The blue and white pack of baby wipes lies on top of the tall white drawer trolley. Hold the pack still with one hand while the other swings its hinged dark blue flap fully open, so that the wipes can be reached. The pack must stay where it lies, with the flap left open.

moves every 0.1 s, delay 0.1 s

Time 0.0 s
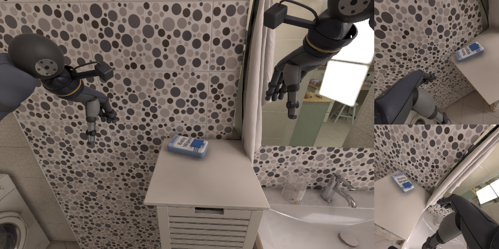C527 R556535346500600500504500600096t515488623i521606624m504606625r487607622l472604602e613518274 L443556354500600500496500400096t515512623i521394624m504394625r487393622l472396602e386552291

hold
Lt507496501i500497499m500499500
Lt537474501i501491496m500491499r500496499
Lt557443487i503475486m500478495r499487495l497496497
Lt549419466i505470479m500462483r497472485l494491493
Lt509414453i504473478m500465480r496470480l490484486
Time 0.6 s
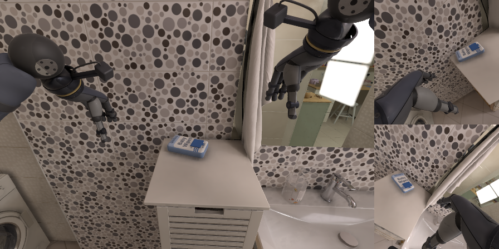C527 R556535346500600500504500600096t515488623i521606624m504606625r487607622l472604602e613518274 L443556354500600500496500400081t565473619i523378616m504377622r487384618l470394602e386552291

Lt485440464m500479484l491484485
Lm501492492r498490491l494490489
Lt490490494m501497497r499495495
Lt492496498m500497496l499497496
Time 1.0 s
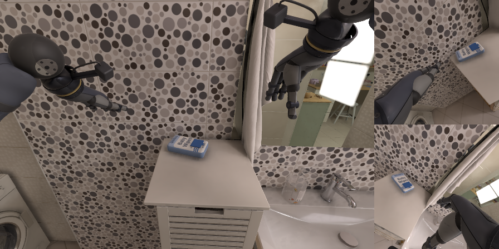C527 R556535346500600500504500600096t515488623i521606624m504606625r487607622l472604602e613518274 L443556354500600500496500400030t561399576i526360602m504349606r483356599l461380589e386552291

Rm500498500 Lm500497496l499497497
Ri498500500m500481499r500489501l500498501 Lt497499500m500499499
Ri496500500m500456485r500458494l502476507 Li501497496l499498497
Ri495500500m502446462r502437467l506446496 Lm500501501l499498497
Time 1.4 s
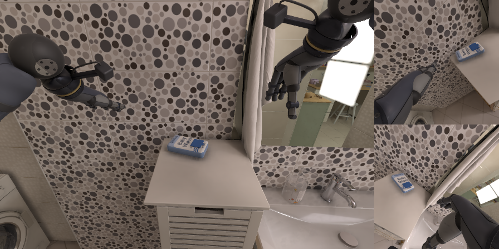C527 R556535346500600500504500600096t515488623i520606624m504593625r487598622l472602604e613518274 L443556354500600500496500400029t556397574i526360601m504346601r483355597l460378586e386552291

Rm502460457r503451448l507440468 Ll500500499
Ri498500500m502484470l505463455
Rl501490466
Rm500499494l500500486
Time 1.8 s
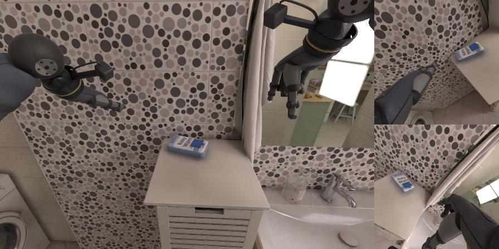C527 R556535346500600500504500600072t515488623i516605624m506544580r490540572l479537570e613518274 L443556354500600500496500400028t556396575i526360601m504347602r483355597l460378585e386552291

Rt500501500i500499500m500500496r500500495l500501494
R497503505500501500500t500509501i500491501m500500497 L502502504500503500500
R492509512500502501500t500514501i500488501 L505505510501507501500
R486516522500503501500t500514499i500485495 L510510519501511501500
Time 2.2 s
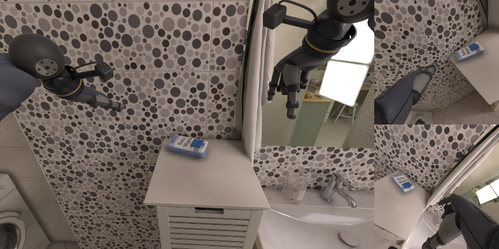C527 R555536348500600500505500600063t515494624i515599625m506544575r490540567l479539560e612518277 L443557355500600500493500400028t556396575i526360601m504347602r483355597l460378585e387553292

R481523532500504501500t500512493i500486489 L513514527501514501500
R478527537501504502500t500513485i500487483 L515517532501515501500
R477529537501504502500t501510485i501489488 L516518532502515501500
R477529535501504502500t501511489i501490494 L516518530502515501500
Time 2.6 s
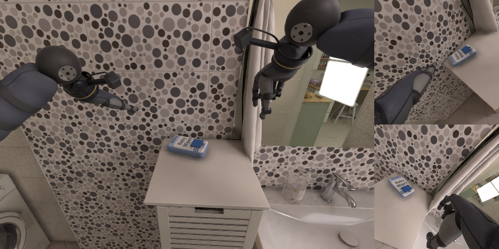C527 R547546361497600500511500599034t516513614i516579610m506544575r490540566l479539560e603521286 L449563367498600502472501404028t556396575i526360601m504347602r483355597l460378585e393557297

R478528534501505502500t501511495i501491499 L515518529502515501500
R479528534501505502500t501509498i501495500 L515518528502515501500
R478530534501504502500t500502500i500497500 L515520528502516501500
R478531534501504501500 L515521529502516501500
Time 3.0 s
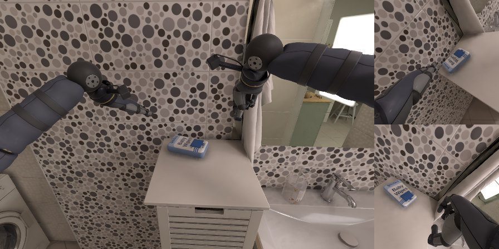C527 R537559377495600501518500598018t517524606i517569608m506544575r490540566l479539560e591526298 L456571380497600505450502413028t556396575i526360601m504347602r483355597l460378585e401560304

R479532533501505501500t500499500i500499500 L514523528502515501500
R480533532501505502500t500499500i500499500 L514524526502515501500
R481534531501504502500t500503499i501496499m500500498r500501499l500500499 L513525525502515501500
R482536529501504502500t500503500i500499500m500500499r500501500 L512527522503515501500
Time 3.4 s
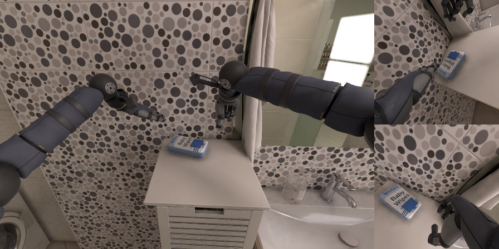C527 R527574391492600502525500597018t517523606i517568608m506544574r490540566l479539560e576535306 L462582392497600507431503428028t556396575i526360601m504347602r483355597l460378585e412564309

R483538527501505502500t500503499i500497499r500500499 L511529520503516501500
R485539523501505502500t500501500i499502500m500500501r500500501l501500500 L509531517502516501500
R488539518501504501500i500502500 L506530512502515501500
R493532512501504501500 L503526507502513501500i500497496
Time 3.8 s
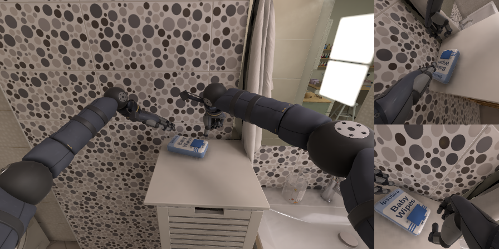C527 R520591403490599503531501595014t517526606i517567607m506544574r490540566l479539559e562546311 L466595401498599510416504446028t556396575i526360601m504347602r483355597l460378585e423568313

R497523505501503501500 L502518503501510501500
R500513500 L501509500501507501500
hold
L500500499
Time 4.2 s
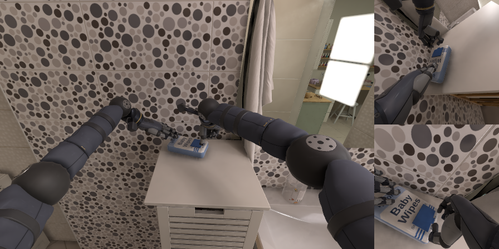C527 R519600405489599504534500594015t517526606i517568607m506544574r490540567l479539559e560550311 L467602403498599512409503459028t556396575i526360601m504347602r483355597l460378585e427568314

hold
hold
hold
L501501499
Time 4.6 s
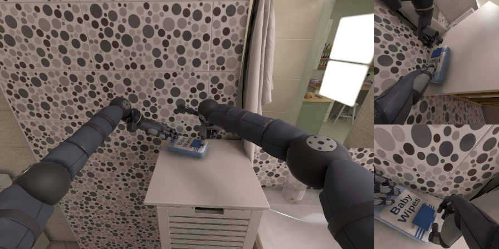C527 R519600405489599504534500594015t517526606i517568607m506544574r490540567l479539559e560550311 L467602403498599512409503459028t556396575i526360601m504347602r483355597l460378585e427569314

L503505498
L504510497
R500500500 L502515498
L500520499
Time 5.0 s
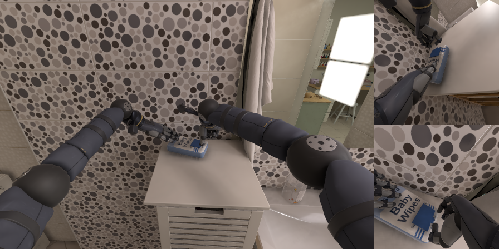C527 R519600405489599504534500594015t517526606i517568607m506544574r490540567l479539559e560550312 L468605402498599513409503459028t556396575i526360601m504347602r483355597l460378585e426572314

L499524500
L498529499
L498532499i502500499m500502502
L499531500
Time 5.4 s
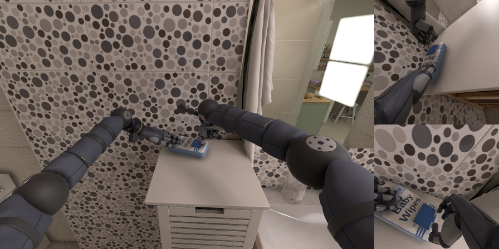C527 R519599405489599504534500594015t517526606i517568607m506544574r490540567l479539559e560550313 L468612403503599516409509458034t556396575i524353592m503341595r482354596l460378585e424577314

L499525501i504503503m502504506
Li504505506m503506509
Li505506507m503508511
R500502504 Li505507508m503512514r500504505
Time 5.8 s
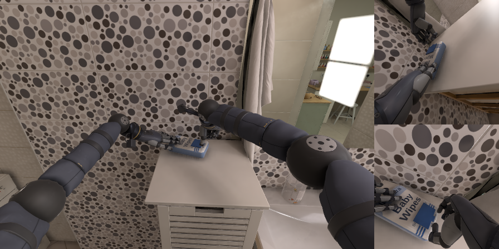C527 R519600405489599504534500594015t517526606i517568607m506544574r490540567l479539559e560550313 L468613403506598517410513459037t556396575i525350588m503339592r483351593l460378585e423579313

Li506508509m503513515r500505506
Li506508509m503514516r500505506
R502503504t501503500i500496500 Li506507508m503515517r500506507
R504506504t501504499i501496499m500500499r500500499 L500521500i506507507m503515517r499506507
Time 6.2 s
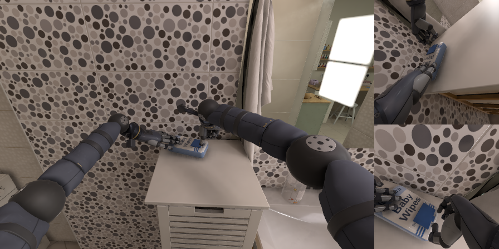C527 R519600405489599504534500594015t517526606i517568607m506544574r490540567l479539559e560550313 L468613403506598518410513458035t556396575i525352591m504341594r483353595l460378585e422579313

R506510505500501500500t500503500i500497500m500500501 L500522500i507506506m503516517r499506507
R505512504t500504499i500496499m500500499r500500499 Li507506505m503516517r499506506
R502512504t501509497i501491496m500500497r500500497l500500498 Lm503517518
R500511505t500499500i500498500m500500501r499500500l499500500 Li507505504r499506506
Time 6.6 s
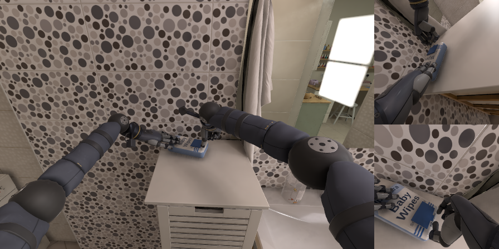C527 R520603405489599505535500594007t517531605i518563607m506544573r490540566l479539559e561552313 L468613403507598518410514458034t556396575i526352591m504342596r483354597l460378585e422579313

R499509505t500497502i499503502m500500502r500500501l500500501 Li507506505m503518519
R496506505 Li507507506m503519520
R495504506t500498501 Li506507507m503520521r499506507
R496502506i500501500 Li505507509m503519519r499507507
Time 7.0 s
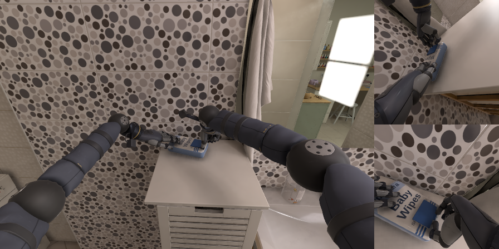C527 R519605406489599505535500594009t517530606i518564608m506543574r490540566l479539559e559553313 L468613403506598518410514458034t556396575i528354590m504342596r483355597l460378585e422579313

Li504507509m503520520
Li504508509m503522521r499506506
Li504508509m503522521r499506506
Rt501505500i500495500 Li504508509m503523521
R498504504 Li503508510m504524522
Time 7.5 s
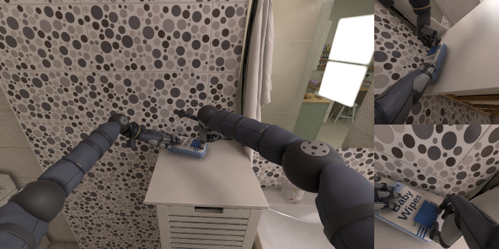C527 R519605406489599505535500594009t517530606i518564608m506543574r490540566l479539560e558553314 L468612403507598519410514458033t556396575i528355593m504344598r482356598l460378585e422579313

R498505504 Lm504524522
Rt501501500i501495500 Li503508510m504525522
Rt501500499i501497499 Lm504525522
Rt501501499i501496498m500500498r500500498l500500499 Li503509511m504526522
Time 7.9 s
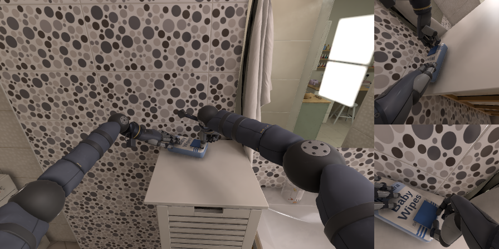C527 R519605406489599505535499594004t517533606i518560608m506543574r490540566l479539560e559553314 L468612403507598519410514458032t556396575i528355594m504345599r482357599l460378585e422579313

R497505505t501503499i501495498m500500497l500501498 Li502511511r500504504
Rr500500498 Li502511511m504527522
Ri500496499m500500498r500500498l500500498 L497525500i502511511r500503503
Lm505526522r500502503
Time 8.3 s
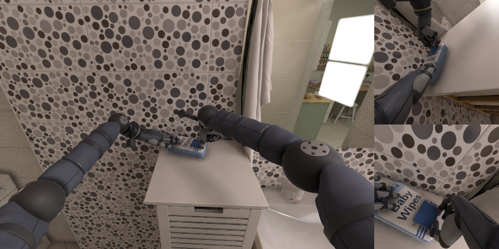C526 R519605407489599505535499594004t517533606i518559608m506544571r490540564l479540557e558553314 L468612404507598519410515458031t556396575i527356596m503346601r482359601l460378585e422579313

Lm505526521r501501502
Li502510510r501500500
L496525500r501501501
Lm505527522r501500500
Lr501499499
Li501511510
Lr500499499
Lm506527522r500498498
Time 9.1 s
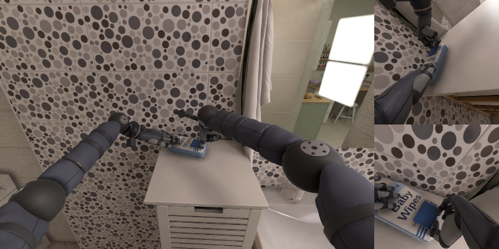C527 R519605407489599505535499594004t517533606i518559608m506544571r490540563l478539557e558553314 L468611403507598518410514458030t556396575i527357596m504346602r483356598l460378585e422579313

Li501511511
L495525500
R497505504
R497503502
R497501501 Lm506527521
R497501502i501496498 Li500510511
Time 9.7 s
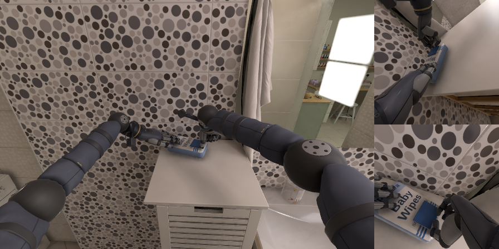C527 R519604406489599505535499594003t517534606i518560609m506544571r490540563l478539557e559552313 L468611403507598518410514458030t556396575i528357597m504346602r483355598l460378585e422578313

R497500503i501495497 L496524499
R497497503t500503498i501494496m500500499
R496494503t500505498i501492496r499501499l500501499 Li499510510
R495493503t500505498m500500499 Li499509509
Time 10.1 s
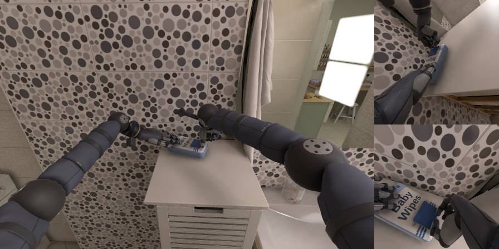C527 R518602406489599505535500594000t518537605i519555605m506543570r490540562l478540556e559552313 L468611403507598518410514459030t556396575i528357598m504347602r483355598l460378585e422578313

R497494504t501504498i501496499m500500499r500501498
Rt500500502i500500503m500500505r500499504l501499504 L495524499
R499501505t500500503i500499503 Lm506526520
Rt500502502
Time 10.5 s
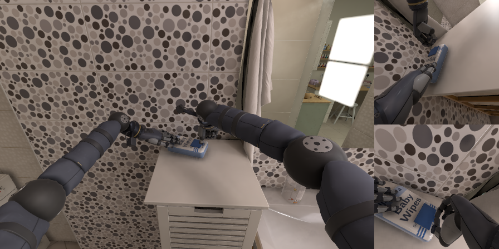C527 R517600406489599505535500594000t518539606i519553607m506543573r490540565l479539559e558551313 L468611403507598518410514459030t556396575i527357597m504347602r483355598l460378585e422578313

Rt500504500i500498500 Li499509509
R500503504t500494500i499509500
R503504505t500489500i498512500 Li499509508
R505506505t500490500 L496524500
R505508504i499505500 Li499510509
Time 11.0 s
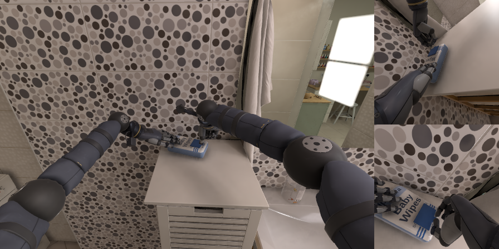C527 R518600406489599505535500594005t518532606i518562608m506543574r490540566l479539560e559551313 L468611403507598518410514458030t556396575i527357597m504347602r483355598l460378585e422578313

R503509503 Lm507526520
R501509503 Li499511510m507526520
R499508504 L495524499
hold
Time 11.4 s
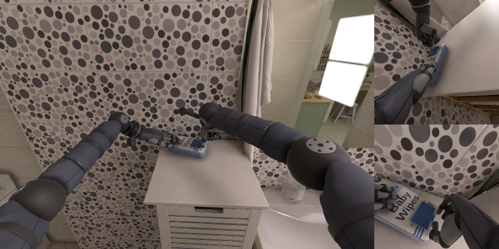C527 R520603406489599505535500594010t518529606i518564608m506543574r490540566l479539560e560552313 L469611403507598518410514459029t556396575i527358597m504347602r483355598l460378585e422578313

R499503504 Li499511510m507525520
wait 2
Lm507525520
hold
R499503505 Li499511511
R499504507 L495523499
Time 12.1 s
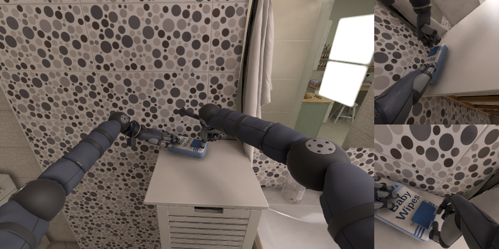C527 R520603406489599505535500594010t518529606i518564608m506543574r490540566l479539560e560552313 L469611403507598518410514458029t556396575i527357597m504347602r483355598l460378585e422578313

R498505507
Li499510510
Li498509510
hold
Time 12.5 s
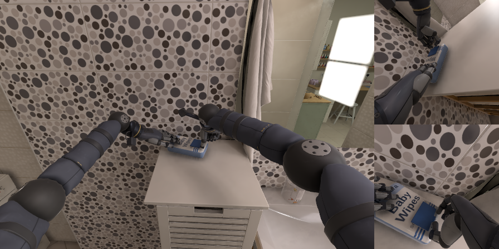C527 R520604407489599504535500594010t518529606i518564608m506543574r490540566l479539560e559553313 L468611403507598518410514458030t556396575i527357597m504347602r483355598l460378585e422578313

hold
R500504503499499501500 Li499510510m508525520
R500505501 Li499511511
R500506501
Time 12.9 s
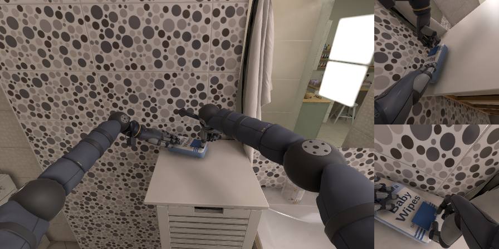C527 R520604406488599504534500594010t518529606i518564608m506543574r490540566l479539560e560553313 L468611403507598518410514458030t556396575i527356597m504347602r483355598l460378585e422578313

R499506504
R495505505 Li498511510
R493504506
R494504505 Li499510509
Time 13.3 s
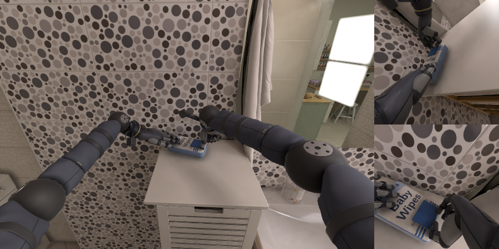C527 R519605406488599504534500594009t517529606i518564608m506543574r490540566l479539560e558553313 L468611403506598518410514458030t556396575i526357597m504347602r483355598l460378585e422578313

Li499509509m508525520
hold
R496504505 L496524500
Rt502500500 Li499509509
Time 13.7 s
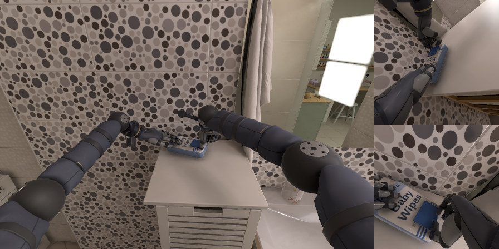C527 R518605407488599504534500594009t516530606i518564608m506543574r490540566l479539560e558554314 L468611403506598518410513458030t556396575i527357597m504347602r483355598l460378585e422578313

hold
Rt502504500i501496500
Ri501495500
Rt501505500 Li499508508m509525520
Rt501499500i500495500
Ri500494500
Ri501494499
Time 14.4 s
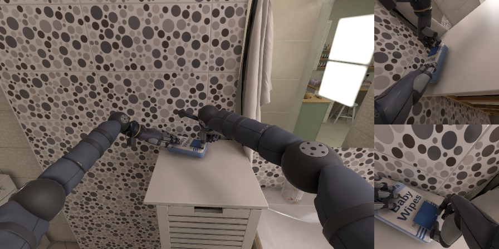C527 R519605407488599504534500594007t516530606i518560609m506543574r490540566l479539560e558554314 L468611403506598518410514458030t556396575i527357597m504347602r483355598l460378585e422578313

Ri501494499
R495505503i501494499 Li499508508
Ri501494499
Rt501503499i501496498 L495523500
Rt501505498i501496497m500500498r500500499l500500499
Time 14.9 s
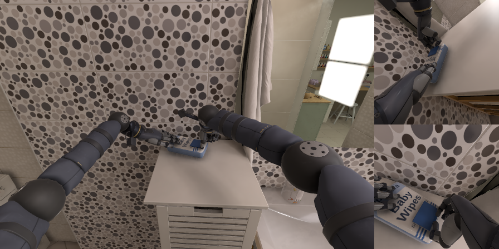C527 R519605407488599504535500594005t517530606i518557609m506543574r490540566l479539560e558554314 L468611403506598518410514458030t556396575i527357597m504347602r483355598l460378585e422578313

Ri501495497m500500497r500501498l500500498
Rt501503499
Rm500500498r500501498l500500498 L496524500m509524520
hold
hold
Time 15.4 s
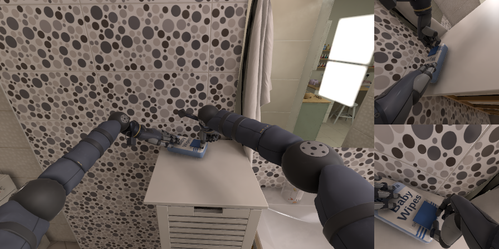C526 R518605407488599504534500594003t517532607i518558608m506543571r490541563l478539557e558553314 L468611403506598518410513458030t556396575i527357597m504346602r483355598l460378585e422578314

R496504505
R496503505
hold
R496501504
R495499505
R495496505 Lm508524520
R494492505 L496523499
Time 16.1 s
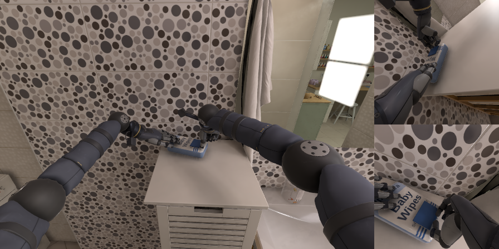C527 R518604406488599504535501594003t517533607i518558609m506543571r490541563l478539557e558553313 L468611403506598518410514458030t556396575i527357597m505346602r483355598l460378585e422578313

R493489505 Lm508524519
R493491505
Li498508509
Ri502493495 Lm508524519
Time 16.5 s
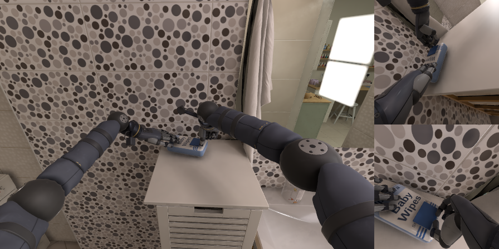C527 R518602407488599503535501594003t517533606i518558610m506543571r490541563l478539557e557552313 L468611403507598518410514458030t556396575i527356596m504347602r483355598l460378585e422578313

hold
Rt500501499 Li498508508
Rt500503498i502490494 L498528499i499507507
L498532499i499507508m508524519
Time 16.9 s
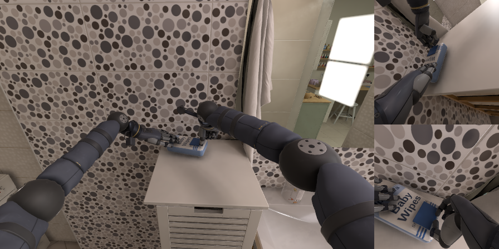C527 R518602407488599503535501594002t518534606i518558611m506543571r490541563l478539557e556552313 L468611403507598518410515458031t556396575i527356596m504346601r483355598l460378585e422579313

R495497504t500504499i501491495m500500499r500500499l501501499 L498534498i498509509m508525520
L498534498i498509510
R499503504500500500500 L499503504500500500500i499509510m508527522
Ri502491494 Li499510511
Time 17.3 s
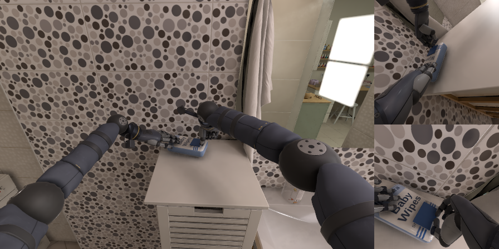C527 R518602407488599503535501594000t518537605i519553609m506543570r490541562l479540556e556552313 L468611403513597522411522459026t556396575i526359600m508352607r483355598l460378585e419581311

Rt500501500i501495497 Li500505504m505521515
Rt500502499 Li501496496m503518512
Rt501503499i501496499 Li501493493m502517512
Rt501504498i501495498r500500499 Li501494494m501515511
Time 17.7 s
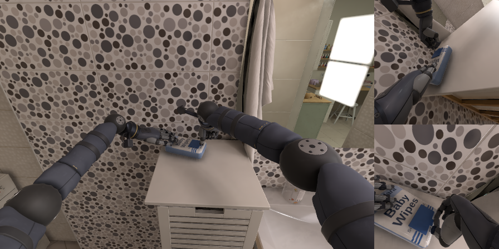C527 R518602407489599503535501594000t518538605i520550607m507543570r490541562l479540556e557552313 L468610404513597522412521458024t556396575i526359600m511356611r483355598l460378585e421580311

R501501502t500502499i500498498r500500499 L501511501m500514510
R501500501501500499500t500496502i499507500m500500502r500500502l500500501 L502511502m500512509
R502499501502500499500t499490502i498515501m500499503r500499503l500500502 L505511503m499511509
R504500501502500500500t499489501i497517501m500499503r500499503 L508511504m498509508
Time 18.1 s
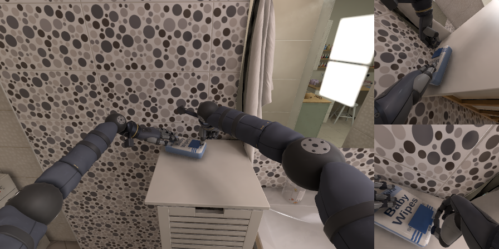C527 R519601406490599505535499594001t518534607i519556607m507543571r490541563l479540557e560551313 L469610404513597522411521459025t556396575i527357597m511356611r483355598l460378585e422580312

R505500501502501500500t499492500i498512501m500500502r500500502l500500502 L509511505m496509507
R504500501502500499500r500500502 L509509505m497507506
R503499501502500499500m500501501 L505505503496500506500m497507505
R502499501502500499500l500499501 L502500502495500507500m497506505
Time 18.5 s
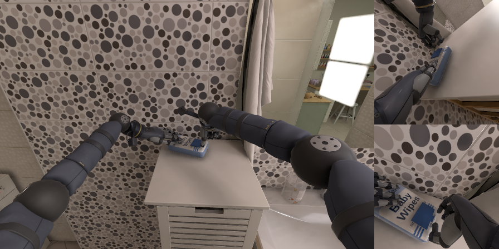C527 R520601406490599509535495593014t517526606i517568608m507543574r490540566l479540559e562550312 L471610405511597521411519459026t556396575i527357597m506354610r483355598l460378585e425578313

R501499500502500500500 L501494500495500508500m497505504
L502489499494500509500m497504503
R502501501 L504487495494500509500m497502501
L507487489495501508500m498499499
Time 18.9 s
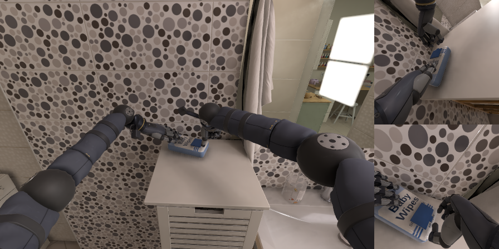C527 R520600405490599511535493593015t517526606i517568608m507543574r490540566l478539560e564549311 L472605403501599514409507458024t556396575i527357597m503358613r483355598l460378585e429572314

L505491489497501505500m501492492
L502495494499500502500m502491491
Lm502492493
hold
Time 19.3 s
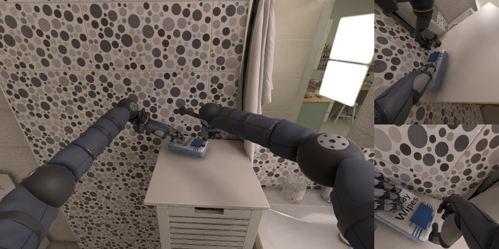C527 R520600405490599511535493593015t517526606i517568608m507543574r490540566l478539560e564549311 L473603401497599511409502459029t556396575i527357597m504348603r483355598l460378585e429571315

Lm500499499
Lm500499498
Lm500498497
R501499498 Lm500497497
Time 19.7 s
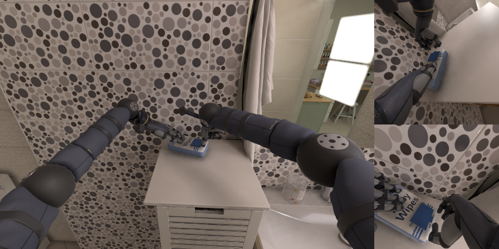C527 R520600405490599510535494593015t517526606i517568608m507543574r490540566l478539560e564549311 L473603401497599511409502459029t556396575i527357597m504348605r483355598l460378585e428570314

R501498496 L501499500
R502498497
Lm500499498
Lm500500499
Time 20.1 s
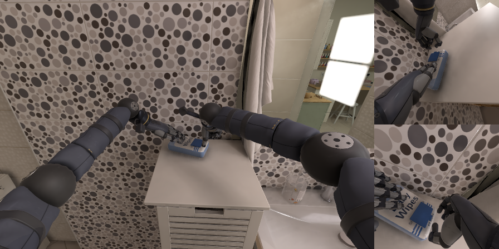C527 R521600404490599510535494593015t517526606i517568608m507543574r490540566l478539560e566548311 L474603401497599511409502459030t556396575i527357597m504346601r483355598l460378585e429570315

Lm500501500
hold
L498504501500501500500
L496511505501503499500
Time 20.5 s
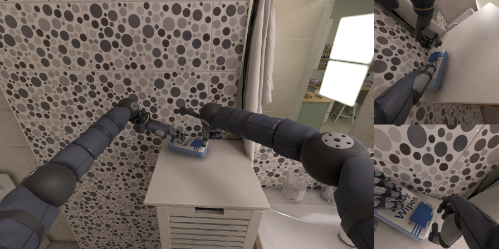C527 R521600404490599510535494593015t517526606i517568608m507543574r490540566l478539560e566548311 L473604401497599511409502459030t556396575i527357597m504347602r483355598l460378585e429570315

L497519505
L499526502501501499500
L498529500m500501502
L496534498i500502502m500501502
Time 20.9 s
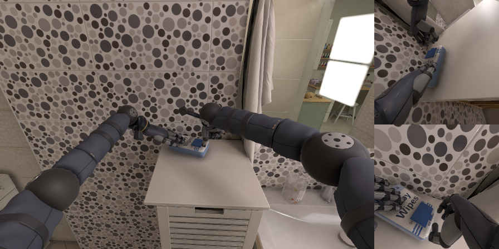C527 R521599404490599511535493593015t517526606i517568608m507543574r490540566l478539560e566548312 L473611403502599515408507461034t556396575i526352592m504342596r482354597l460378585e429575315

L497534499m501503504r500501501
L498532501
R502504506 L499528501i503507509m503508512r501506507
Li504509512m503510515r502507508
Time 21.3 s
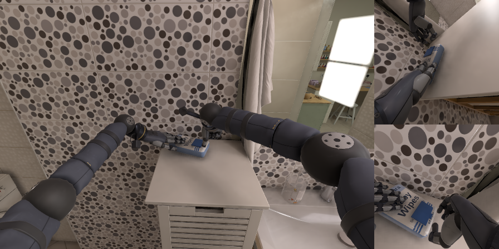C527 R521599405490599511535493593015t517526606i517568608m507543574r490540566l478539560e566548313 L472615404507598518409514462039t556396575i525348584m502337588r481349590l460378585e427580314

L499524500i504510514m504512516r502509510
Li504512516m504513518r502509511
Li504513517m504514518r502510512
Li504515518m504515519r502510512
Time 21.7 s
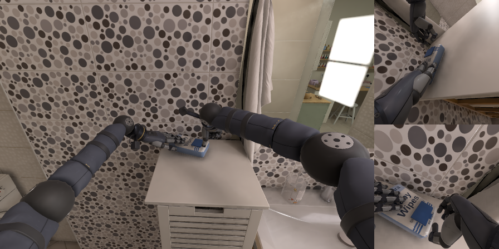C527 R521599405490599511535493593015t517526606i517568608m507543574r490540566l478539560e566548313 L472615404508598519409515461038t556396575i526349586m503338591r482351591l460378585e427580314

Rt500501500i500499500 Li504515518m504516520r501510512
R501506508499501499500t500502499i500498499 Li504516518m504518521r501510512
R501511512499503499500t501507497i501493497m500500498r500500498l501500498 L497528499i504516519m504519521
R500514512t500502499i500497499m499500500r500500499l501500500 Li504517519
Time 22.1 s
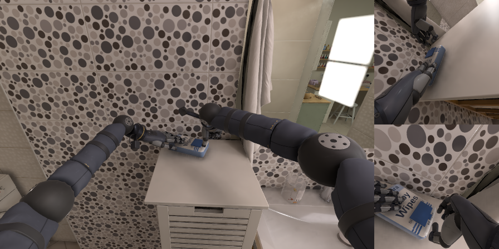C526 R521601406491599511537493593011t517529605i518565607m507543573r490540566l479539559e563550313 L473614404509598519409516461036t556396575i526351589m503341594r482353595l460378585e426580314

R499514509500501500500t501506498i501494498m500500498r500500498l500500498 Li505517519m505519520r502510511
R499513507t500498501i500500501m500500501r500500501l500500501 Li505519519m505520521
R499511506t501503499i501495499m500500499r500500499l500500499 Li504520520m505521521
R497508506t500497502i499503502m500500502r500500501l500500501 L496530499i504522521m505522522
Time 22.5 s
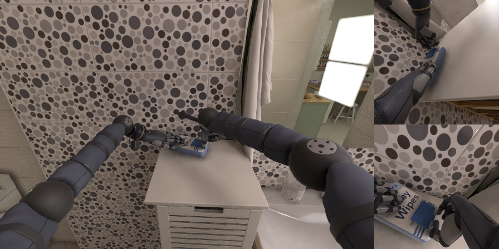C526 R521605407492599511538493592006t518531605i518562606m506543573r490540565l479539559e561552314 L473613404510598520409517461034t556396575i526353592m504343597r482355597l460378585e426580314

R494506507 Lm505524522
R494504508 Li504522521m505524522r501508508
Rt500497502 Li504523521m505525522
R497505506 Li504523520m505526522r501507507
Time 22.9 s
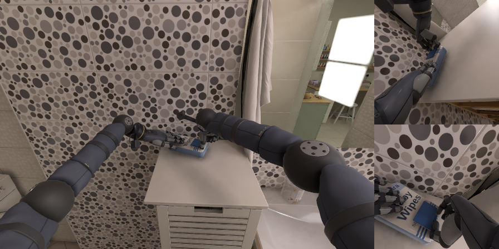C526 R519605408491599511538493592009t517530606i518564608m506543574r490540566l478539559e558553314 L473613405510597520410518461032t556396575i526355595m504345600r482357600l460378585e426580315

Li504524520r501506506
Rt501498502i500499500 L494533499m505526521
Rt501502501i501495500 L493533499
Rt501499501 L493533499r501505504
Ri501495500 L493533499m505525520
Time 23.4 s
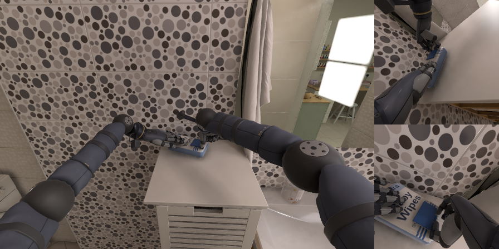C526 R519605408491599511538493592007t517531606i518561608m506543574r490540566l478539559e558553314 L473612405510597520410518461030t556396575i526357597m504347602r482359601l460378585e426580315

Ri501495500 Lm505526520r501503503
Ri500495500 L492533499
Ri500495500 Li505522518m505526521r501502502
Rt501500500i500499499 Lr501501500
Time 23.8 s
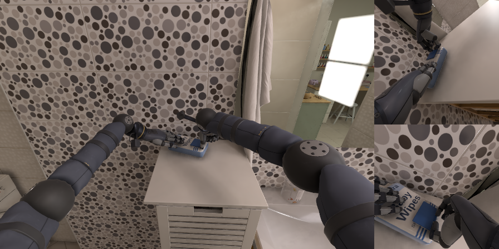C526 R519605408491599511538493592006t517529606i518557608m506543574r490540566l478539559e558553314 L473612405510598520410517461030t556396575i527357597m504347602r483359601l460378585e426580315

Rt501504499i501497498m500500499r500500499 Lm505526521r501500500
Rm500500498r500500498l501500499 L493532498m505525521r501499499
Rt501504499i501496498m500500497l501500498 Lr500499499
Rr500501498 Lr500499499
Lr499498498
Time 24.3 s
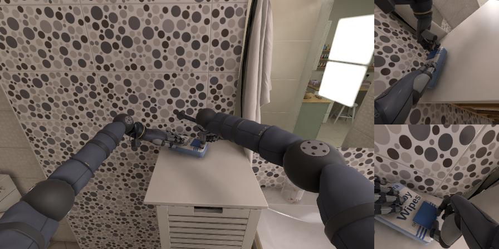C526 R519605408491599511538493592003t517532606i519558608m506543571r490541563l479539557e558553314 L473612405510598519410517460030t556396575i527356597m504346601r483356599l460378585e426579315

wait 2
R497505506 Lm506526521r500499499
R497503506
R497501506
R497499506
R496495506
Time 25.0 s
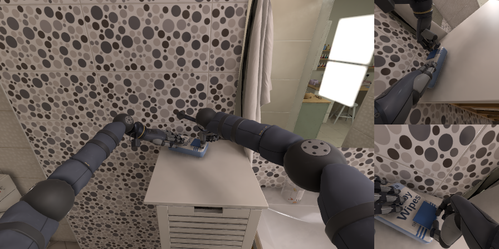C526 R519605408491599511538493592003t517532607i519558609m506543571r490541563l479539557e559553314 L473612404510598519410517461030t556396575i527357597m505346602r482355597l460378585e426579314

R496492506 L493532498
R496492506t501504497i501493497m500500499r500500499l500501499 Lm505526520
R497495505t500504499i500495499m500500498 Li503523518
R497498505t500502502i500499502m500500503r500499503l500500503
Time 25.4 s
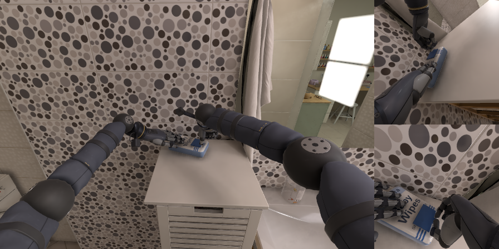C527 R518600408492599511538493592000t518536604i520551606m506543570r490541562l479540556e558551313 L473612404510598519410517461030t556396575i527357597m505346601r482355597l460378585e426579314

R498501505t500503502i500500502l500499503
Rt500503501 L492531498
R499503505t500504500 Li503522517m504525520
R499503505500500501500t500496500i499508500
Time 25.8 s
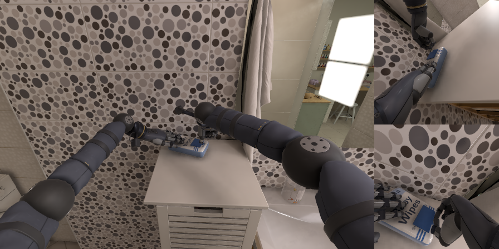C527 R518600408491599511538493592000t518539606i520552608m506543574r490540566l479539559e557551313 L473612404510598519410517461030t556396575i527357597m505347602r482355597l460378585e426579314

R499503504502500505500t500490501i498513500
R500503504503500510500
R501504504504500513500 L493531498i502522518
R501505504505500515500t500498499
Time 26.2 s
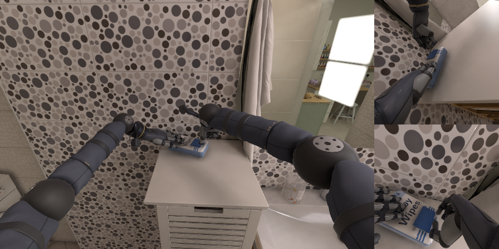C527 R518600408479596516539494592009t518530607i518564608m506543574r490540566l479539559e566551313 L473612404510598519409517461030t556396575i527357597m505347602r482355597l460378585e426579314

R501505504506499516500
R501505504506499516500
R500505504505500516500 Li502521518
R500505504505500516500
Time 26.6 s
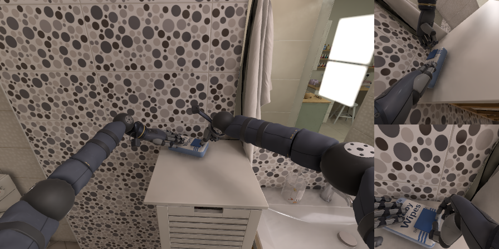C527 R518600408456586524540495591010t518529606i518565608m506543574r490540566l479539559e578554311 L473612404510598519409517461030t556396575i527357597m504347602r482355597l460378585e426579314

R500506504506499516500
R501506504506499516500
R501506504505500516500 Lm504525521
R501506504505500516500 Li503521517
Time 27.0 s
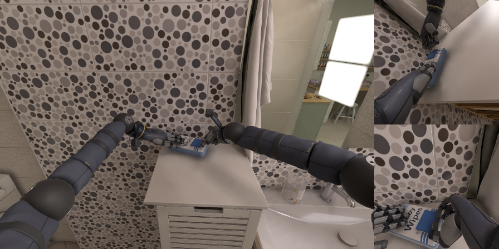C527 R518600408436571531541496591010t518529606i518565608m506543574r490540566l479539559e588560308 L473612404510598519409517461030t556396575i527357597m504347602r482355597l460378585e426579314

R500507504506500515500
R500507504506500515500
R501507504505499516500
R500507504505499515500
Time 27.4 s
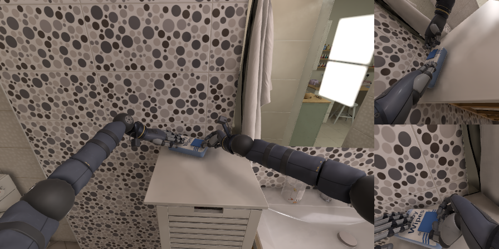C527 R518601408422550536541498591010t518529606i518565608m506543574r490540566l479539559e593571305 L473612404510598519409517461030t556396575i527357597m504346602r482355597l460378585e427579314

R500506504504500512500
R499506504503500509500 Lm504525520
R499504505
hold
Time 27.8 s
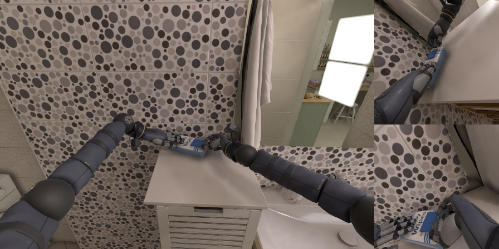C527 R518602408416538538541499591010t518529606i518565608m506543574r490540566l479539559e594580303 L473612404510598519409517461030t556396575i527357597m504347602r482355597l460378585e426579314

hold
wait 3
R498504506
R497505507
R497505508 Li502520516
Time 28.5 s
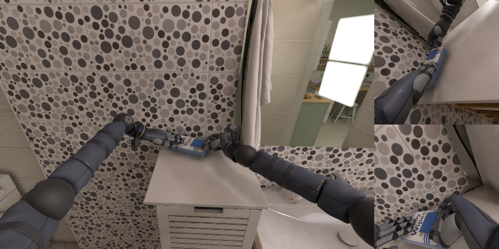C527 R518602408416538538541499591010t518529606i518565608m506543574r490540566l479539559e594580303 L473612404510598519409517461030t556396575i527357597m504347602r482355597l460378585e426579314

R497505508 Lm505525520
hold
hold
hold
R500505501
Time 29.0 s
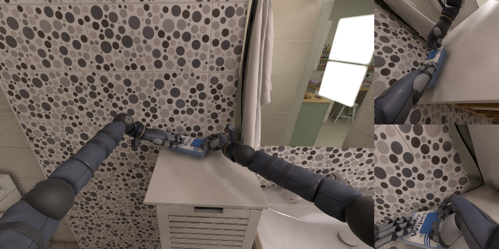C527 R518602409416538538541499591010t518529606i518565608m506543574r490540566l479539559e593580304 L473612404510598519409517461030t556396575i527357597m504347602r482355597l460378585e426579314

R501507498500501500500
R500508500
R498508504
R496508506
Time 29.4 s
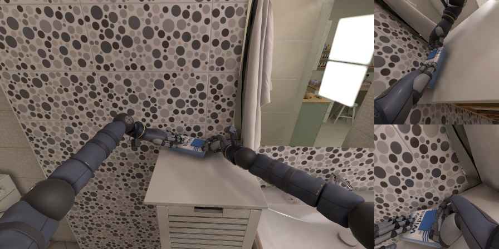C527 R518604407416537539541498591010t518529606i518565608m506543574r490540566l479539559e594583303 L473612404510598519409517461030t556396575i527357597m504347602r482355597l460378585e426579314

R495508506 Li503520517
R494508506t498501501
Li503519517
hold
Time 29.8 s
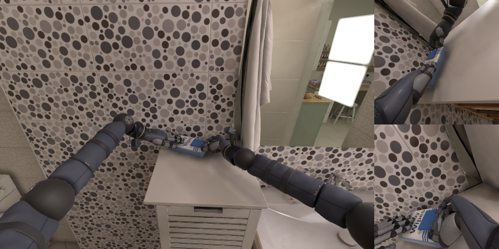C526 R517604408416537539541498591010t519529607i518565608m506543574r490540566l479539559e593583303 L473612405509598519410516461030t556396575i526357597m504347602r482355597l460378585e426579315

Lm505525519
Rt497500500 Li503519516
Li503518516
Rt497500499
R495507507 Lm506526520
R494506508t497500499 Li504518516m506526521
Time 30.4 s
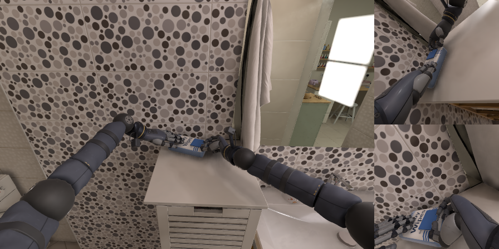C526 R517604408416537539541499591010t518530606i518565608m506543574r490540566l479539559e593583303 L473612405509598519409516461030t556396575i526356597m504346601r482355597l460378585e426579315

Rt497500500i500499500
Rt497500500 Li504518515m506527521
Ri500499500 Lm506526521
R497507506i500501500 Li504519516m506527522
Rt498504501i500496500 Li504520516
Rt500504501i501495500 L493531499
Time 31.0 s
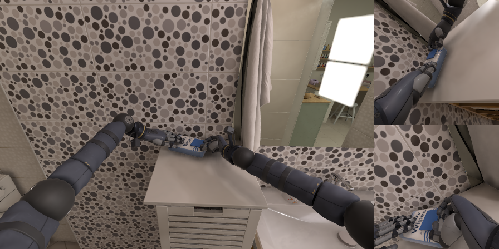C526 R516604408416537539541499591009t517530606i518564608m506543574r490540566l479539559e592582304 L473612404509598519409516461030t556396575i527356596m504346601r482355597l460378585e426579315

Rt500504500i501495500
Rt500504500i500500499 Li504520516
Li504519516
Rt499503500
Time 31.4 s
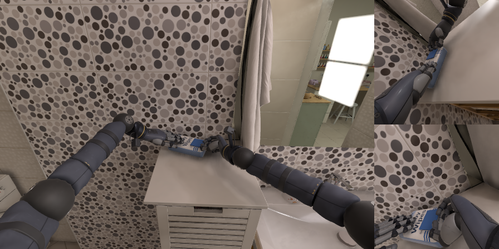C526 R516604408416537539541499591005t519533606i518562608m506543574r490540566l479539559e592583304 L473612405509598519410516461030t556396575i527357597m504346602r482355597l460378585e426579315

Rt499501499i500496499 Lm506526521
Rt500507496i502490496m500500498r500501498l500501498 Li504519517
Rt500513493i503485492m500500497r500500497l501500497
Rt500515492i503485491m500500497l501500497 Li504520517
Rt500516492i503484491m500500497r500500497l501500497
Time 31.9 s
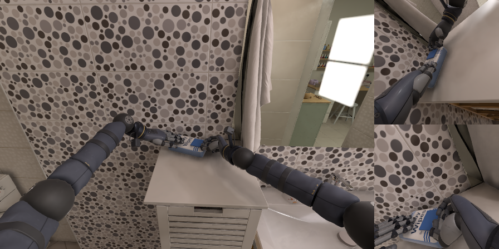C526 R517604408416537539541499591003t519534605i518560607m507543571r490540563l479539557e592583303 L473612404509598519409516461030t556396575i527356596m505346601r482355597l460378585e426579315

Rm500500497r500500497
Rm500500497r500500497l500500498
Rm500500497r500500497l500500498
Li503520517
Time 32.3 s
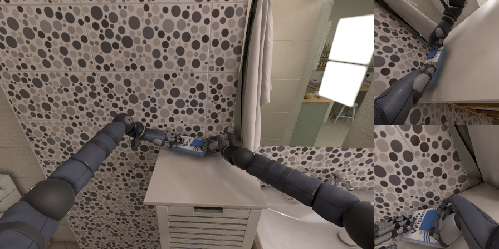C526 R517604408416537539541498591003t519534606i518561608m507543568r491540560l479539554e592583303 L473612405509598519410516461030t556396575i527356597m504346601r482355597l460378585e426579315

Rm500500497r499501498l500501498
hold
hold
R497504505m500501498r500501499l500501499
R498503505
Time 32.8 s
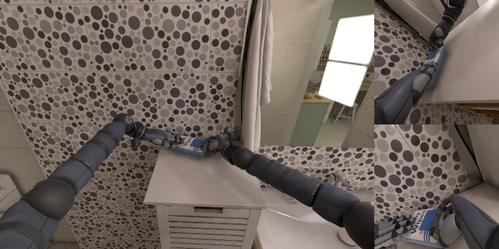C526 R517604408416537539541498591003t519534606i518561608m507543564r490541558l479540552e592583303 L473612404509598519410516461030t556396575i527356597m504346601r482355597l460378585e426579315

R498500505499500499500
R498497505499500498500m500501500r500501499l500501499
R497494506498499495500 Lm505527522
R496491506496499491500
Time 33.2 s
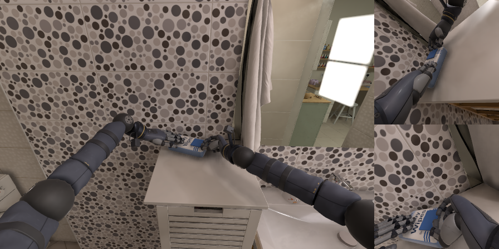C527 R517604408417540538541499591004t518534606i518561608m507545563r490542556l478542551e593579304 L473612404510598519409517461030t556396575i527356597m505346601r482355597l460378585e426579314

R495488506495500487500e494459510 L493531498
R494487506494500485500
R497497505495500489500t502511495i502491496r500501500 L493530498
Rt500494503i499504504m500499502r500500502l501499502
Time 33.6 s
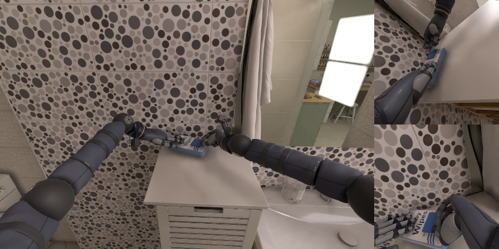C527 R516599408426557535541498591000t517541603i520552604m507545563r490542556l478542551e590564308 L473612404510598519409517461030t556396575i527356597m505346602r482355597l460378585e427579315

R500504505t500498503i499500504m500498511r500498510l501497509 Li502521517
Rt500500503i500499503
hold
Rt500499500i499503500 Lm505527521
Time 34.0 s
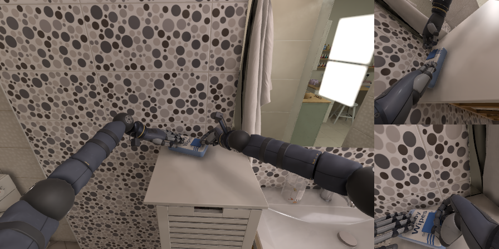C527 R516599408426558534541498591000t517539606i519552608m507543573r490540565l479539559e590564308 L473612404510598519409516461030t556396575i527357597m505347602r482355597l460378585e426579314

R499503505500498497500t500490500i498512500
R500502506501496493500t500488500i498515500 Li502520517
R500501506503493489500t500489501 L493531498
R500501506504491486500 Li502519516
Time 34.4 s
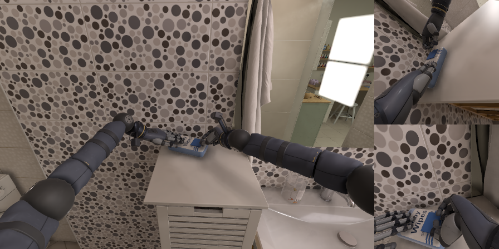C527 R516599409429563532536493593010t517530607i517565608m507543574r490540566l479539560e589561308 L473612404510598519409516461030t556396575i527357597m505347602r482355597l460378585e426579314

R501501506503491485500t500497499i500502499 L493530498
R501501506503491485500t500499499 Lm505526520
R501501506504491484500
R501502506504490484500
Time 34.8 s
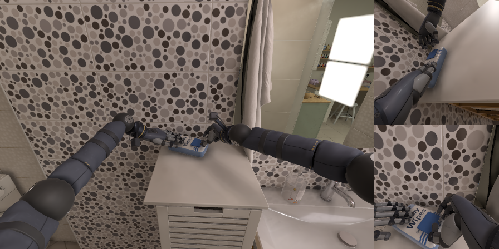C527 R518599409441576527520481596015t517526606i517568607m507543574r490540566l479539560e586554309 L473612404509598519409516461030t556396575i527357597m505347602r482355597l460378585e426579314

R500502506504490485500
R500502506504491485500 Li502519516m504526520
R500503505503491484500
R500504505503491484500
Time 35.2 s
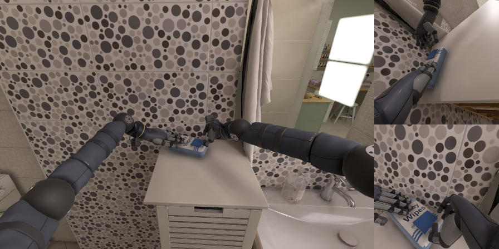C527 R519598409456586525500472596015t517526606i517568607m507543574r490540566l479539560e583552309 L473612404509598519409516461030t556396575i527357597m504347602r482355597l460378585e426579314

R500504505504490485500
R500504505504490485500
R500505505504491485500 Li502518516m505525520
R500506505504491485500
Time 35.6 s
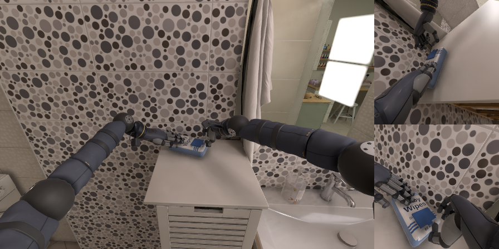C527 R520599410474593526479468593015t517526606i517568607m507543574r490540566l479539560e581551310 L473612404509598519409516461030t556396575i527357597m504347602r482355597l460378585e426579314

R500506505503492487500
R500505505502494490500
R499504505501497494500
hold
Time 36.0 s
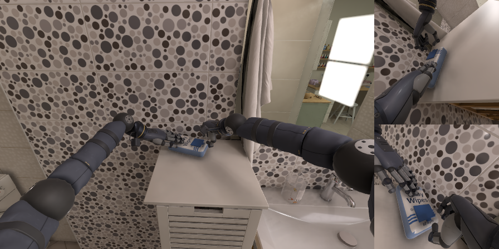C527 R521600410487595529464469588015t517526606i517568607m507543574r490540566l479539560e580550310 L473612404509598519409516461030t556396575i527356597m504347602r482355597l460378585e427579314

hold
R498507507499499500500
R497510509499499499500 Li502519516m505526521
R496511508
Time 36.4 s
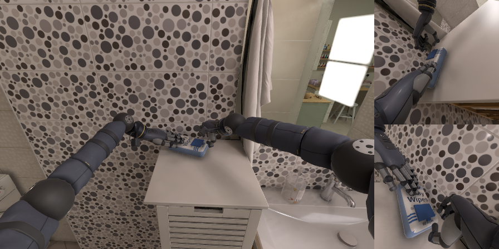C527 R521602411488595528463469588015t517526606i517568607m507543574r490540566l479539560e578552311 L473612404509598519409516461030t556396575i526356597m504347602r482355597l460378585e426579314

R496509506
R496508505
R497506506 Li503519515
R496505506 Lm506526521
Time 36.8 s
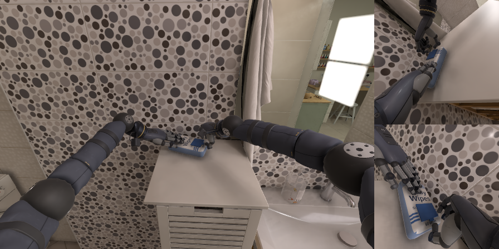C527 R520603411488595528463469588015t517526606i517568607m507543574r490540566l479539560e577553311 L473612404509598519409516461030t556396575i526357597m504346602r482355597l460378585e426579314

R494505507 L493530499
R493505507 Li503518516
R494506506t501500501
R495506506
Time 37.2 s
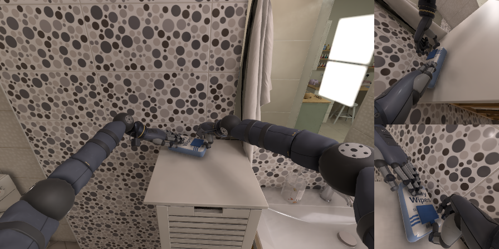C526 R518603412489595528463470588015t516526606i517568607m507543574r490540566l479539560e575553312 L473612404509598519409516461030t556396575i526357596m504346601r482355597l460378585e426579315

Lm506526521
Rt502500501
hold
R496506506t503500501
R496505506
R495503506
R495501506501500501500t503500501
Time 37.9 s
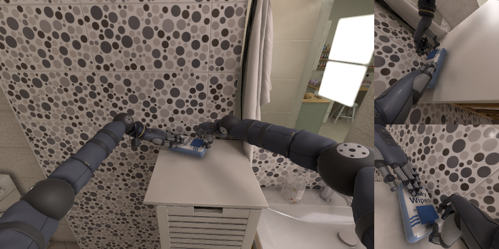C526 R518603412489595528463470588016t516525606i517568607m507543574r490540566l479539560e574553312 L473612404509598519409516461030t556396575i526356597m504346601r482355597l460378585e426579315

R494500506 Lm507525521
R494499505502500501500t504501500 Li504519516
R494498505502500501500t504502500
Rt504503499
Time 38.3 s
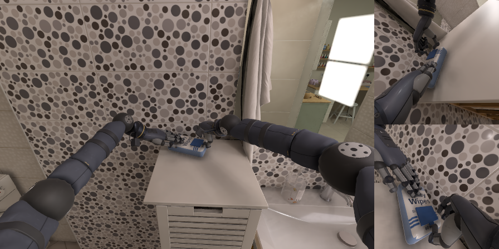C527 R518602412488594531463467587018t516523608i517568607m507543574r490540566l479539560e575552312 L473612404509598519409516461030t556396575i527357597m505346602r482355597l460378585e426579314

Rt504504498
Rt504505498
Rt504506497 Li503519516
R495501505499501500500
R500502505496506499500t504507497 Li502519516m505525520
R505504504492512498500t501504498
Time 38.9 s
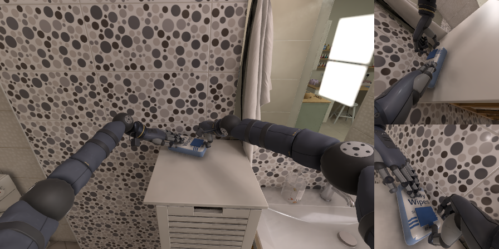C527 R518601412488595530464467588014t519527606i517568607m507543574r490540566l479539560e574552312 L473612404509598519409516461030t556396575i527357597m505346602r482355597l460378585e426579314

R507507505489514497500t498499500
R506508506488514497500t498497501 Li502519517m505526521
R502509506487511497500t498497501
R500508505487507497500
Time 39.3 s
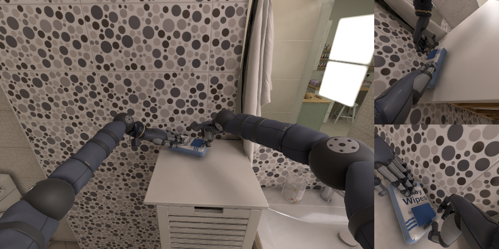C527 R521604412497599516482483597014t518527606i517568607m507543574r490540566l479539560e565552313 L473612404509598519409516461030t556396575i527357597m505346602r482355597l460378585e426579314

R498508505490503498500
R498507505494501499500 Li502518516
R497505505
R496505506t500500501
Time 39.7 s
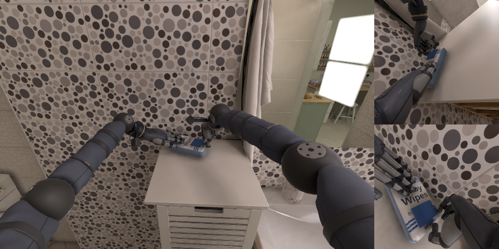C527 R521605412499600504486496599015t517526606i517568607m507543574r490540566l479539560e557555314 L473612404509598519409516461030t556396575i527356597m505346602r482355597l460378585e427579314

R494505507
R494505507
Rt501500501 Lm505526520
R497505505
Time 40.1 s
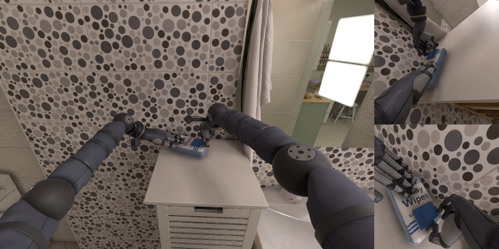C526 R520605413500600504486496599015t516526606i517568607m507543574r490540566l479539560e554556314 L473612404509598519409516461030t556396575i527356597m504346602r482355597l460378585e427579315

Rt502500501 Li502518515
hold
Rt502500501 Li502518515
R496504506
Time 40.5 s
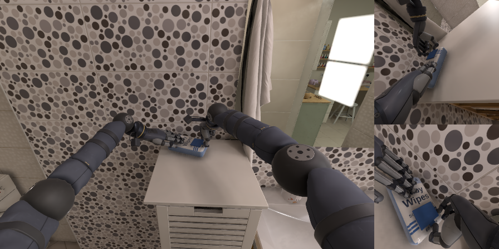C526 R520605412500600504486496599015t516526606i517568607m507543574r490540566l479539560e554555314 L473612404509598519409516461030t556396575i527357597m504347602r482355597l460378585e426579315

R495504506t503500501
R495503506501500500500
R495500506503500500500e511501500 Lm505526521
R496498506505500500500e517496500
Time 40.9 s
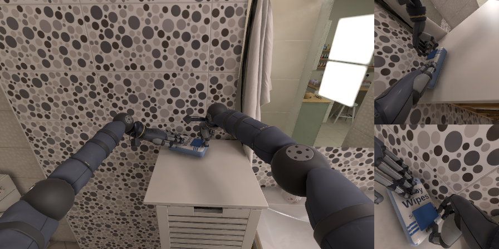C526 R519604413500600506486494599016t516525607i517568607m507543574r490540566l479539560e555556314 L473612404509598519409516461030t556396575i527357597m504347602r482355597l460378585e426579315

R496497506506500501500e519492498 Lm505525521
R495495505508500501500e520491499 Li502517515
R495494505508500501500e518491498
R495495504505500502500t504504497e512493498
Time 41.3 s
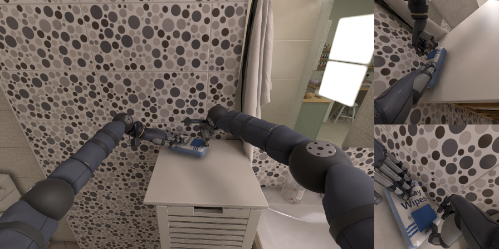C527 R519603413499599517486483598018t516523609i517568607m507543574r490540566l479539560e563553313 L473612404509598519409516461030t556396575i527357597m504346602r482355597l460378585e426579314

Re504495499 Lm505525521
Rt504505495
Rt504506495 Lm506525520
R495496504501500500500 Lm505526521
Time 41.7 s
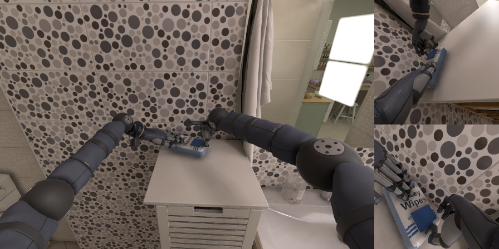C527 R519603413498598518486482597018t516523608i517568607m507543574r490540566l479539560e565552313 L473612404510598519409516461030t556396575i527356597m504346602r482355597l460378585e426579314

R495493505504500501500t504507494 Lm505525520
R495491504506500502500 Lm505526520
R495490504508500502500t504508494
R495495504507500501500t503506496
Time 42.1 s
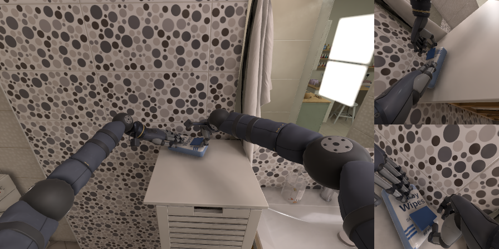C526 R519599414497596527487473595013t519528603i517568607m507543574r490540566l479539560e568549313 L473612404509598519409516461030t556396575i526357597m504347602r482355597l460378585e426579315

Rt502503499 Li503517516
R497503505501500500500t501501501 Lm506526520
Rt499498503
Rt497496503 Li503516515m506526521
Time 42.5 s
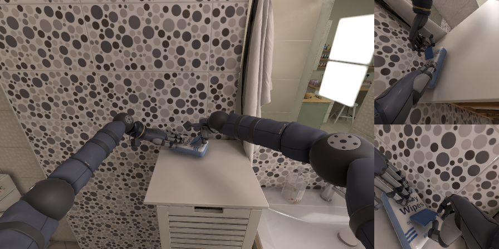C527 R518599413496595530487469594011t520530603i517568607m507543574r490540566l479539560e570548312 L473612404509598519409516461031t556396575i527356596m504346601r482355597l460378585e427579314

Rt497496503
R499503505
R500504504497503500500 L494528499m506527522
R501507503494509500500 L494527499
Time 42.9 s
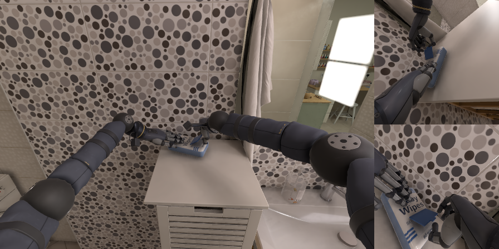C527 R519599413497596529489471595014t517526606i517568607m507543574r490540566l479539560e569548312 L473612404509598519409516461031t556396575i527356596m504346601r482355597l460378585e427579314

R502509502492514500500 L495525499i503516515
R502510502490515500500 L495524499
R500509500490515501500 L495523499i503516514
R498507497492515503500 L496522499i502516514
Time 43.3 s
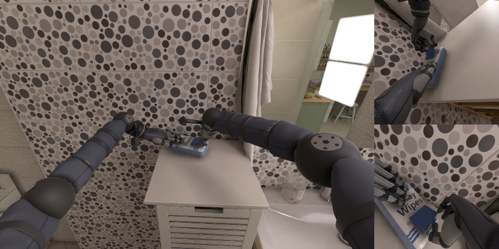C527 R520602411501599516510484598015t517526606i517569607m507543574r490540566l479539560e561549313 L473611404508598518409515461030t556396575i528357598m505347602r482355597l460378585e427578314

R496505495493514506500i500499500 L496521498i502516514
R493503495494513510500t501499500 L495520498i501516513
R489499497497512512500t501500500i500499500 L495520498m504524519
R484494502499510513500t501503499i501496499m500500499r500500499l500500499 L496519499i501514511
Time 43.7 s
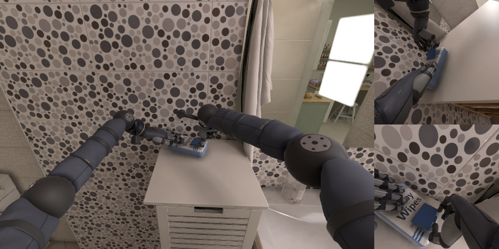C527 R518601408490599510532494595016t517526606i517571608m507543574r490540566l479539560e558549313 L473610404507598518409514461027t556396575i528360601m505350605r482355597l460378585e427577314

R478490507502506514500t500506499i501494498m500500497r500500497l500500497 L495519499i501512509
R474491511504503515500t501506499i501493498l501500497 L495518499i501510508
R476494513505501514500t500497501i500501501m500500502r500500501l500500501 L494517499i501509507
R478499512505500513500l500500502 L495516499i501508507m504521516
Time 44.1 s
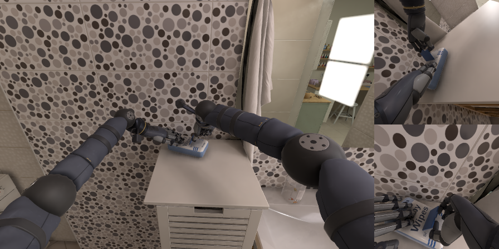C527 R508597411470594516539497592009t517531605i518565606m507543572r490540564l479539557e557550312 L474609404506598517409512461025t556396575i528362601m505351606r482355597l460378585e428576314

R479503510504500511500 L495515499i501507506m504520515
R482507509503500506500l500500501 L495514499i501506506m504519515
R484510508e485514500 L495512499i500505505
R488510506500500501500e486513500 L495511499m504518514
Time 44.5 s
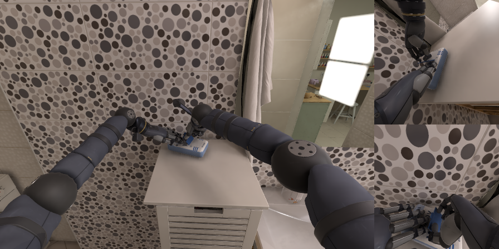C527 R500599414460590520539497592015t517526607i517568608m507543575r490540566l479539560e551556313 L473610403504599516408510461025t556396575i528362602m505351607r482355597l460378585e428576315

R494509504e491509499 L496511499m503515512
Li500504504m503514511
Li500503503m503516513
Ri499500500 Li500502501m503515512
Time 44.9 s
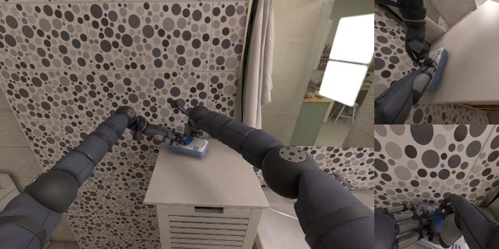C527 R499599414459589520539497592015t517526606i518568607m507543575r490540566l479539560e549556313 L473608403503599516408509461025t556396575i527362603m505351607r482355597l460378585e429575315

Li500501500m503514511
R499503502 L497510500i500500499m503513511
R500502501 L498507501i500499499m503513511
R501501500 L499503501i500499499m503512510
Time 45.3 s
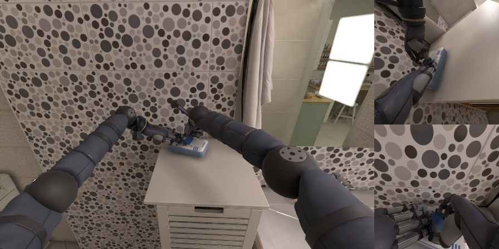C527 R499599414459589520539497592015t517526606i517568607m507543575r490540566l479539560e550556312 L473608403502599515408508461026t556396575i527361601m505350606r482355597l460378585e429574315

R501500500i499501501e507502500 L499500501i500498499m503511510
R501500500e505503500 L498499500i499498498m503510509
Re504501500 L496499500m502509508
L492500500m501509508
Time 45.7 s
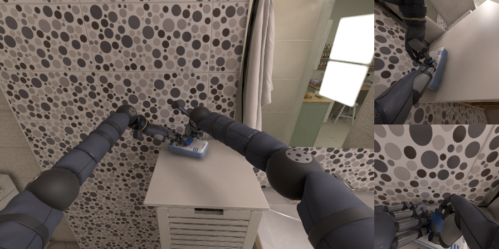C527 R499600413459589520539498592015t517526606i517568608m507543575r490540566l479539560e552558312 L472608403500599514408506462026t556396575i527361601m507352607r482355597l460378585e430573315

R498501500 L487500501i500497497m500508507
R497502500 L482500502i500497497
R497503501i500499500 L480500503m499505505
R498503502 L481497502m498504503
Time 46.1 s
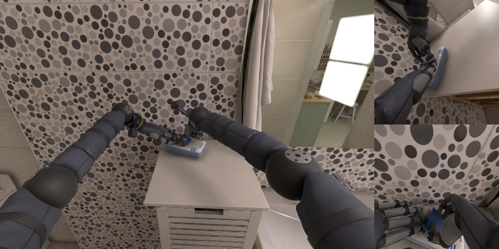C527 R499600413460589519539498592015t517526607i517569608m507543575r490540566l479539560e551558312 L466607404500599514408505462026t556396575i527357597m507354610r482355597l460378585e429571315

R498502501 L483493502m497502502
L488492502m498500500
R500501500 Lm499494494
L500498499m500493493
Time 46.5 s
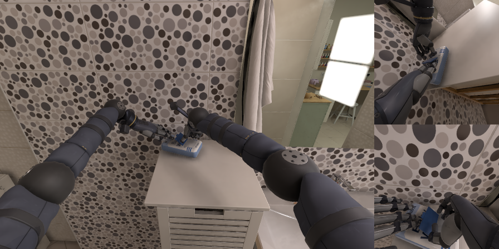C527 R498601414460589519539498592015t517526607i517568608m507543575r490540566l479539560e550558312 L461605404499599513408504461026t556396575i526357597m505354610r482355597l460378585e429569315

Lm500493492
hold
hold
hold
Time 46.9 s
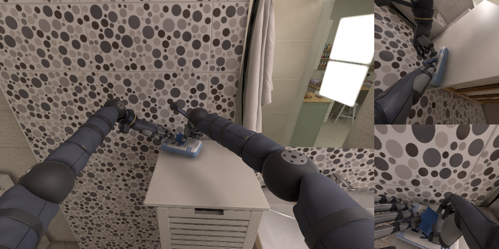C527 R498601414460589519539498592015t517526607i517568608m507543575r490540566l479539560e550559312 L461604404499599513408504461030t556396575i526357597m505347602r482355597l460378585e429568315

hold
L499500500
hold
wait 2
R500499497501498500500 L498502501
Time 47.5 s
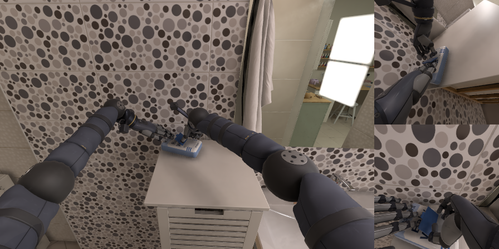C527 R498601414460589519539498592015t517526607i517568608m507543575r490540566l479539560e550559312 L461604404499599513408504461030t556396575i526357597m505347602r482355597l460378585e429568315

R500498495502496500500 L496505502500499500500
R501497496 L497509501
R502498498 L499512500
R502498500 L499512500
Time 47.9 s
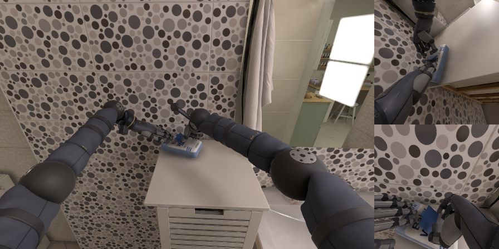C527 R498600412459589520536496593015t517525607i517568608m507543575r490540566l479539560e554558312 L460607405498599513408504461030t556396575i526357597m505347602r482355597l460378585e429570315

L499510500
L502507498m500501502
L506506497m500501502
L510505496499499502500i501501501
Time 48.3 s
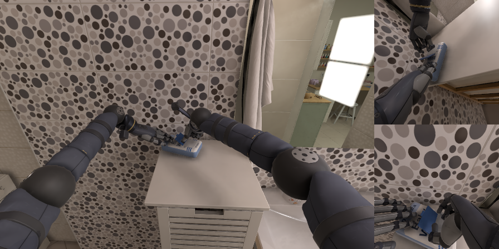C527 R499600413459589520536496593015t517526607i517568608m507543575r490540566l479539560e555558313 L460610405500599514408505460031t556396575i526356596m504345600r482355597l460378585e428572315

L513504496m501503503
L513504495i502502502m501503504
L512504495499500502500m501504505
R500501501 L509504496498499502500m502504505
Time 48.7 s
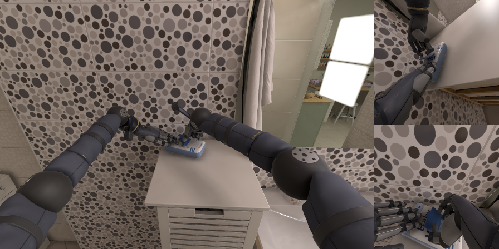C527 R499600412459589520536496593015t517526607i517568608m507543575r490540566l479539560e555558312 L465610403500599514409505459031t556396575i526356596m503345600r482355597l460378585e426575314

R498502501 L505504497i502502502
R498503501 Li502502503
R499503502 Li502502503m503504505
R499503502 Li502502502
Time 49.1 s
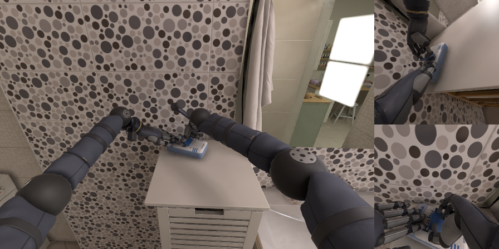C527 R498601413459589520536496593015t517526607i517568608m507543575r490540566l479539560e554558312 L467610402500599513410506458031t556396575i526356596m503345600r482355597l460378585e426576313

Li502502502
Ri500501500 L502505500m503505505
Lm504505505
hold
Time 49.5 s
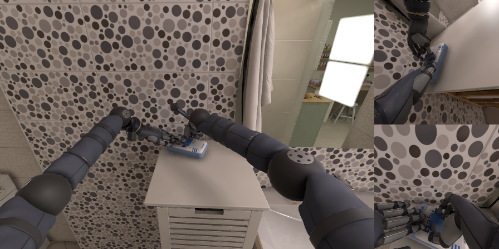C527 R498601413459589520536496593015t517526606i517568608m507543575r490540566l479539560e553558313 L467610403500599513410506457030t556396575i527357597m503346601r482355597l460378585e426576314

Li502501501m504504504
Rt499495500i499505500 L501505499
R502498500t498487503i498514503 L501503499
R504492499t498481509i498519508 L501501499i502500501
R508486497t498485508 L502499499m504504505
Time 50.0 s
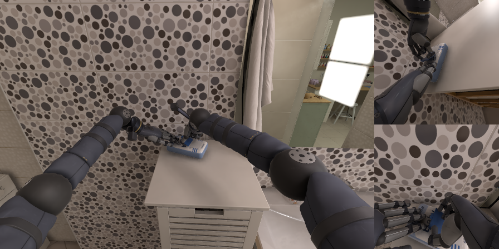C527 R499600412459589520536496593033t515514610i515582612m507543575r490540566l479539560e555557312 L467609402500599513410505457030t556396575i528357597m504347602r482355597l460378585e427575313

R511481495t499495505i500505505 L502496499
R513479493t499500502i500498502 L501494499i499500500
R512480491t500502501 L501492499i498500499
R512481490t501501500 L497488499i498499499m501502502
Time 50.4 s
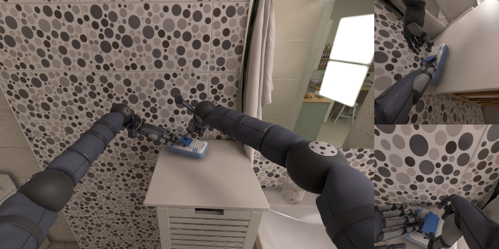C527 R503591410459589520536496593041t514509616i515585617m507543575r490540566l479539560e563552312 L467607402498599512409504458028t556396575i528357598m508350606r482355597l460378585e427573314

R512483490 L492484500m498498498
R512483489 L485480502m497497496
R513484488 L480477502i500499499m497497496
R514485488 L477476502i500499498
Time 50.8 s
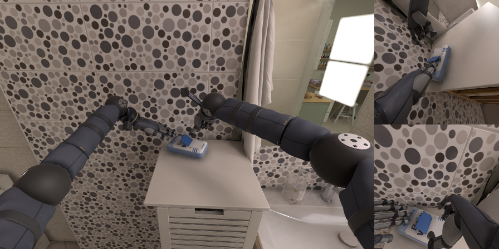C527 R509584405459589520536496593040t515509616i515585617m507543575r490540566l479539560e572547310 L461598403498599512409503458030t556396575i527356597m505348603r482355597l460378585e426568314

R514486487 L476477502
R513486488 L479480502
R512488489 L485484501i500499498
R509492491 L491490501i500499498
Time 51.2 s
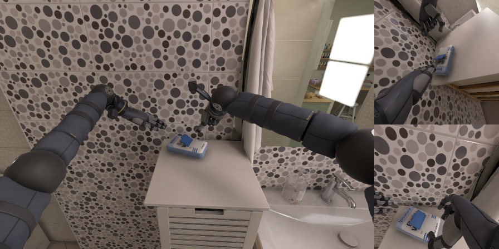C527 R515578400459589520536496593040t515509616i515585617m507543575r490540566l479539560e581544307 L452590404498599512409503458029t556396575i527358599m504347602r482355597l460378585e426560315

R505495494 L495494501i500498497
R502498497 L498498500i500498497
R500499499 L499499500
R500500500
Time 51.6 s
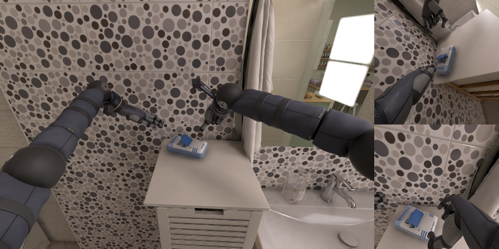C527 R516576398459589520536496593040t515509616i515585617m507543575r490540566l479539560e583543306 L451588404498599512409503458028t556396575i526359600m504347602r482355597l460378585e427558315

hold
hold
hold
R501499499
R501498498
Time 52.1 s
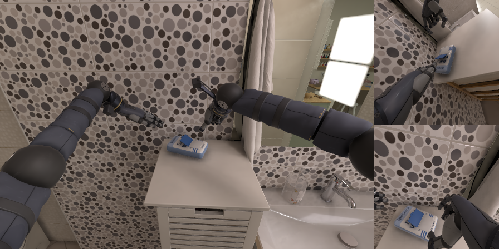C527 R516576398459589520536496593040t515509616i515585617m507543575r490540566l479539560e583543306 L451588404498599512409503458028t556396575i526359600m504347602r482355597l460378585e427558315

R501498497 L501500500
R501498496
hold
hold
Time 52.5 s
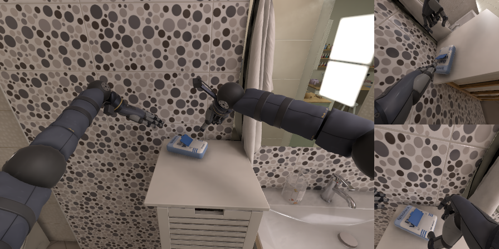C527 R517576397459589520536496593040t515509616i515585617m507543575r490540566l479539560e584542306 L451588404498599512409503458028t556396575i526359600m504347602r482355597l460378585e427558315

hold
R500500500
hold
hold
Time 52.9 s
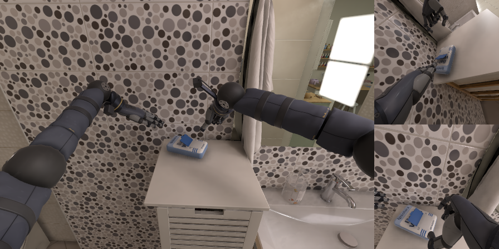C527 R517576397459589520536496593040t515509616i515585617m507543575r490540566l479539560e584542306 L451588404498599512409503458028t556396575i526359600m504347602r482355597l460378585e427558315

hold
hold
hold
hold
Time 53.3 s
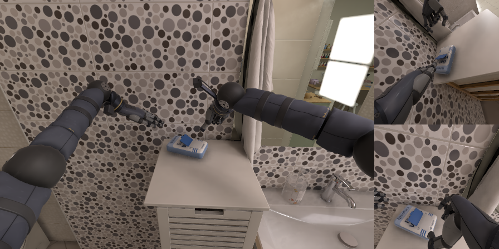C527 R517576397459589520536496593040t515509616i515585617m507543575r490540566l479539560e584542306 L451588404498599512409503458028t556396575i526359600m504347602r482355597l460378585e427558315

done
